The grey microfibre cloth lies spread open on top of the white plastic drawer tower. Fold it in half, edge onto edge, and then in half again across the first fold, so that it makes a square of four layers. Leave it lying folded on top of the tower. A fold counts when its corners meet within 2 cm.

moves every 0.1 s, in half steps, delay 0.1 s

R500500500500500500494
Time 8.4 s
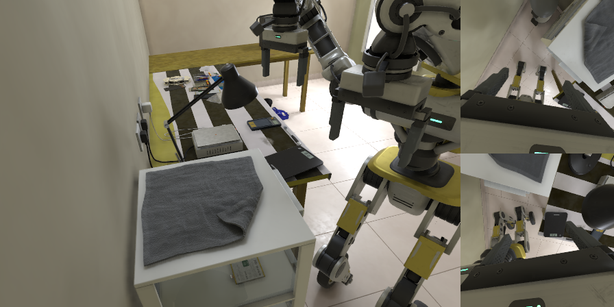C534 R532567437500600500434500575110e559533500 L554568348500600500434500575110e621527325

R492504488498498500500
R478512468496496502491
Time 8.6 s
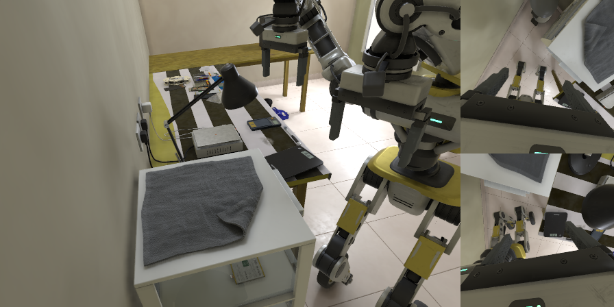C534 R532567436500600499434500575104e559533500 L554568348500600500434500575110e621527325

R464520446496496502500
R454528428494496502494e454482454
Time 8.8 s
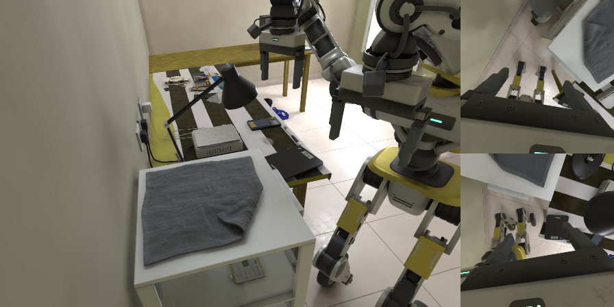C534 R528569431499600498433501574099e556531496 L554568348500600500434500575110e621527325

R450532420494496502500e444486448
R448534420494494502495e438496444
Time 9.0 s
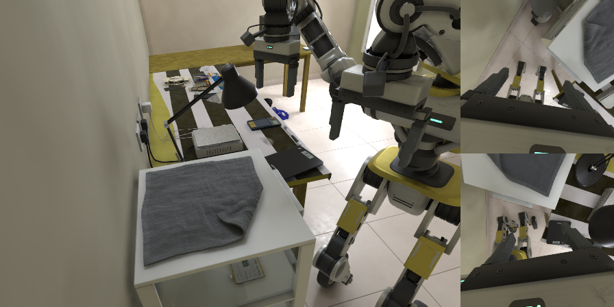C534 R524572424499600496432502573093e553530494 L554568348500600500434500575110e621527325

R446534420492494504500e440502444
R448536420492496504495e440510444
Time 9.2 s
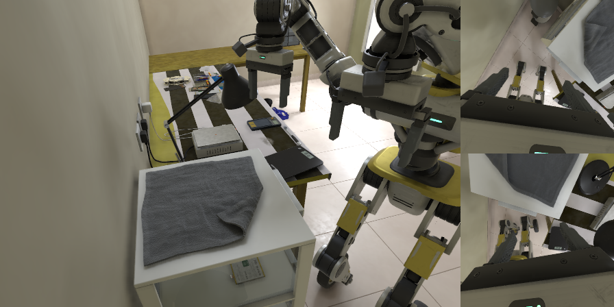C534 R517576414498600494430503571088e543529484 L554569348500600500434500575110e621527325

R448540422494496504500e444510440
R448544422494494502494e446516440
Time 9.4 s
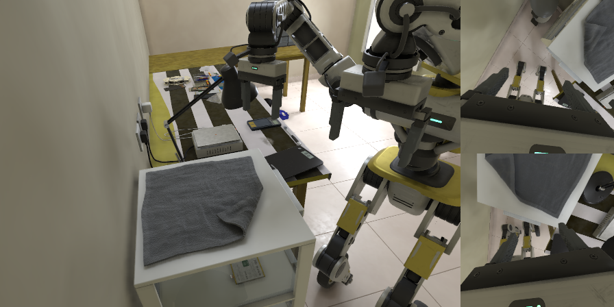C534 R512580405497600492429504570083e537530478 L554568348500600500434500575110e621527325

R450546422492494502500e446524442
R452548424492496504495e450528442
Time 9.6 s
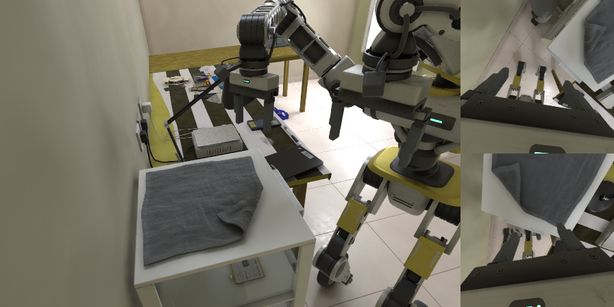C534 R508584399497600490427505569077e534531474 L554568348500600500434500575110e621527325

R452550428492496504500e456530442
R452552428494496504495e456536442
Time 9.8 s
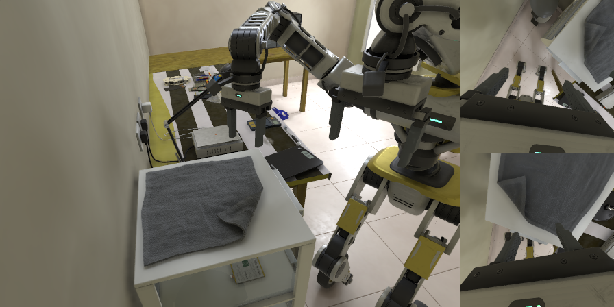C534 R501591389496599487426506567072e526535464 L554569348500600500434500575110e621527325

R452554428494494504500e462534438
R454558430492494502494
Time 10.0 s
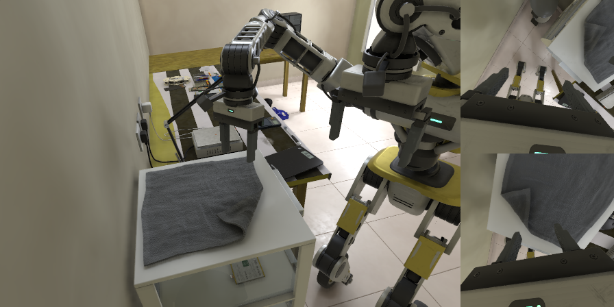C534 R496597381495599486425506566067e522539458 L553568348500600500434500575110e621527325

R456556432492496502500
R458554434492496504495
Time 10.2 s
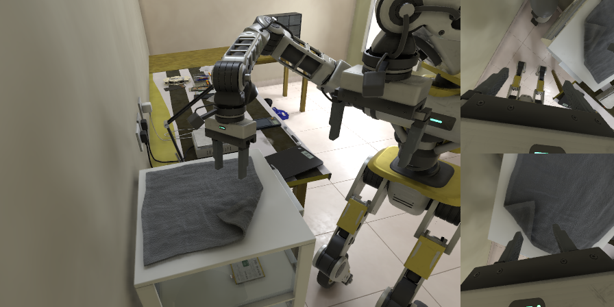C534 R492603374496598483424508564061e520542451 L554569348500600500434500575110e621527325

R464548444494494504500
R472538456494494504500
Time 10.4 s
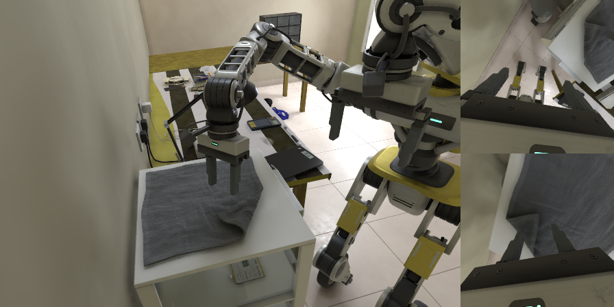C534 R488608368495598481422508562056e518545444 L553569348500600500434500575110e621527325

R482524472
R492510488
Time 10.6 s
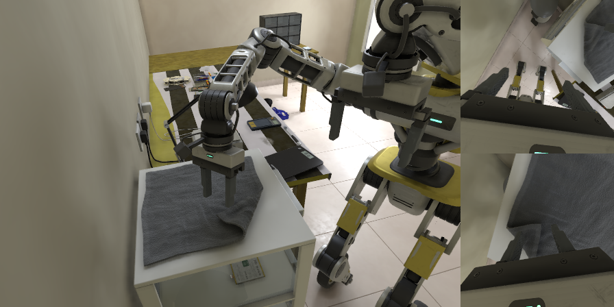C534 R486611365494598479421508561056e517547441 L553569348500600500434500575110e621527325

R498502498498500500500
hold
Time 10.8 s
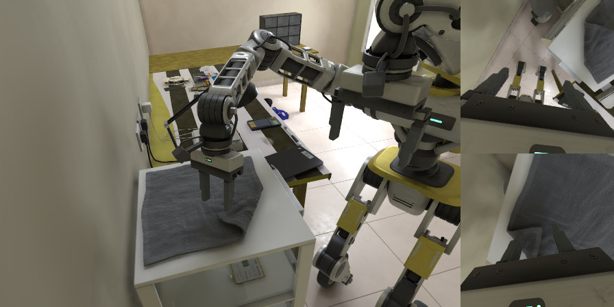C534 R485612364494598479421509561056e517547441 L554568348500600500434500575110e621527325

hold
R500500500
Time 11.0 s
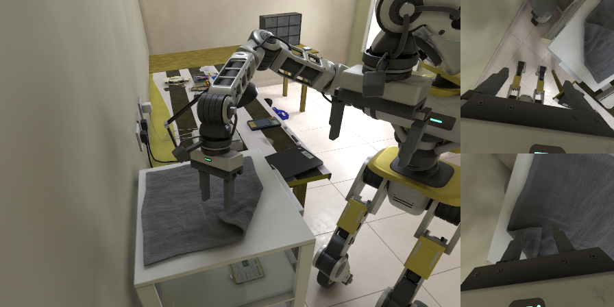C534 R485612364494597478421509561056e517547441 L554568348500600500434500575110e621527325

R500500500500500500474
R502508502
R504522502500502500500
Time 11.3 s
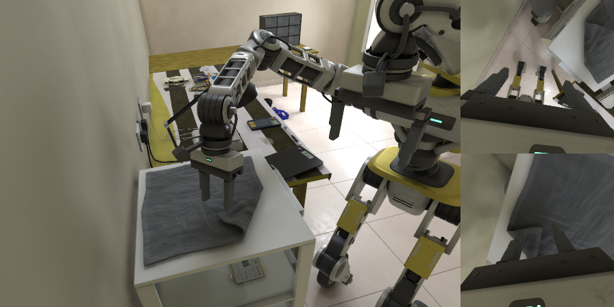C534 R485612364494597478421509561042e517547441 L554568348500600500434500575110e621527325

R506532504500504500500
R508534504500504500500
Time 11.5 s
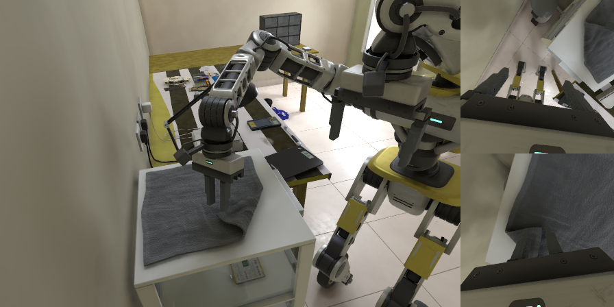C534 R486616365494597478422509562030e517548442 L554569348500600500434500575110e621527325

R506530504500504500500
R506526502
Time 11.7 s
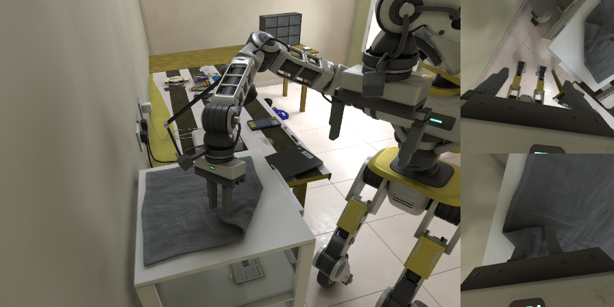C534 R487619365494597479423509563030e516548442 L554568348500600500434500575110e621527325

R504522502500502500500
R502522502
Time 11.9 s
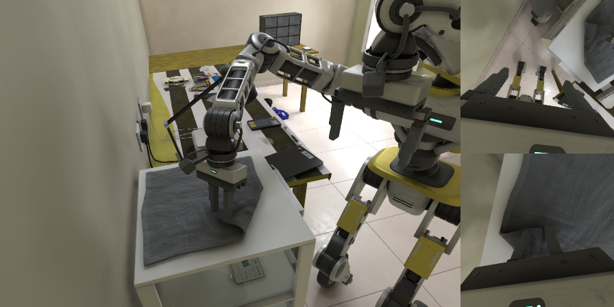C534 R487621365493597479423509564030e516549442 L554569348500600500434500575110e621527325

R500516500
hold
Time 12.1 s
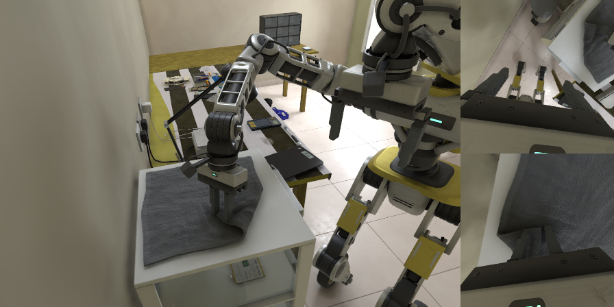C534 R487623365493597479424509564030e516550442 L554569348500600500434500575110e621527325

hold
hold
R500504500
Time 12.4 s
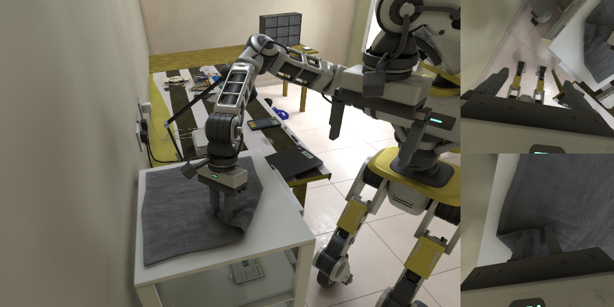C534 R487623365493597479424509564030e516550442 L554568348500600500434500575110e621527325

R500508500
R500508500
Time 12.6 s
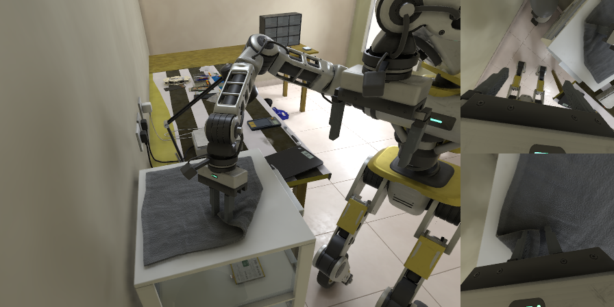C534 R487624365493597478424509564030e516550442 L554568348500600500434500575110e621527325

hold
hold
R500500500
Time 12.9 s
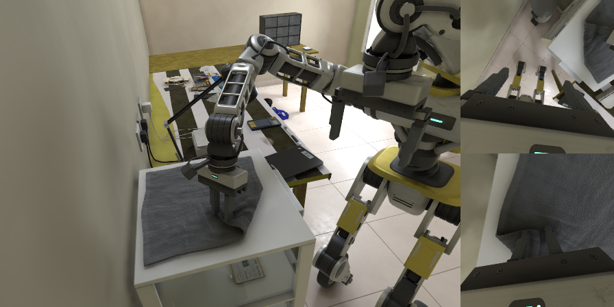C534 R487624365493597478424509564030e516550442 L554568348500600500434500575110e621527325

R500494500500500500492
hold
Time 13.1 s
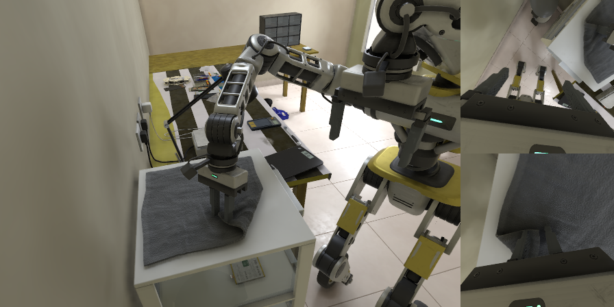C534 R487623365493597479423509564025e516549442 L554569348500600500434500575110e621527325

R502498498500500500490
R504500496
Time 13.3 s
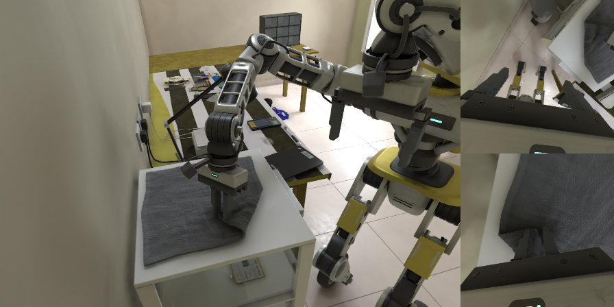C534 R488623365493597479423509564015e516549442 L554568348500600500434500575110e621527325

R504500496500500500494
R504500496
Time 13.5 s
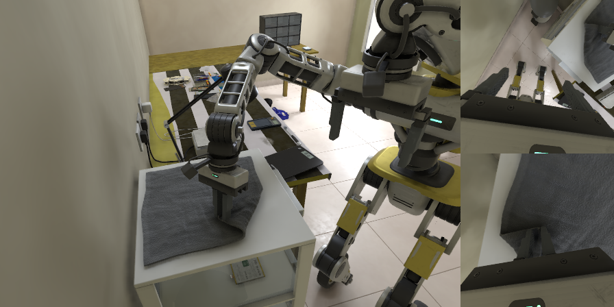C534 R488623365493597479424509564009e516549441 L554568348500600500434500575110e621527325

R504498496500500500495
R504500496
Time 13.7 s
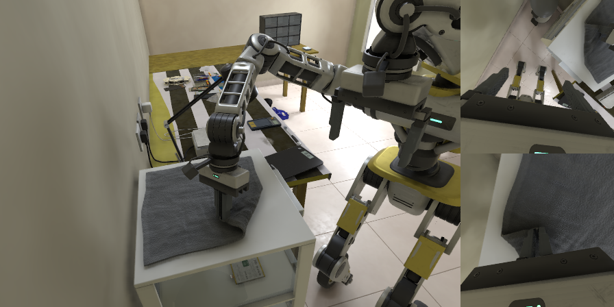C534 R488623364493597479424509564003e516549441 L554568348500600500434500575110e621527325

hold
R502502498
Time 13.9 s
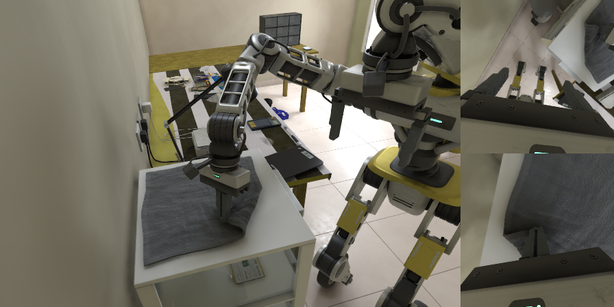C534 R489623364493597479424509564003e516549441 L554568348500600500434500575110e621527325

hold
R500502500500500500490
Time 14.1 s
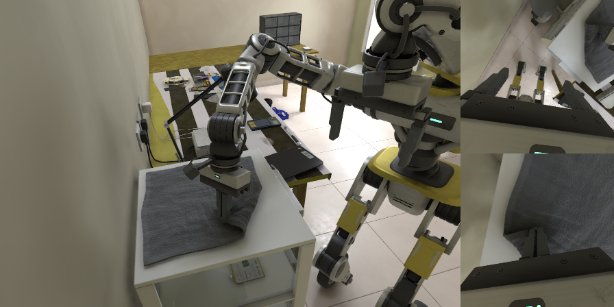C534 R489623364493597479424509564003e516549441 L554568348500600500434500575110e621527325

hold
R500498500
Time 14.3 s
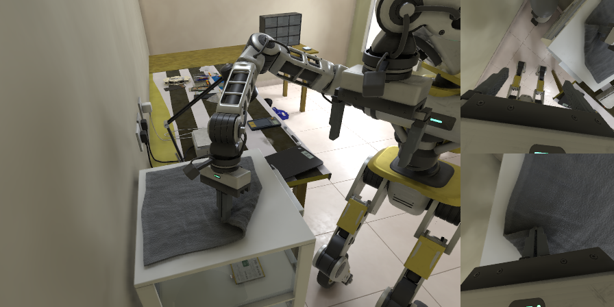C534 R489623364493597479424509564003e516549441 L554568348500600500434500575110e621527325

R504480498
R510462496
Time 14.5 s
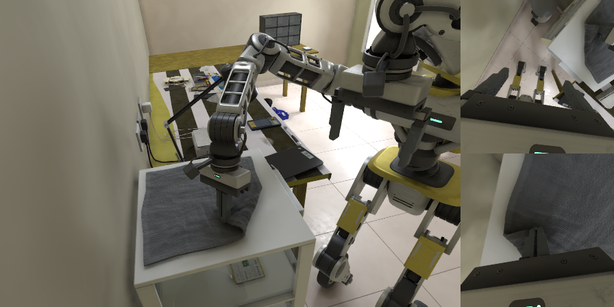C534 R489622364493597479424509564003e516549441 L554569348500600500434500575110e621527325

R530452488
R550454482e510480498
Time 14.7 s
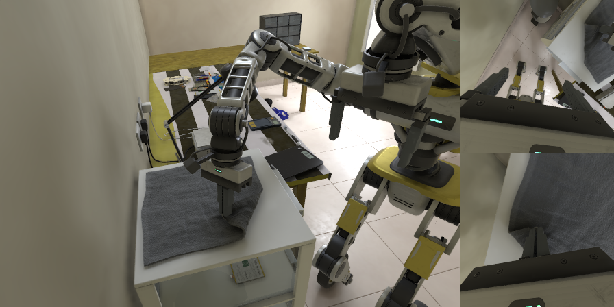C534 R492616363493597479424509564003e518545441 L553568348500600500434500575110e621527325

R564466476502498498500e506490496
R572482474e500502490
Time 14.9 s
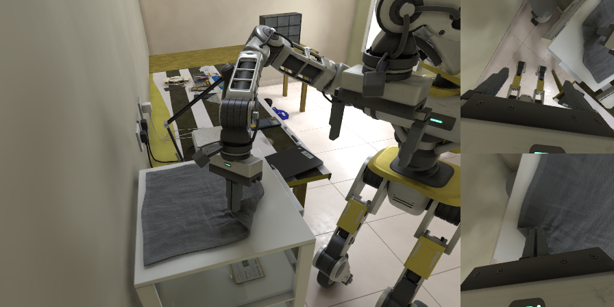C534 R499612361493598479423508564003e519544441 L554568348500600500434500575110e621527325

R574502470e492518486
R572514470e484538482
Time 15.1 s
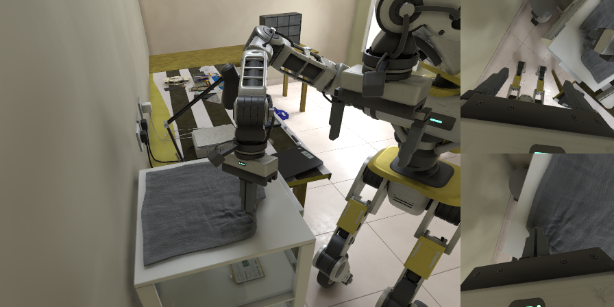C534 R505611358494598480423508563003e519544440 L554569348500600500434500575110e621527325

R560520474e480548482
R546518480500500498500e482548484
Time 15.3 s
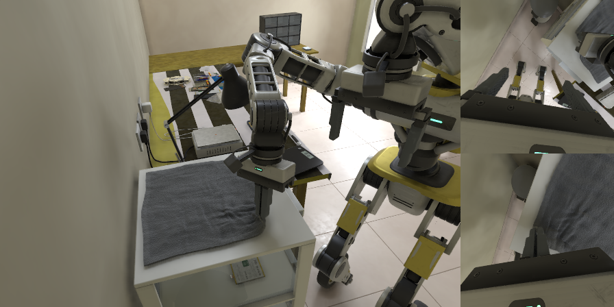C534 R512613355494598480423508563003e517548438 L554569348500600500434500575110e621527325

R524510490e490530490
Re496512496
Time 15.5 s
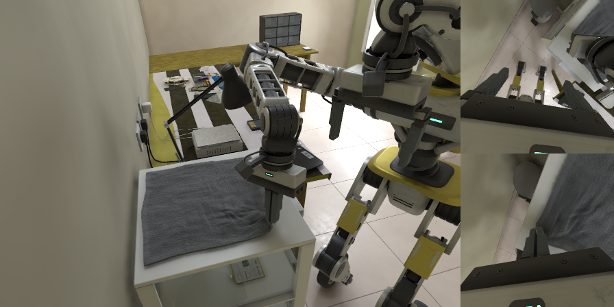C534 R517615353494598480423509564003e515554436 L554569348500600500434500575110e621527325

R500500500
hold
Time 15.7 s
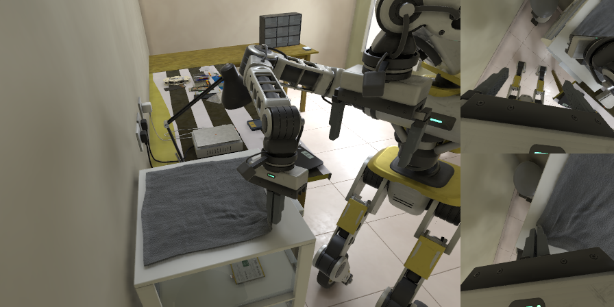C534 R517615353494598480423509564003e515554436 L554568348500600500434500575110e621527325

hold
R500500500500500500526
hold
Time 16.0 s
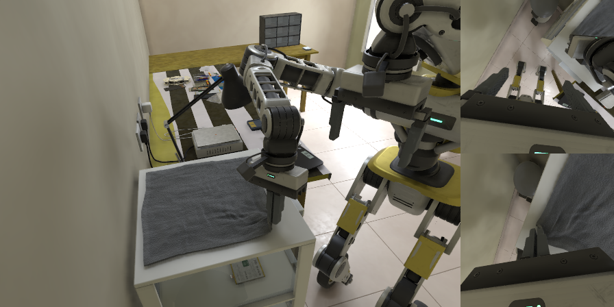C534 R516615353494598480423509564011e515554436 L554569348500600500434500575110e621527325

hold
hold
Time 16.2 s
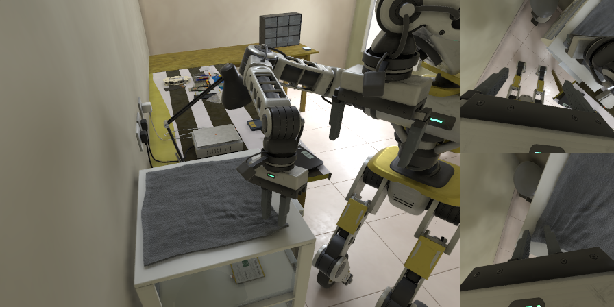C534 R517615353494598480423509564029e515554436 L554569348500600500434500575110e621527325

R502496500
R506472504
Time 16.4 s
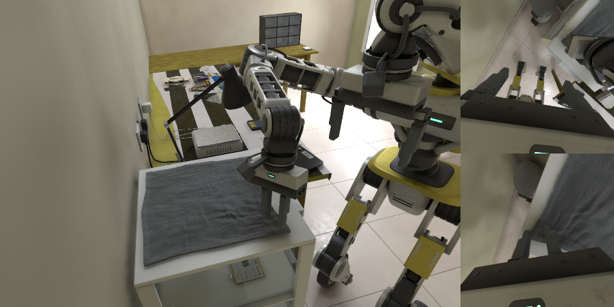C534 R517615353494598480423509564029e515554436 L553569348500600500434500575110e621527325

R512446510e512466510
R516422514
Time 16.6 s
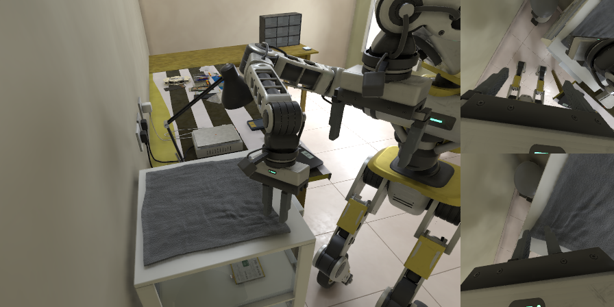C534 R518609354494598480423509564029e516551437 L553569348500600500434500575110e621527325

R516418514
R510446508
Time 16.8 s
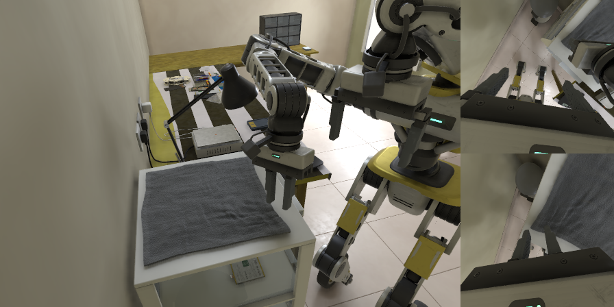C534 R520600356494598480423509563029e518546439 L554568348500600500434500575110e621527325

R504482504
hold
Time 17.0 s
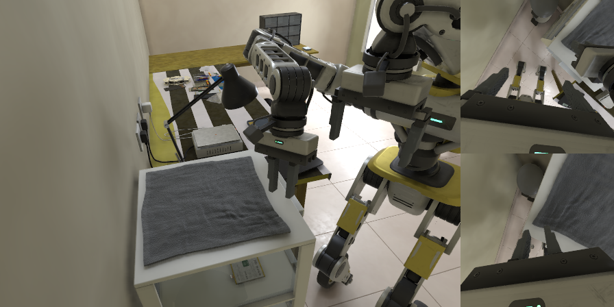C534 R520598356494598480423509563029e518545439 L553569348500600500434500575110e621527325

R500500500
R500500502500502500500 L500500500500498500486
R496500516502516500500 L498502500500492500500
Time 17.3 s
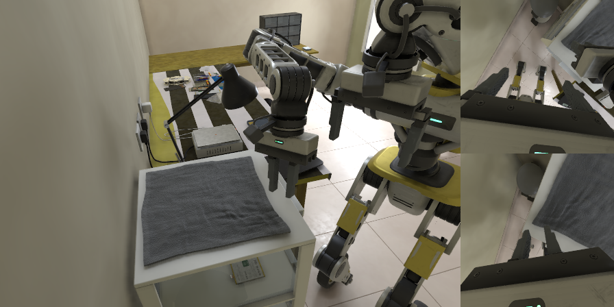C534 R520598356494598480423509564029e518545440 L554568348500600500434500575109e621527325

R494500532502530500504 L496506498500486500485
R492498550500536498500 L496508498500484500500
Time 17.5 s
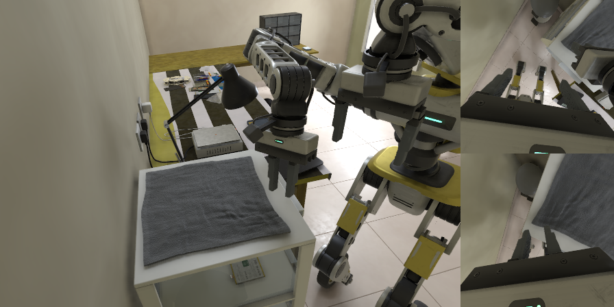C534 R520598359493598481429508570030e519544442 L553569348500600500431500573083e620527325

R490498560500538498500e498500552 L494510498500484500486
R488498564502538498500e500502552 L492512498500484500500
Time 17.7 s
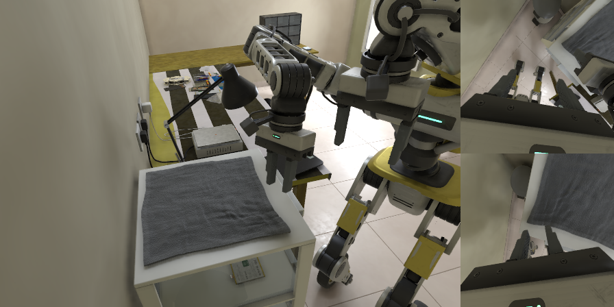C534 R519598364491598482439509579033e518544448 L553570348500600500427500568068e620527325

R490498562502538498504e502502550 L490514496500482500497
R490500560502538498500 L490518496500482500500
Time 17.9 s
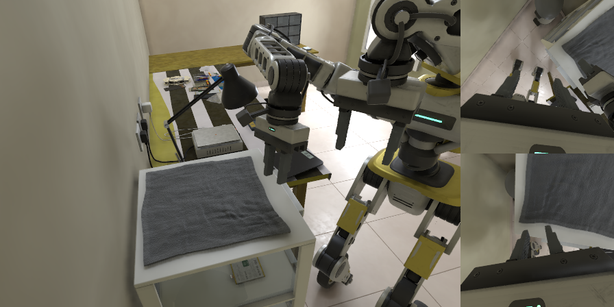C534 R518598370490598483448509585033e518544451 L552571348500600500424500565067e620527326

R490502560502538498503 L488520496500482500500
R490506558502536498500 L484522494500484500500
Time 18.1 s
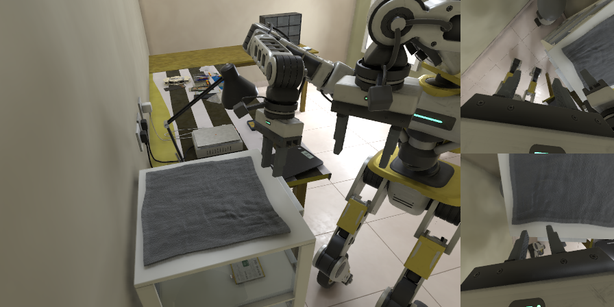C534 R517598378488598486464509593040e519544459 L551573347500600500419500558064e619528326

R490506554502536498500 L484522494500484500500
R492508552504538498500 L482526494500482500500
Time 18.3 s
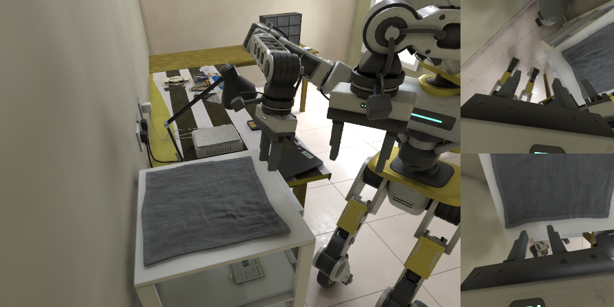C534 R515598384487598488477508597040e520545463 L549575346500600500415500553064e617529326

R492508550504538498504 L480528494500482500500
R492510548502538498500e504514534 L478530494500484500500
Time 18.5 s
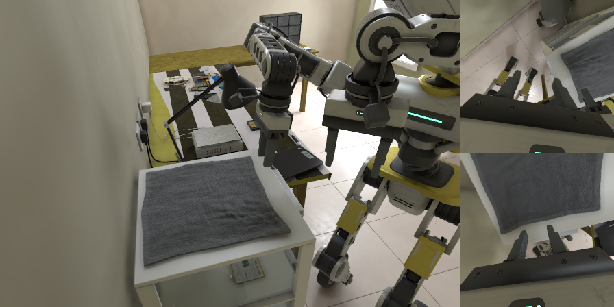C534 R515599389486599491491507599044e520546467 L547578346500600500412500547064e615530326

R492512548502538500500e502518534 L478534494500484500500
R492514546502538500500 L476536496500482500500
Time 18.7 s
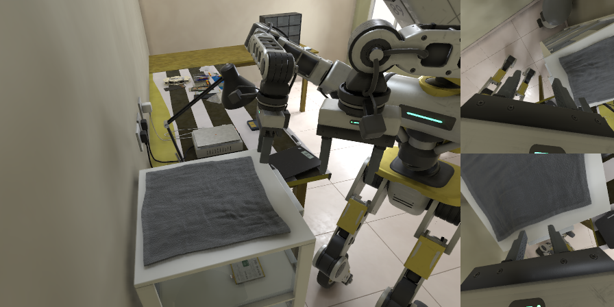C534 R514600395485599494505507600044e521548471 L545582345500600500409500542064e613532326

R492514542502536498505 L474536496500482502500
R492514540502536498500 L474538498500484502500e478512512
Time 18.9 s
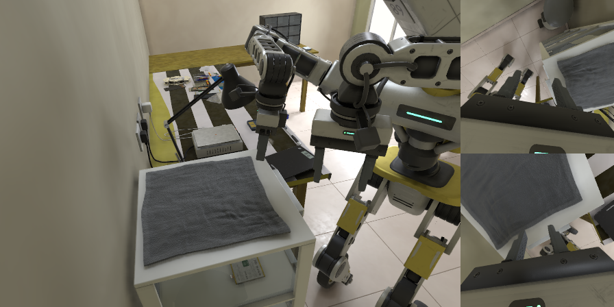C534 R513602399485599497519506598049e521549474 L542586345500600500406500535064e611534327

R494514538502538498500 L474538498498484500500
R494516536502538498500 L474536502500482500500
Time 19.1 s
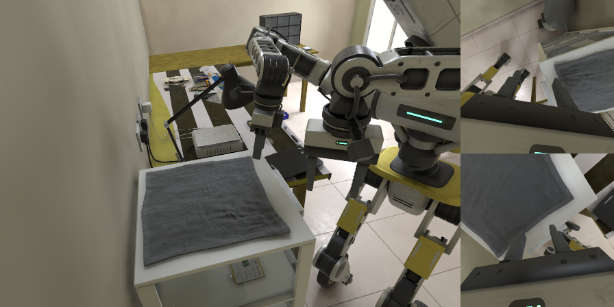C534 R512603404485599499533506594049e522551477 L539590344500600500405500530064e609535329

R494516536502538498504 L472538504500482500500
R494514534502538498500 L472538504500484500500
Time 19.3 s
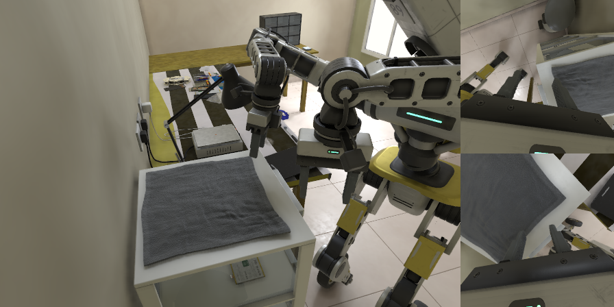C534 R511605408486599502546505589053e522552479 L536594345500600500403500523064e606537330

R494514532502538500500 L474538508500484500500
R496514528502536500500 L474536508500484502500
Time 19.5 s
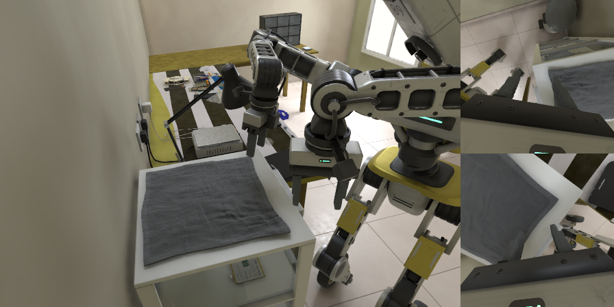C534 R511607411487599504558504581053e523554481 L533598345500600500401500517064e603540331

R496512526502536498505 L472536510500482502500
R496512526502538498500e500518514 L472536512500482500500
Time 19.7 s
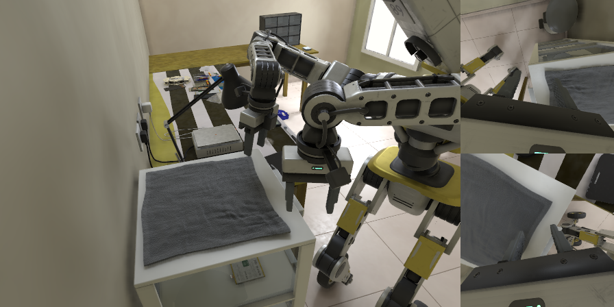C534 R510608414488599507569503573058e523555483 L530602346500600500401500511064e600543332

R496512526502538498500 L472534512500484500500e472534514
R496512524502538498500 L472534512500484500500
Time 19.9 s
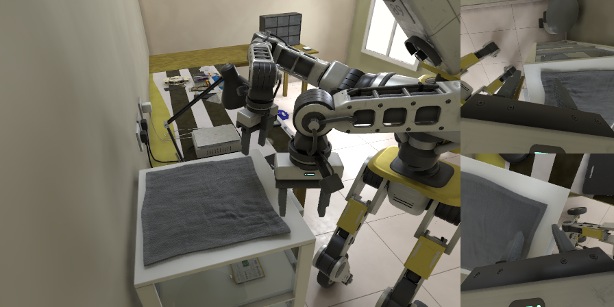C534 R510609417490599509579502562058e523557484 L527606347500600500400500504064e597546334

R496510520502538500504 L474534514500482500500
R496510518500538500500 L476532514498482500500
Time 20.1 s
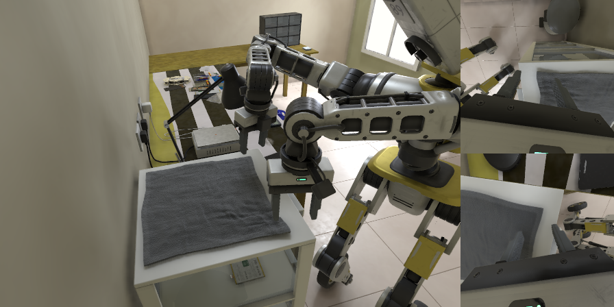C534 R509611419492599511587501550062e523558485 L524609349500600500400500498064e594550336

R496508518500538498500 L478528512498484500500e480536514
R496508518502536498500 L482524510500484502500
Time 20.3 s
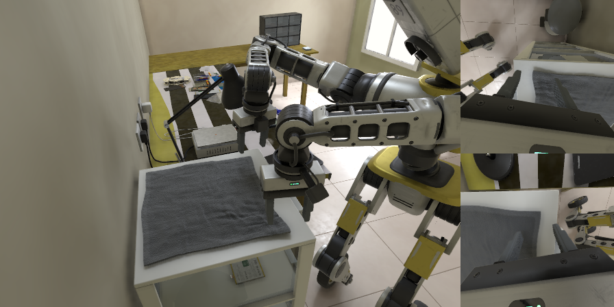C534 R509612421494599512593501537062e524559486 L522613350501600499400500491064e592554338

R498508514502534498500 L486520506500484500500
R500504508502522500500 L492510504500490500500
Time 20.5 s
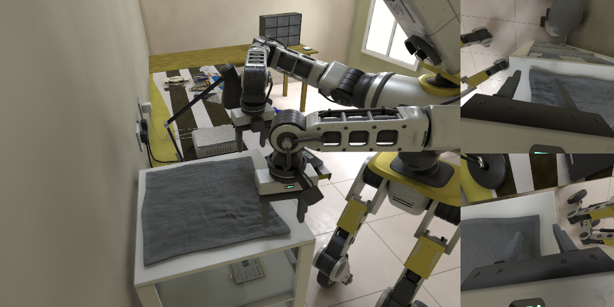C534 R509612423496599513596500527062e524559487 L520615351500600500401500487064e591555338

R500500504500508500503
hold
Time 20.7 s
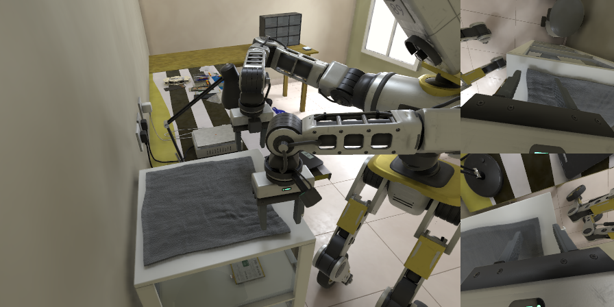C534 R508613424498599514598500518063e524559487 L519616352500600500402500482064e590557340

hold
hold
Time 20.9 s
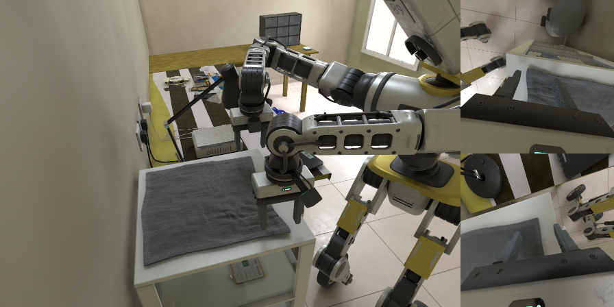C534 R509613424498599514598500518065e524560487 L519616352500600500402500482064e590557340

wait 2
Re506480496
Re510466494
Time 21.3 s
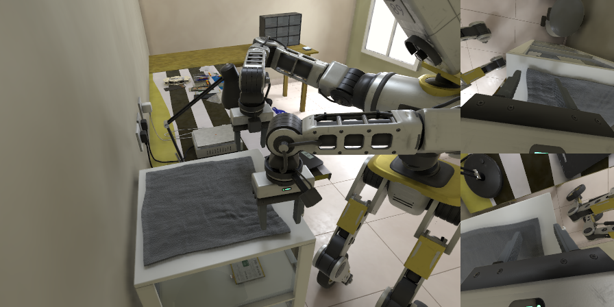C534 R509613424498599514598500518065e525558487 L519616352500600500402500482064e590557340

Re512462494
R500500500e514458492
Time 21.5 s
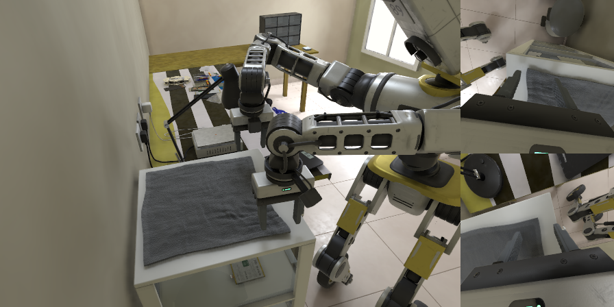C534 R509613424498599514598500518065e526554487 L520616352500600500402500482064e590557340

Re516454490
Re518452486
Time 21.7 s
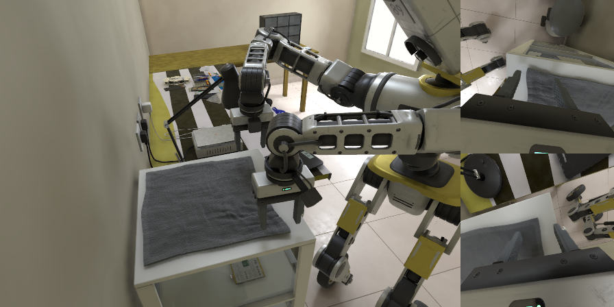C534 R509613424498599514598500518065e528549486 L519616352500600500402500482064e590557340

Re518454484
hold
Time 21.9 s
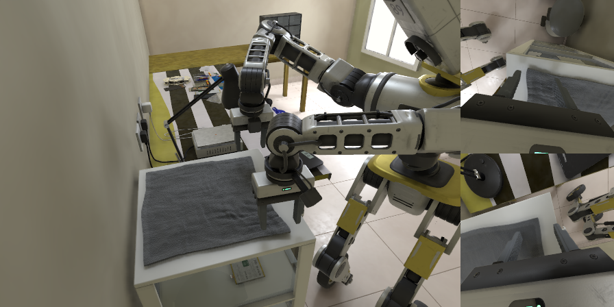C534 R509613424498599514598500518065e530544484 L519616352500600500402500482064e590557340

hold
hold
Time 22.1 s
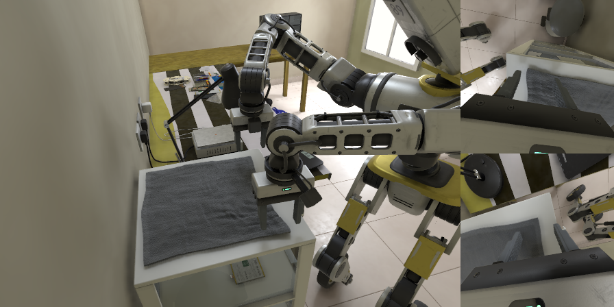C534 R509613424498599514598500518065e530543484 L520616352500600500402500482064e590557340

R498516500496498500466
R498530502490496498500 L502502500500500500466
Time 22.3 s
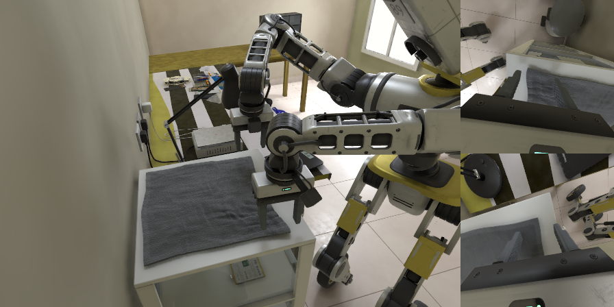C534 R508613424498599513598500518062e530544485 L519616352500600500402500483064e590557340

R496538504488496496500 L514512508500498500500
R496536504488498498500 L524524514500494500500
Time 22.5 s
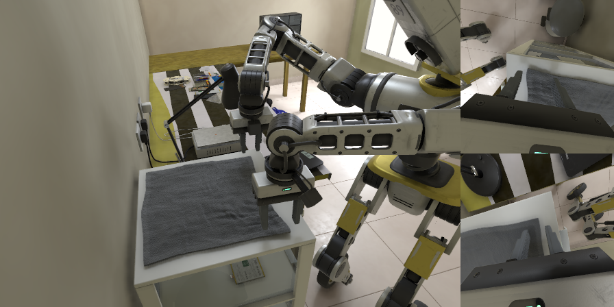C534 R508617424499600509598500520031e529548487 L520617352500600500402500482031e591556338

R498532504488498498500 L520532510500494500500
R498526504488496498500 L506534504500496500500
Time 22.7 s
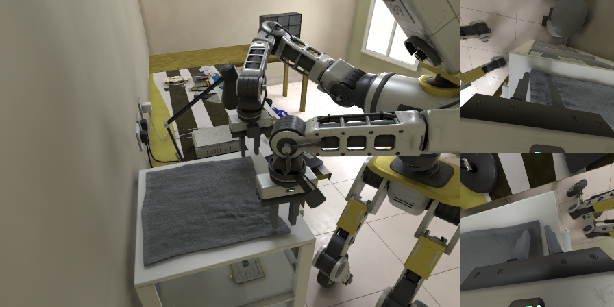C534 R508621425499600505598500520031e529552490 L523620353500600500402500480030e592556336

R498524502 L500530500500498500500
R498520500498500500492 L500522500500498500492
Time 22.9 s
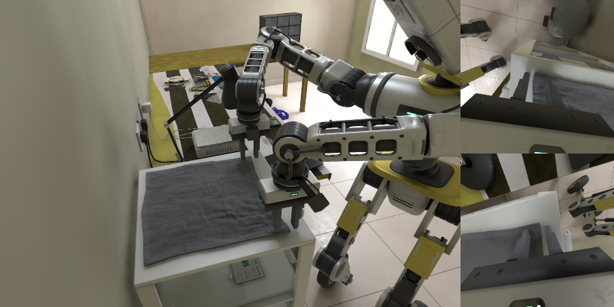C534 R508623425500600501598500521031e529554492 L523622354500600500402500479030e592556336

R498512500 L498512498
R498506500500500500493 L496506500500500500490
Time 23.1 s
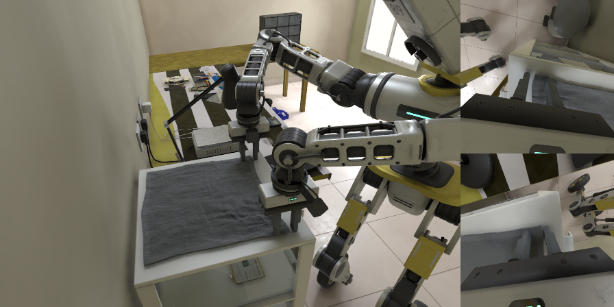C534 R507625425500600500598500522023e529555492 L523625354500600500402500478023e592558336

R496508500 L494506500
R496506500500500498494 L496506500500500500494
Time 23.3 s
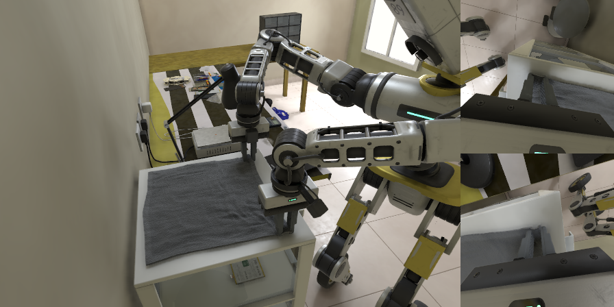C534 R507625425499600500598501522016e529555492 L523625354500600500402500478015e591558336

R494506500 L494506500
R494506500500500498495 L494506498500502498495
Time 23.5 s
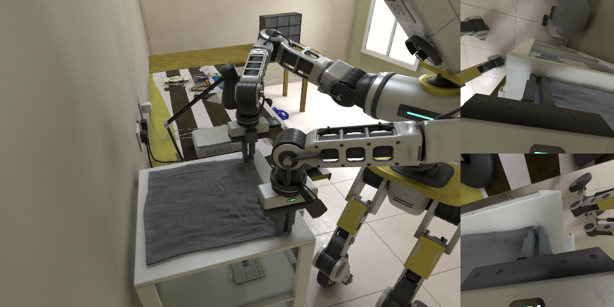C534 R507625425499600500598501522009e529555492 L522625353499600500402499478009e591558336

R492506500 L494506498
R494506500 L496506500
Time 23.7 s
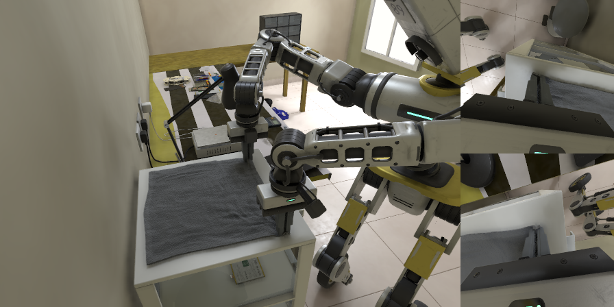C534 R506625425500600500598500522004e529555491 L522625353500600500402500478004e591559337

L496506500500500500500
hold
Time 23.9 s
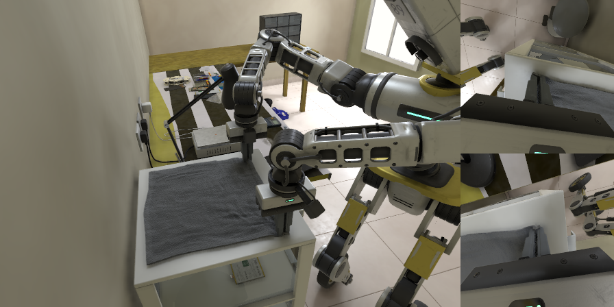C534 R506625424500600500598500522004e529555491 L521625353500600500402500478004e591559337

hold
hold
R504488502500500506500 L504486500498500512500e520464482
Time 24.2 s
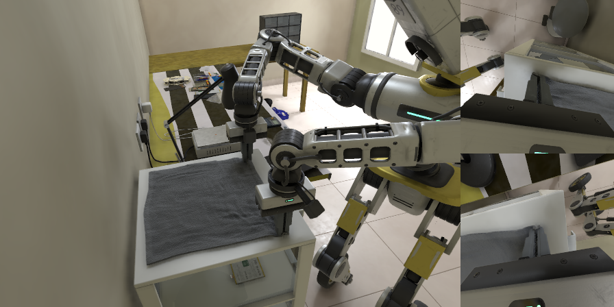C534 R506625424500600500598500522004e529555491 L521625353500600500402500478004e591559337

R512466504498500512500 L512464502496500526500
R530438506496500516500 L530438506496500532500
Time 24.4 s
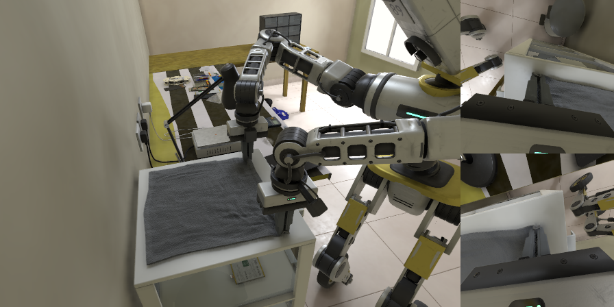C534 R507622425496600499597505522004e530556494 L522622353491600498403490478004e595552333

R542420508496500516500 L542420510496500534500
R552418512496500516500 L554418512496500532500e584406470
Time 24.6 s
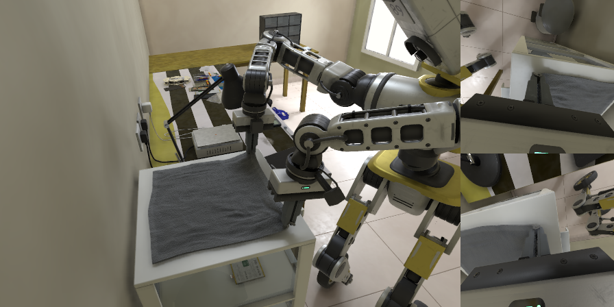C534 R511613426489599497597511522004e533558498 L526613354478597496405478478004e603542328

R558422514498502516500 L560422514496500532500e588412482
R554420512498502516500 L554420514494500530500e588424490
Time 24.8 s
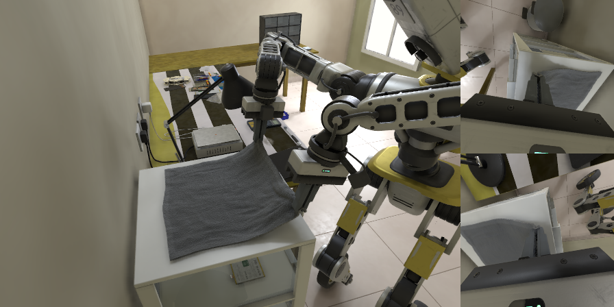C534 R517605427483598495596517521004e536559501 L533605356466594495408466479004e613532326

R538418508498500514500 L540418510496502528500e578442498
R500428500498500508500 L502430500498502518500
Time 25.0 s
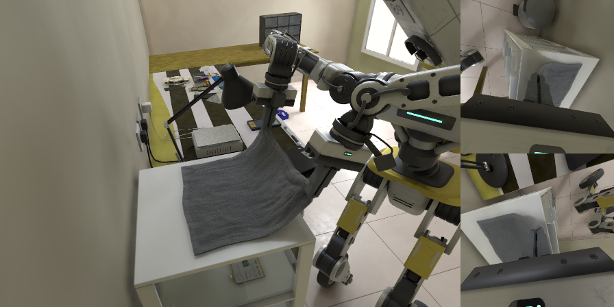C534 R521598428479598495595522521004e537558501 L537598357458591493412458480004e617529326

R460448492 L462450490498500506500
R428484484 L428486484
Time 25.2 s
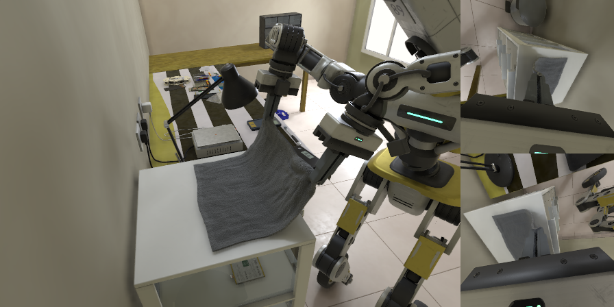C534 R518590427477597494595524521004e540551500 L534589356454588493414453480004e621526327

R414518482 L414518484
R414542482 L414542482
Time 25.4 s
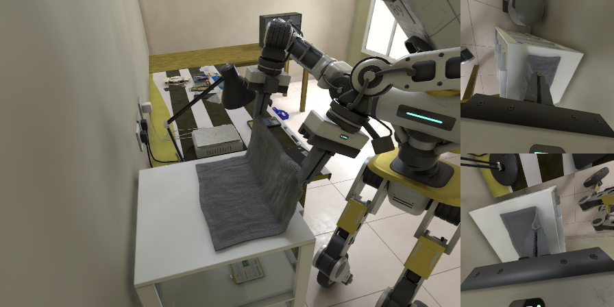C534 R509591425477597494595523521004e538548498 L525591354454589493414454480004e614530328

R418554482 L420554482
R424556484 L424556482e442552518
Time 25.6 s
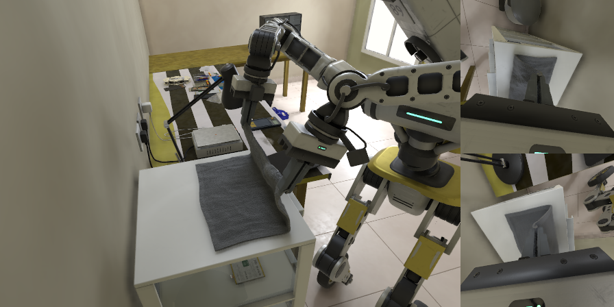C534 R501596423478597495595523521004e536548495 L516596352454589493413454480004e607536329

R430554486 L430554484e448552522
R442546488 L444544488
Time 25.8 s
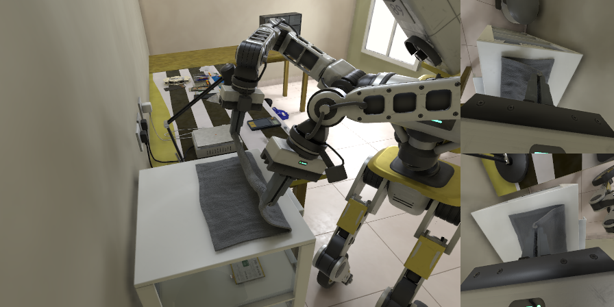C534 R493602422477597495595523521004e533547492 L509602350454589493414454480004e601542332

R458536490 L458534492
R478518494 L478518496
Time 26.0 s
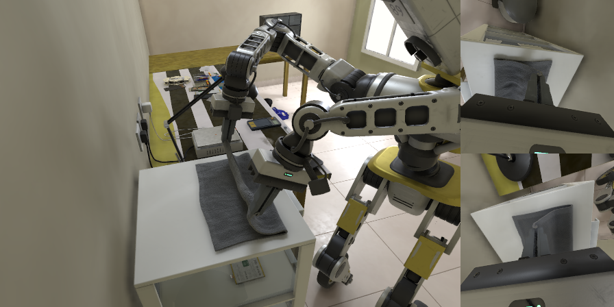C534 R488606421477597494595523521004e531547489 L504606349454589493414454480004e598546333

R492506498
L500500498
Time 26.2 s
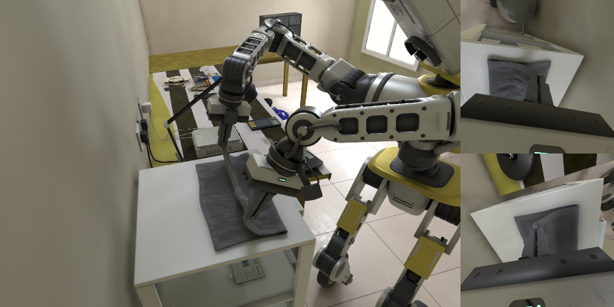C534 R487607421477597494595524521004e531547489 L503607350454588492414453480004e597547334

hold
hold
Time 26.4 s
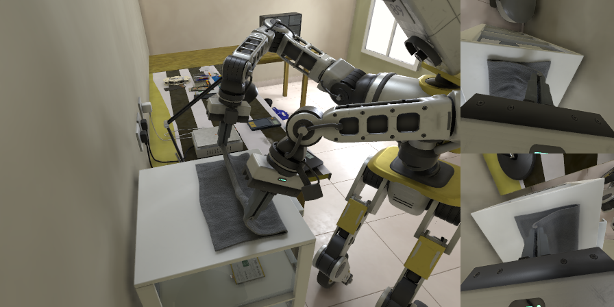C534 R487607421477597494595524521004e531547489 L503607349454588492414453480004e597547334

hold
R474508490 L476510492
R448518482 L454520484
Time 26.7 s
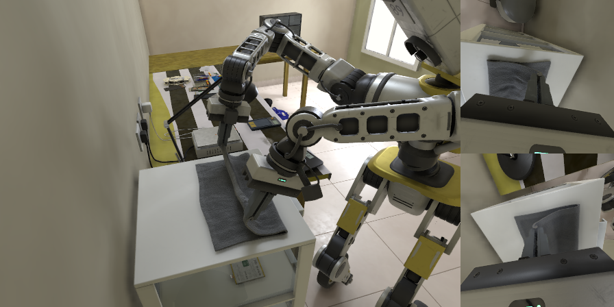C534 R487607420477597494595524521004e530547487 L503607349454588492414453480004e596549334

R440534480500498502500 L448536482
R448542486 L456542488500500502500
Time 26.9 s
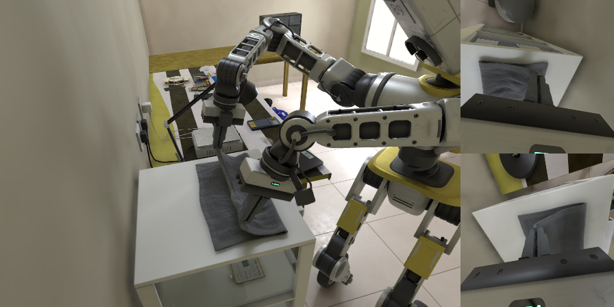C534 R480610418477597495595523521004e527546482 L497610347454589493413454480004e592556337

R464542492 L468540494
R476538494 L478534496
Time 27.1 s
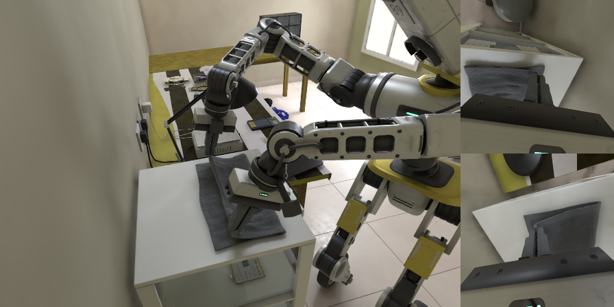C534 R476613417477597494595524521004e526546481 L494613346454589493414454480004e590559339

R488522498 L488520498
hold
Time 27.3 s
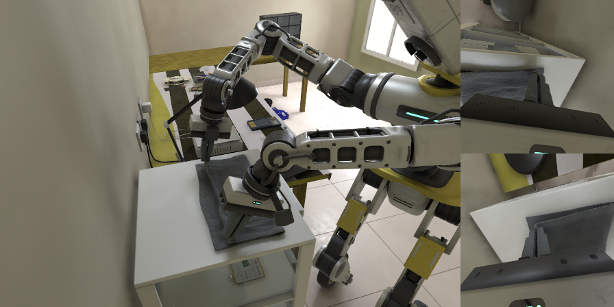C534 R473618416476597494595524521004e524547478 L491618346454588493414453480004e588564342

R500500500 L500500500
hold
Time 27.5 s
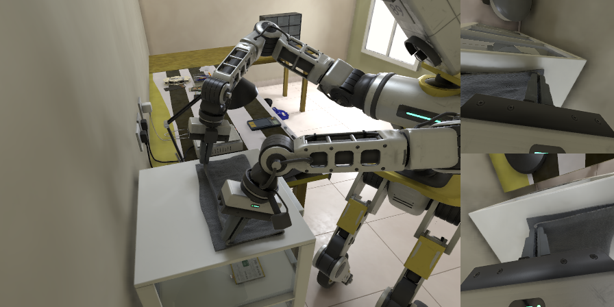C534 R473618416476597494595525521004e524547478 L491618346454588493414453480004e588564342

hold
R500500500500500500524 L500500500500500500524
hold
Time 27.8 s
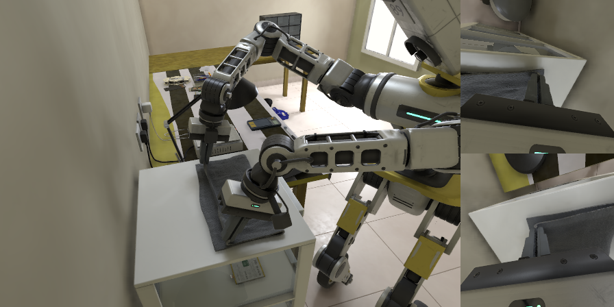C534 R473618416476597494595525521004e524547478 L491618345454588493414453480007e588564342

hold
hold
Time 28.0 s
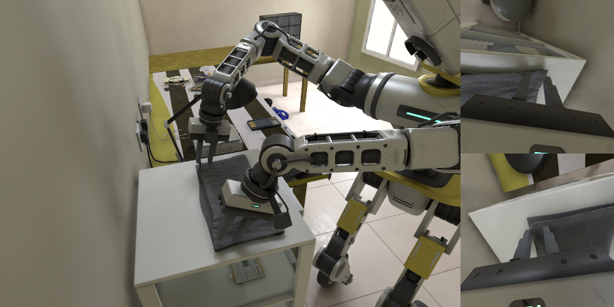C534 R473618416476597494595524521028e524547478 L491618345454588493414453480028e588564342

R502496500 L502496500
R510482502 L510482502
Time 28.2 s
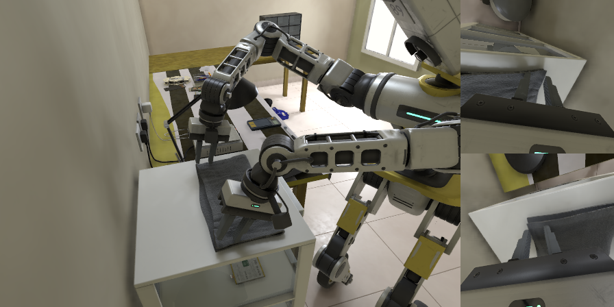C534 R473618416476597494595525521028e524547478 L491618346454588493414453480028e588564341

R520464504 L518464504
R528450506 L528448506e522446480
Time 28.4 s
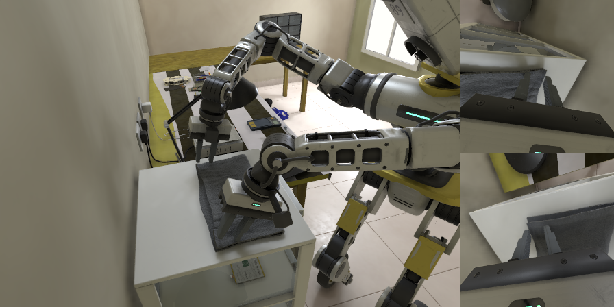C534 R474617416476597494595525521028e525547479 L491617346454588493414453480028e588563341

R528446508 L530446506e526442484
R520466506 L520464504e518464490
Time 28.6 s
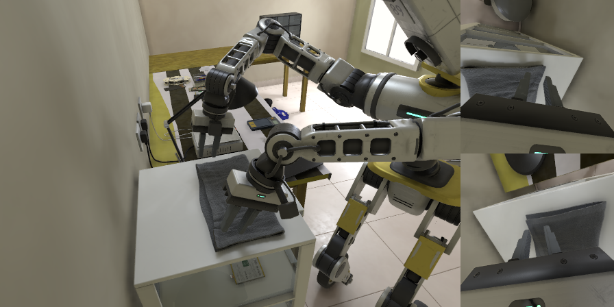C534 R478610417476597494594525521028e528545482 L495610347454588492414453480028e592554338

R508488502
hold
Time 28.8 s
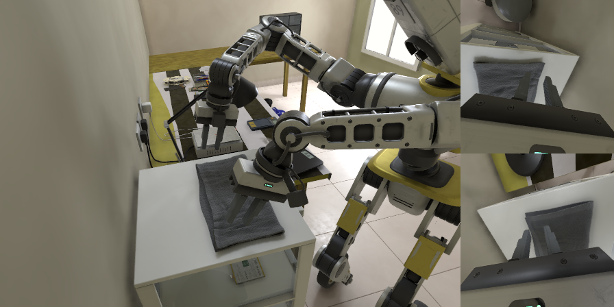C534 R480607418476597494594525521028e528545483 L497607347453588493414453480028e593552337

hold
R502502502504484500503 L518492496
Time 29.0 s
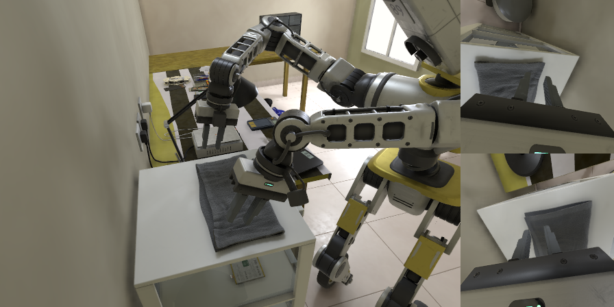C534 R479607418476597494595525521028e528545483 L497607347454588493414453480028e593553337

R506504504506470500507 L540484492
R508504504508464500500 L558474488
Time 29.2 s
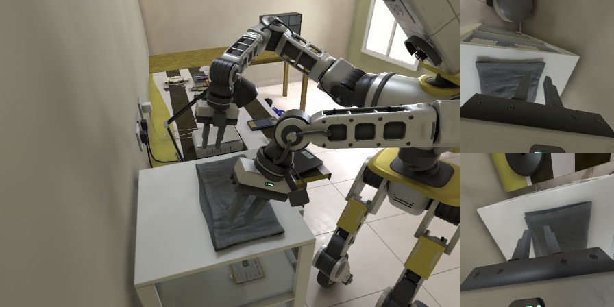C534 R480607418477597494593524529035e528545484 L499606346454588493414453480028e596549334

R508504504508462500503 L568470488
R508506506508462500500 L574468486
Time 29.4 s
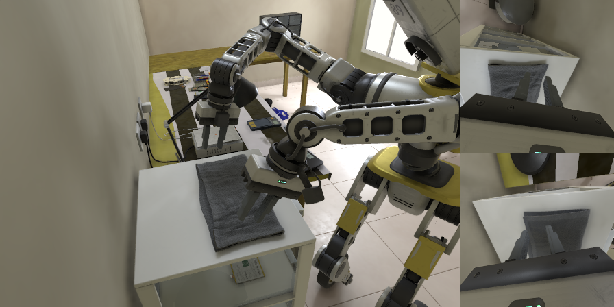C534 R481608418477597493588523542038e528546485 L506603345453588493414453480028e602543329

R508504506508462500503 L574468486e564448466
R508504504508462500500 L572468488
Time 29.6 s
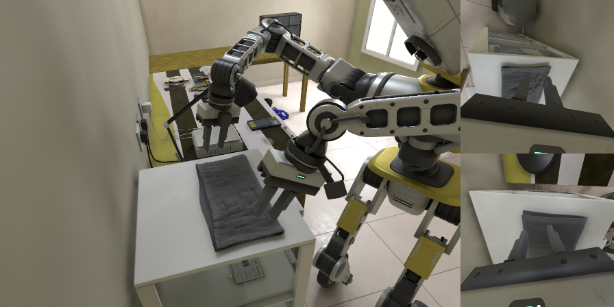C534 R481608419478597493581522555041e528547486 L514600344453588493414453480028e609538325

R508506504506462498504 L566472488
R506508504506464498500 L554478490
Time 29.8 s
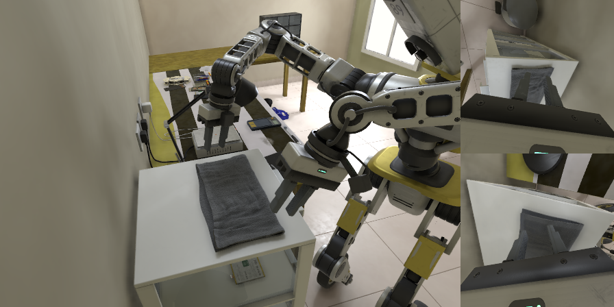C534 R482609419479598493574521564041e528548486 L520597343453588493414453480028e612535323

R506506504508464500503 L540484492
R506506504508462500500 L522492496
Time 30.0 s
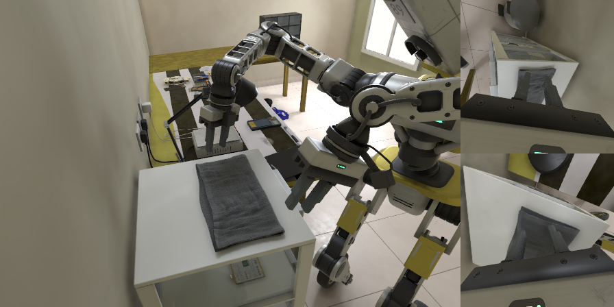C534 R483609420481598492565518574045e528549487 L526594342453588493414453480028e618532321

R504508504506462500503
R504510504506464500500 L500500500
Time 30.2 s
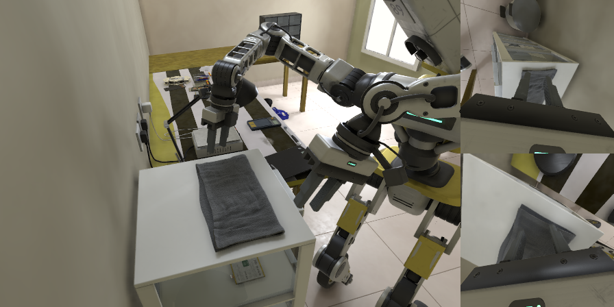C534 R484610420482598492551516585051e528550488 L529593341453588493414453480028e621531320

R504510504508464500503
R504508502508462500500
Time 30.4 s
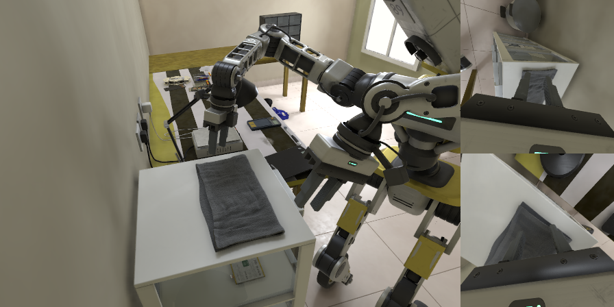C534 R484611421483598492542514590051e528551488 L529593341454588493414453480028e621531320

R504508502508462500504e496512502
R504510502508464500500
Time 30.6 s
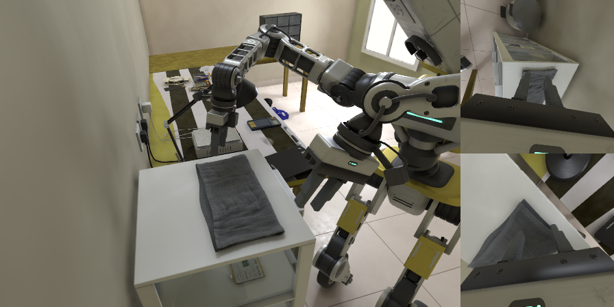C534 R484612421484598493525511596058e528552488 L529593341454588493414453480028e621531320

R504510502508464500503
R504510502506462500500
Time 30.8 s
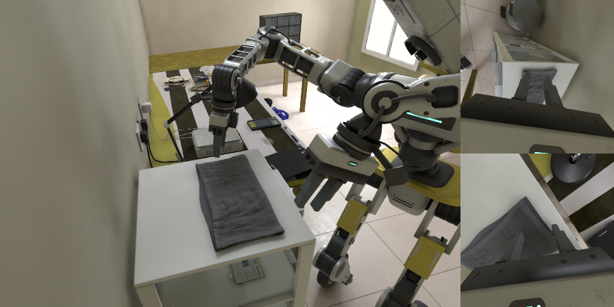C534 R485613421485599494512508599061e527553488 L529593341454588493414453480028e620532320

R504510502506462500503
R502508502508462500500
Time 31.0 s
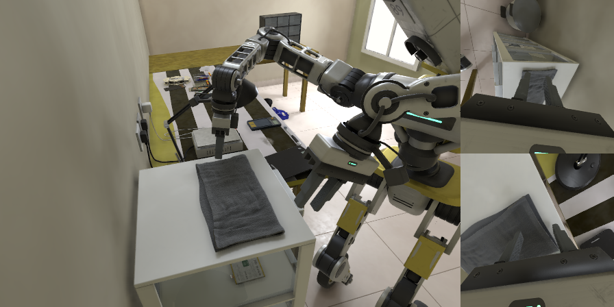C534 R485614421486599494501506600061e527553488 L529593341454588493414453480028e620532320

R502506502508466500500
R502504502504480500500
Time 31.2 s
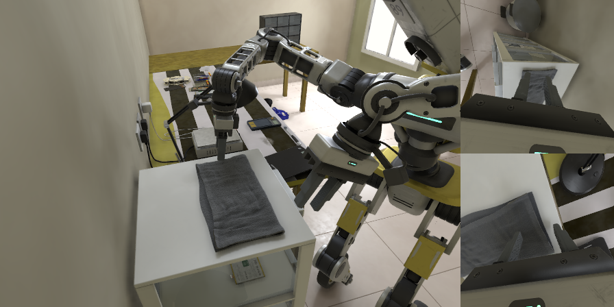C534 R485615422486599495484503599064e527553488 L529593341454588493414453480028e620532320

hold
R500500500500498500500
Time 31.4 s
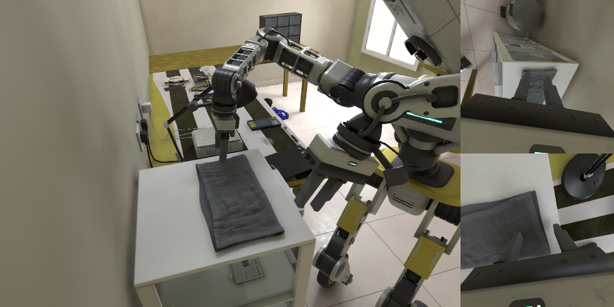C534 R486616422487599495478502598064e527554488 L529593341454588493414453480028e620532320

hold
hold
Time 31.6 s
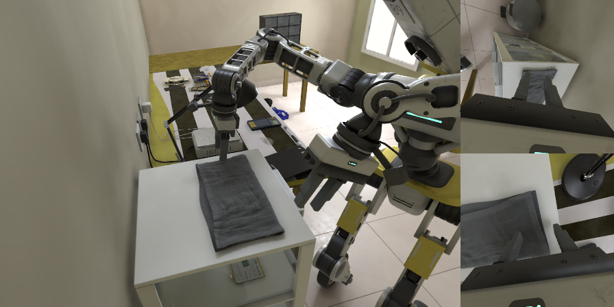C534 R486615422487599495477502597064e527554488 L529593341454588493414453480028e620532320

hold
Re504480492
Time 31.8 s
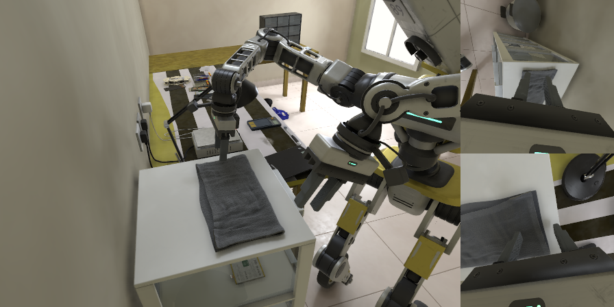C534 R486615422487599495477502597064e527554488 L529593341454588493414453480028e620532320

Re510460486
Re514450482
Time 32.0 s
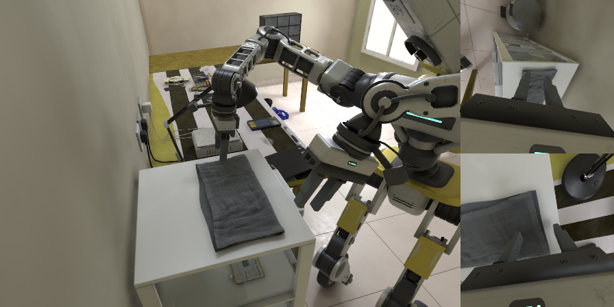C534 R486616422487599495478502597064e528549486 L529593341454588493414453480028e620531320

R500500500e516448476
Re518446472
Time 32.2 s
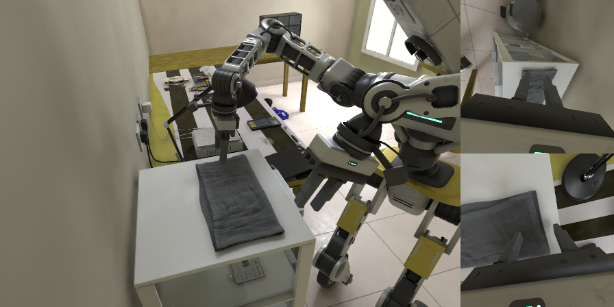C534 R486616422487599495478502597064e529547485 L529593341454588493414453480028e620531320

Re518448468
Re514462476
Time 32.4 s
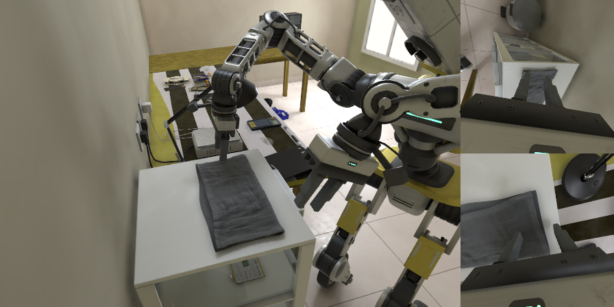C534 R486616422487599495478502597064e531541483 L529593341454588493414453480028e620532320

hold
hold
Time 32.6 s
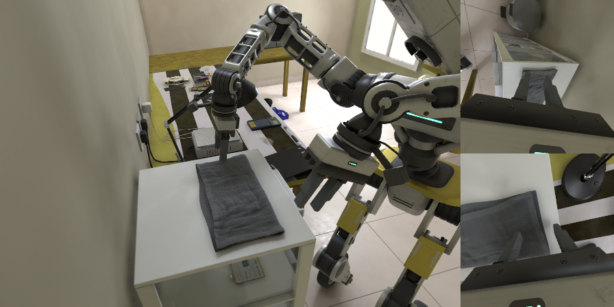C534 R486616422487599495478502597064e532536479 L529593341454588493414453480028e620532320

R500516500494500498474
R498530500490500498500 L500500500
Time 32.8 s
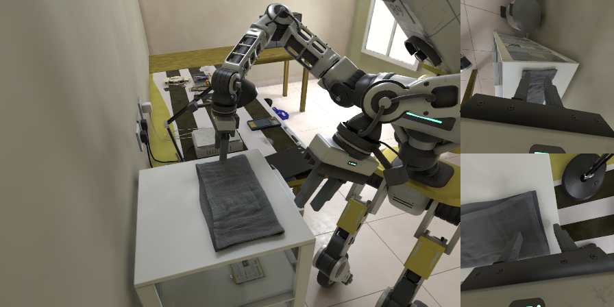C534 R486617422487599493478504597056e532537480 L529593341454588493414453480028e621532320

R498534500488500496500
R500528500488502496500
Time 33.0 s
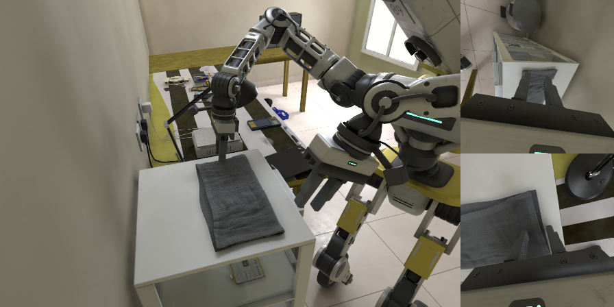C534 R485620422489599489478508597038e531540482 L529593341454588493414453480028e621532320

R500526500492502498500
R500524500496500500491
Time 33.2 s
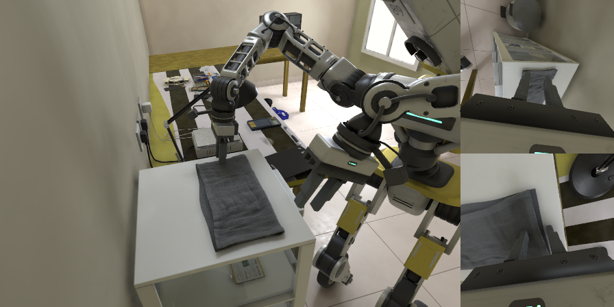C534 R485623422489598486479512597038e530542484 L529593341454588493414453480028e621532320

R500514498496500500500
R502506496494500498490
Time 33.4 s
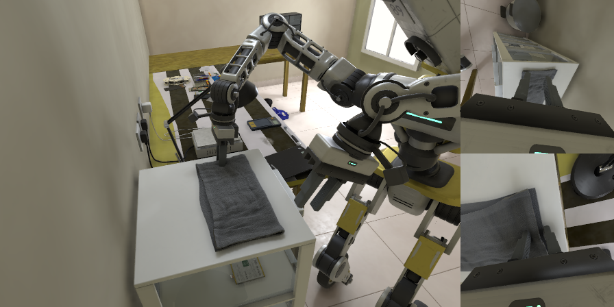C534 R485624422489598485478512597029e530543484 L529593341454588493414453480028e621532320

R502506496492500498500
R500506496492500498491
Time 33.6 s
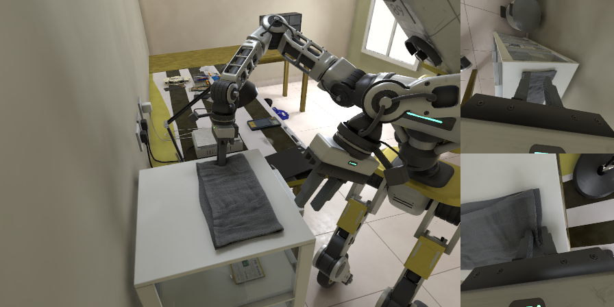C534 R486624421490598481478516596019e530545486 L529593341454588493414453480028e620532320

R502506496492500498500
R502506496494500498495
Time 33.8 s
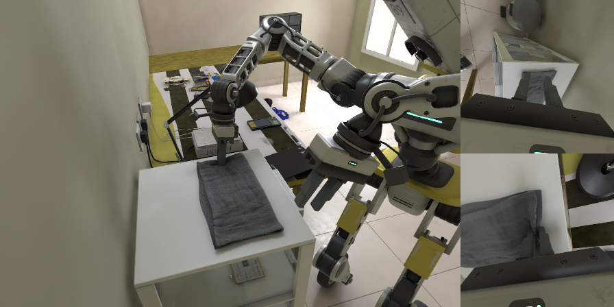C534 R486624421490597478479519596010e531546487 L529593341454588493414453480028e620532320

R502506496498500498495
R502506496500500498500
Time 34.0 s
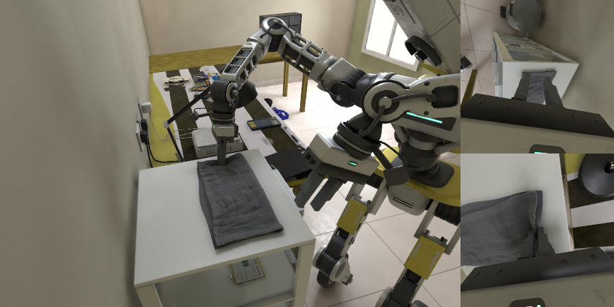C534 R486624420491597477479521595006e531547488 L529593341454588493414453480028e620532320

R500506496
hold
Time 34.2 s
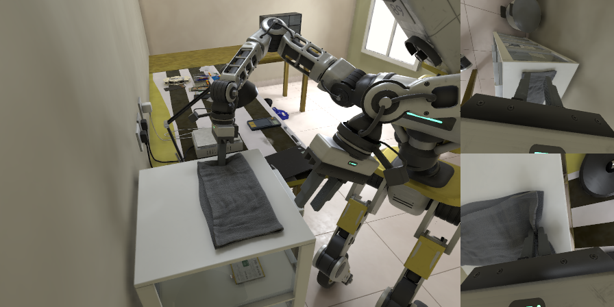C534 R486624420491597477479521595006e530547487 L529593341454588493414453480028e620532320

R500506500
hold
R500504500
R500486500504500500500
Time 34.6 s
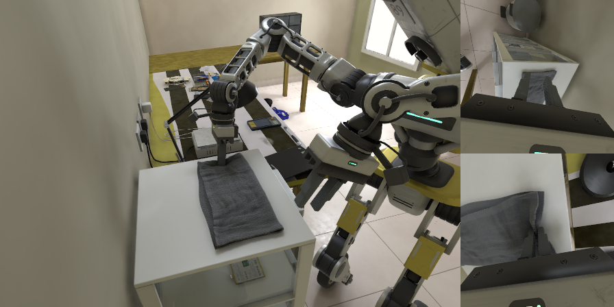C534 R486624420491597477478521595006e530547487 L529593341454588493414453480028e620532320

R502464498508500502490
R502434498512500502500
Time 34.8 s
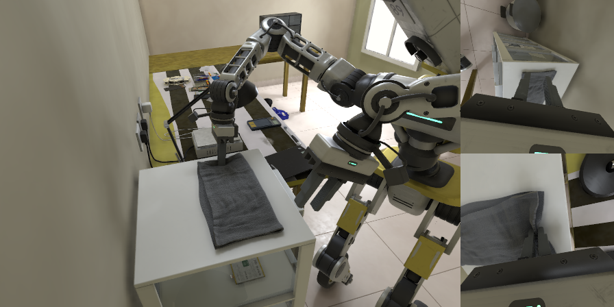C534 R486622420491597479478519596006e531544486 L529593341454588493414453480028e620532320

R500412498512500502500
R498404502510500502500e524454484
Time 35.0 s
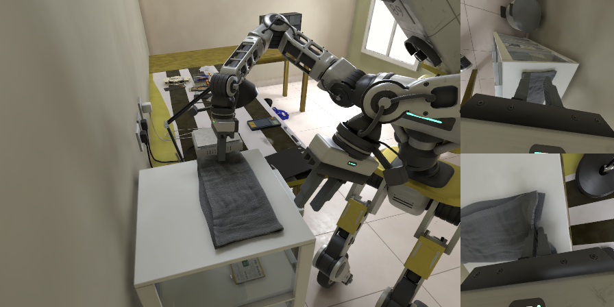C534 R486614419490598483478515597005e533540485 L529593341454588493414453480028e620532320

R498404506510500502500
R500404498510500502500
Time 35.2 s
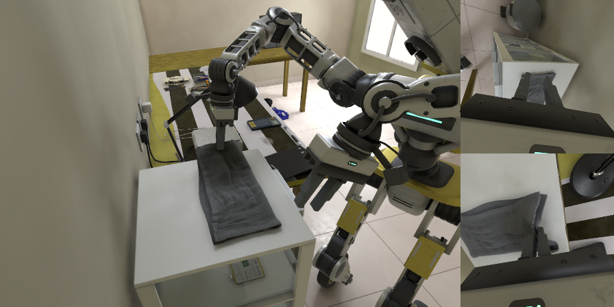C534 R486604420489598486478511597005e536535483 L529593341454588493414453480028e620532320

R504414484512500502500
R510450454512500502500e498466446
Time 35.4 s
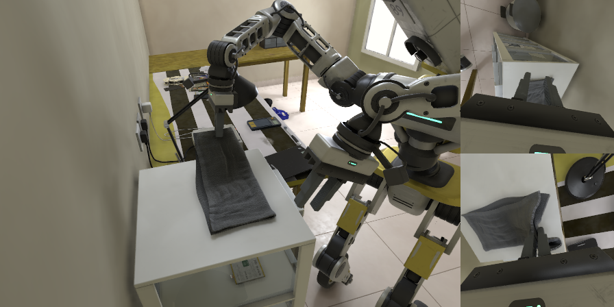C534 R486593419488599489478508597005e537531480 L529593341454588493414453480028e620532320

R516490426512500502500e476488438
R518526416510500502500e460508438
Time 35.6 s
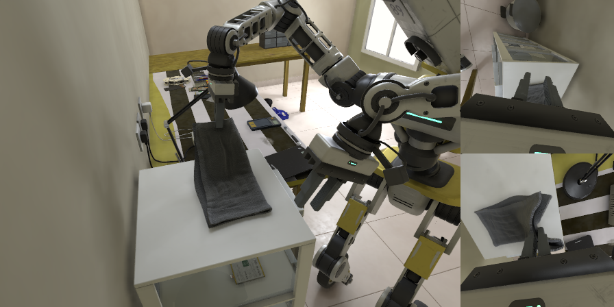C534 R487589413488599494478503597005e535529473 L529593341454588493414453480028e620532320

R518546418510500504500e454522438
R518554422510500504500e454528436
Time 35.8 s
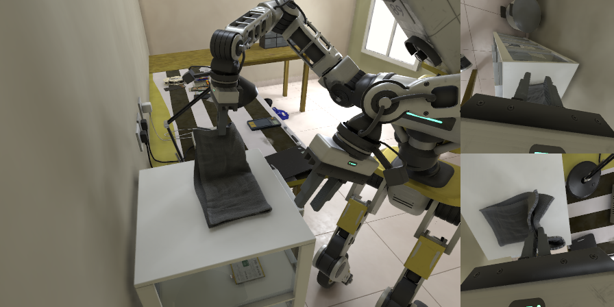C534 R489593404487599498478499598005e530531466 L529593341454588493414453480028e620532320

R516556422510500502500e456534432
R516552424508500502500e460536428
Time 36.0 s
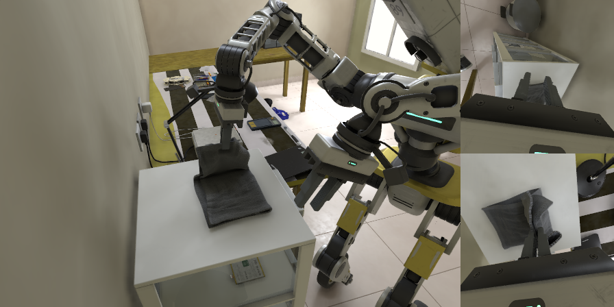C534 R491599396486599502478495597005e525535458 L529593341454588493414453480028e620532320

R516546428508500502500e466538430
R514534440510500502500e476532434
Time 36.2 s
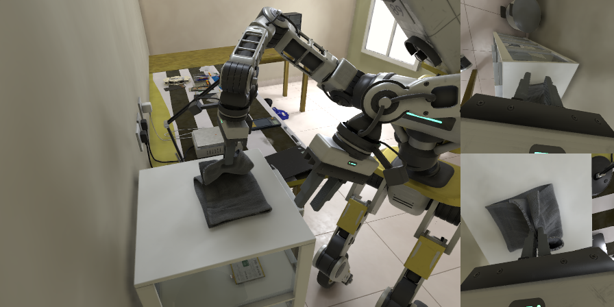C534 R493604388485599505478492597005e522539451 L529593341454588493414453480028e620532320

R510526456510500502500e488518444
R506514476506500502500e498506466
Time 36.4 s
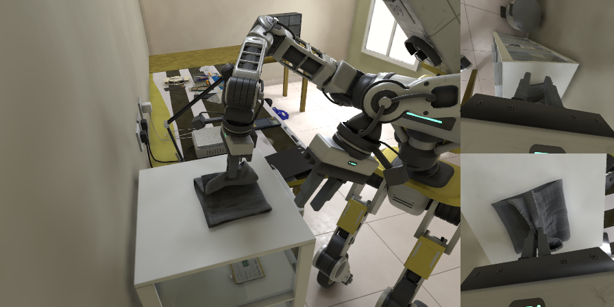C534 R494608382485598509478488597005e520541444 L529593341454588493414453480028e620531320

hold
hold
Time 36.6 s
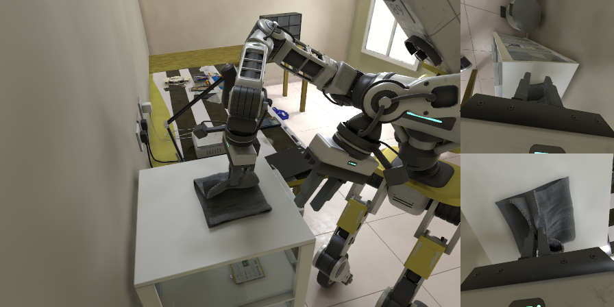C534 R495609380484598510479486597005e520541443 L529593341454588493414453480028e620532320

hold
hold
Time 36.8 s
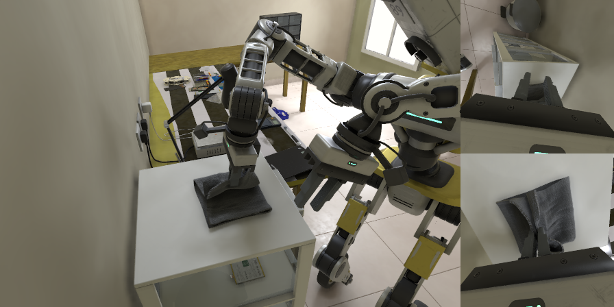C534 R495609380484598510479486597005e520541443 L529593341454588493414453480028e620532320

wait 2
R500502498
R504510480e490518484
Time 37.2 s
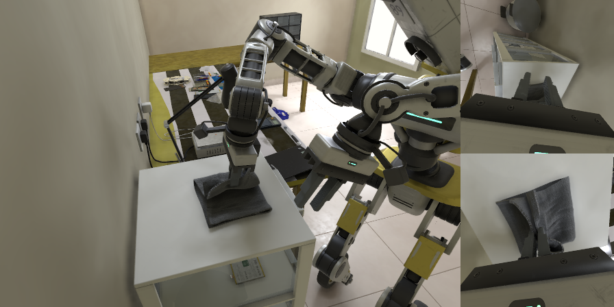C534 R495609380484598510479486597005e520541443 L529593341454588493414453480028e620532320

R510520462e480542470
R510522460e476554470
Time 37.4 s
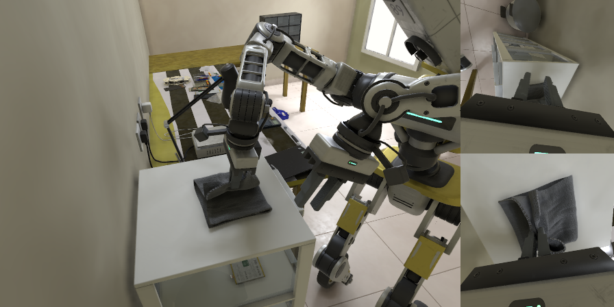C534 R496611376484598510479486597005e518545440 L529593341454588493414453480028e620532320

R508518468e480552478
R504508484e488532488
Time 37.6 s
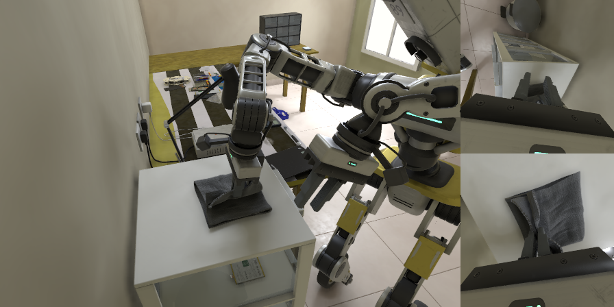C534 R497613372484598510479486597005e516551437 L529593341454588493414453480028e620532320

R502504494
hold
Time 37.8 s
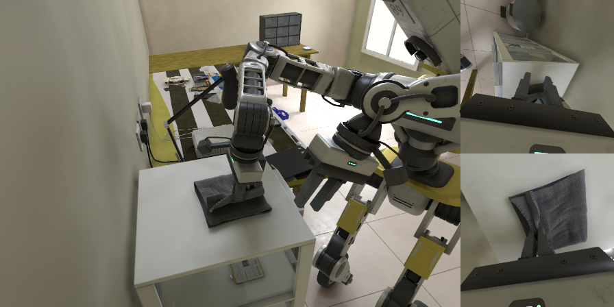C534 R497613371484598510479486597005e515552437 L529593341454588493414453480028e620532320

hold
hold
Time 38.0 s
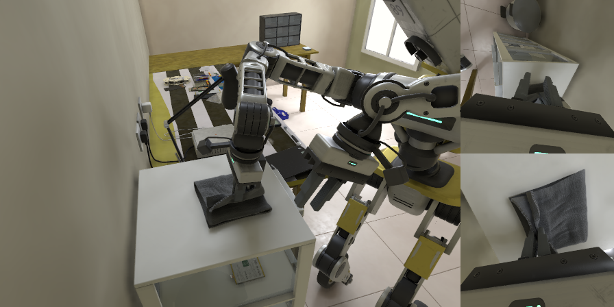C534 R497613371484598510479486597005e515553437 L529593341454588493414453480028e620532320

R502500500500500500533
hold
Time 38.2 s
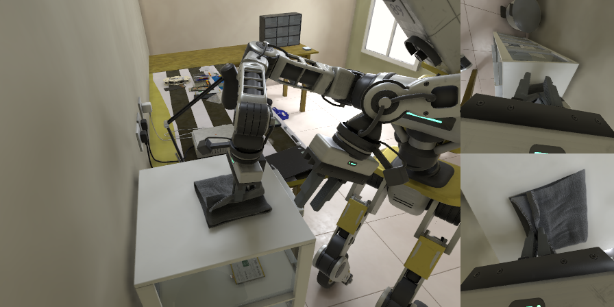C534 R497613371484598510479487597020e515553437 L529593341454588493414453480028e620532320

hold
hold
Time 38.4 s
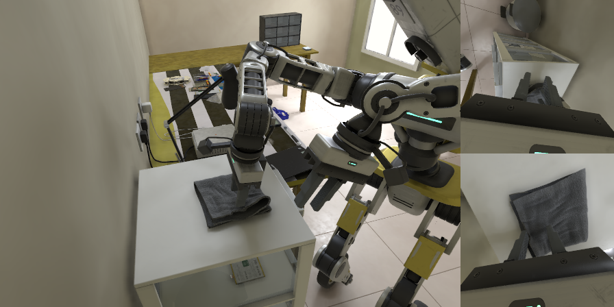C534 R497613371484598510479487597038e515553437 L529593341454588493414453480028e620532320

R500498500
R502484500
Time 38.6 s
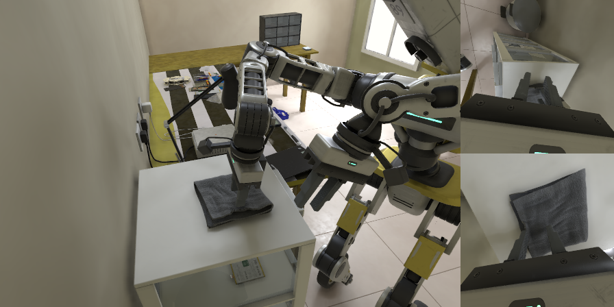C534 R497613371484598510479486597038e515552437 L529593341454588493414453480028e620532320

R506462500e504490502
R514442510
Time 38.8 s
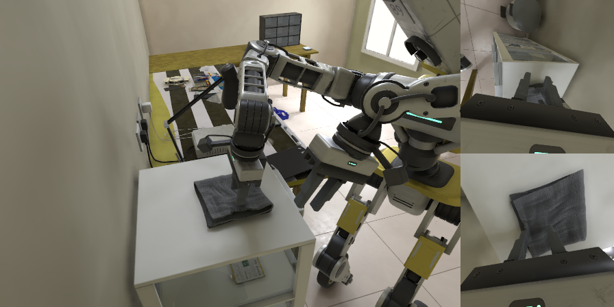C534 R498609371484598510478486597038e516551437 L529593341454588493414453480028e620532320

R522434526e514462526
R528438544e516458544
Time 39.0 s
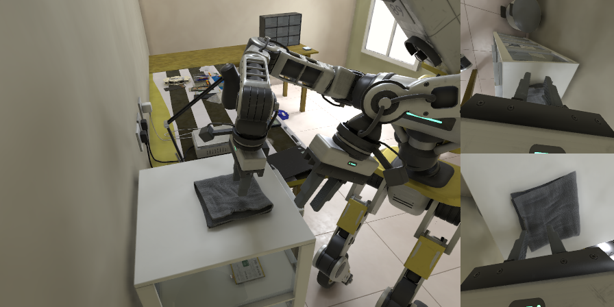C534 R500602374484598510478486597038e517547440 L529593341454588493414453480028e620532320

R530452562e510472562
R530468576e506488574
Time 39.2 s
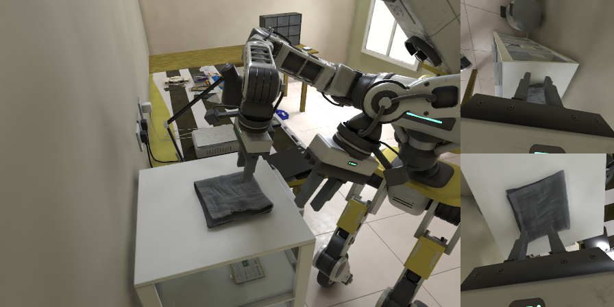C534 R503597380483598510478486597038e518544446 L529593341454588493414453480028e620532320

R528478580e506498578
R524486572502500500500e510498570
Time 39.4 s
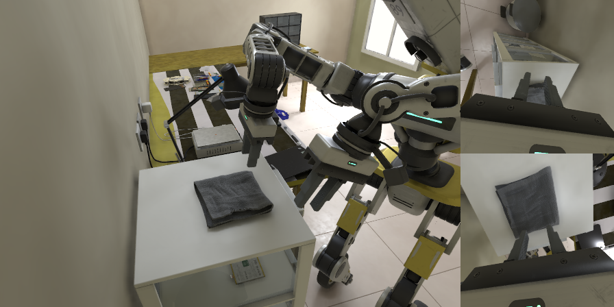C534 R506594389483598510478487597038e519544455 L529593341454588493414453480028e620532320

R520492558e514492556
R514496536e512492534
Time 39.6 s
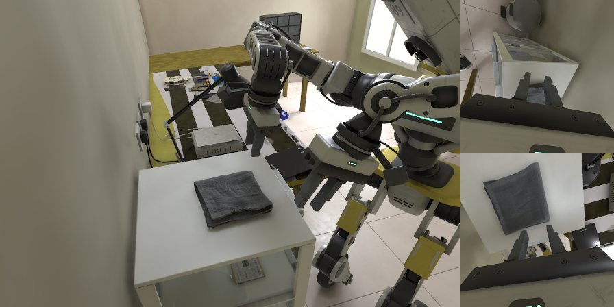C534 R509593395483598510478486597038e521543462 L529593341454588493414453480028e620532320

R506498516
hold
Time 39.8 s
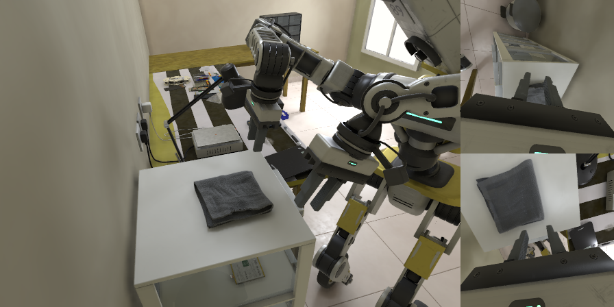C534 R509593397483598510478486597038e521543463 L529593341454588493414453480028e620532320

hold
hold
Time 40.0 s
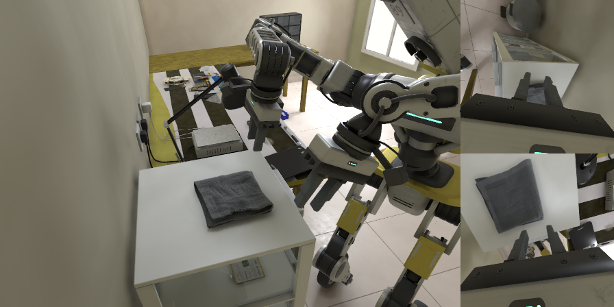C534 R509593397483598511479486597038e521543463 L529593341454588493414453480028e621532320

hold
hold
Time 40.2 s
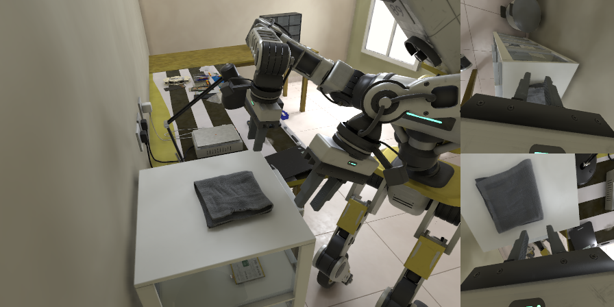C534 R509593397484598511479486597038e521543463 L529593341454588493414453480028e621532320

hold
hold
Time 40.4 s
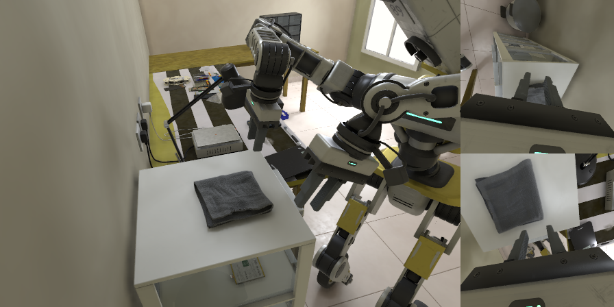C534 R509593397484598511479486597038e521543463 L529593341454588493414453480028e621532320

hold
hold
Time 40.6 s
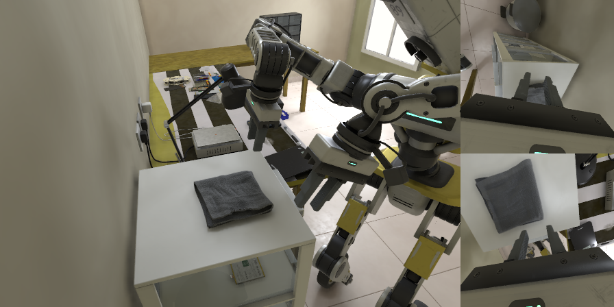C534 R509593397484598511479486597038e521543463 L529593341454588493414453480028e621532320

done
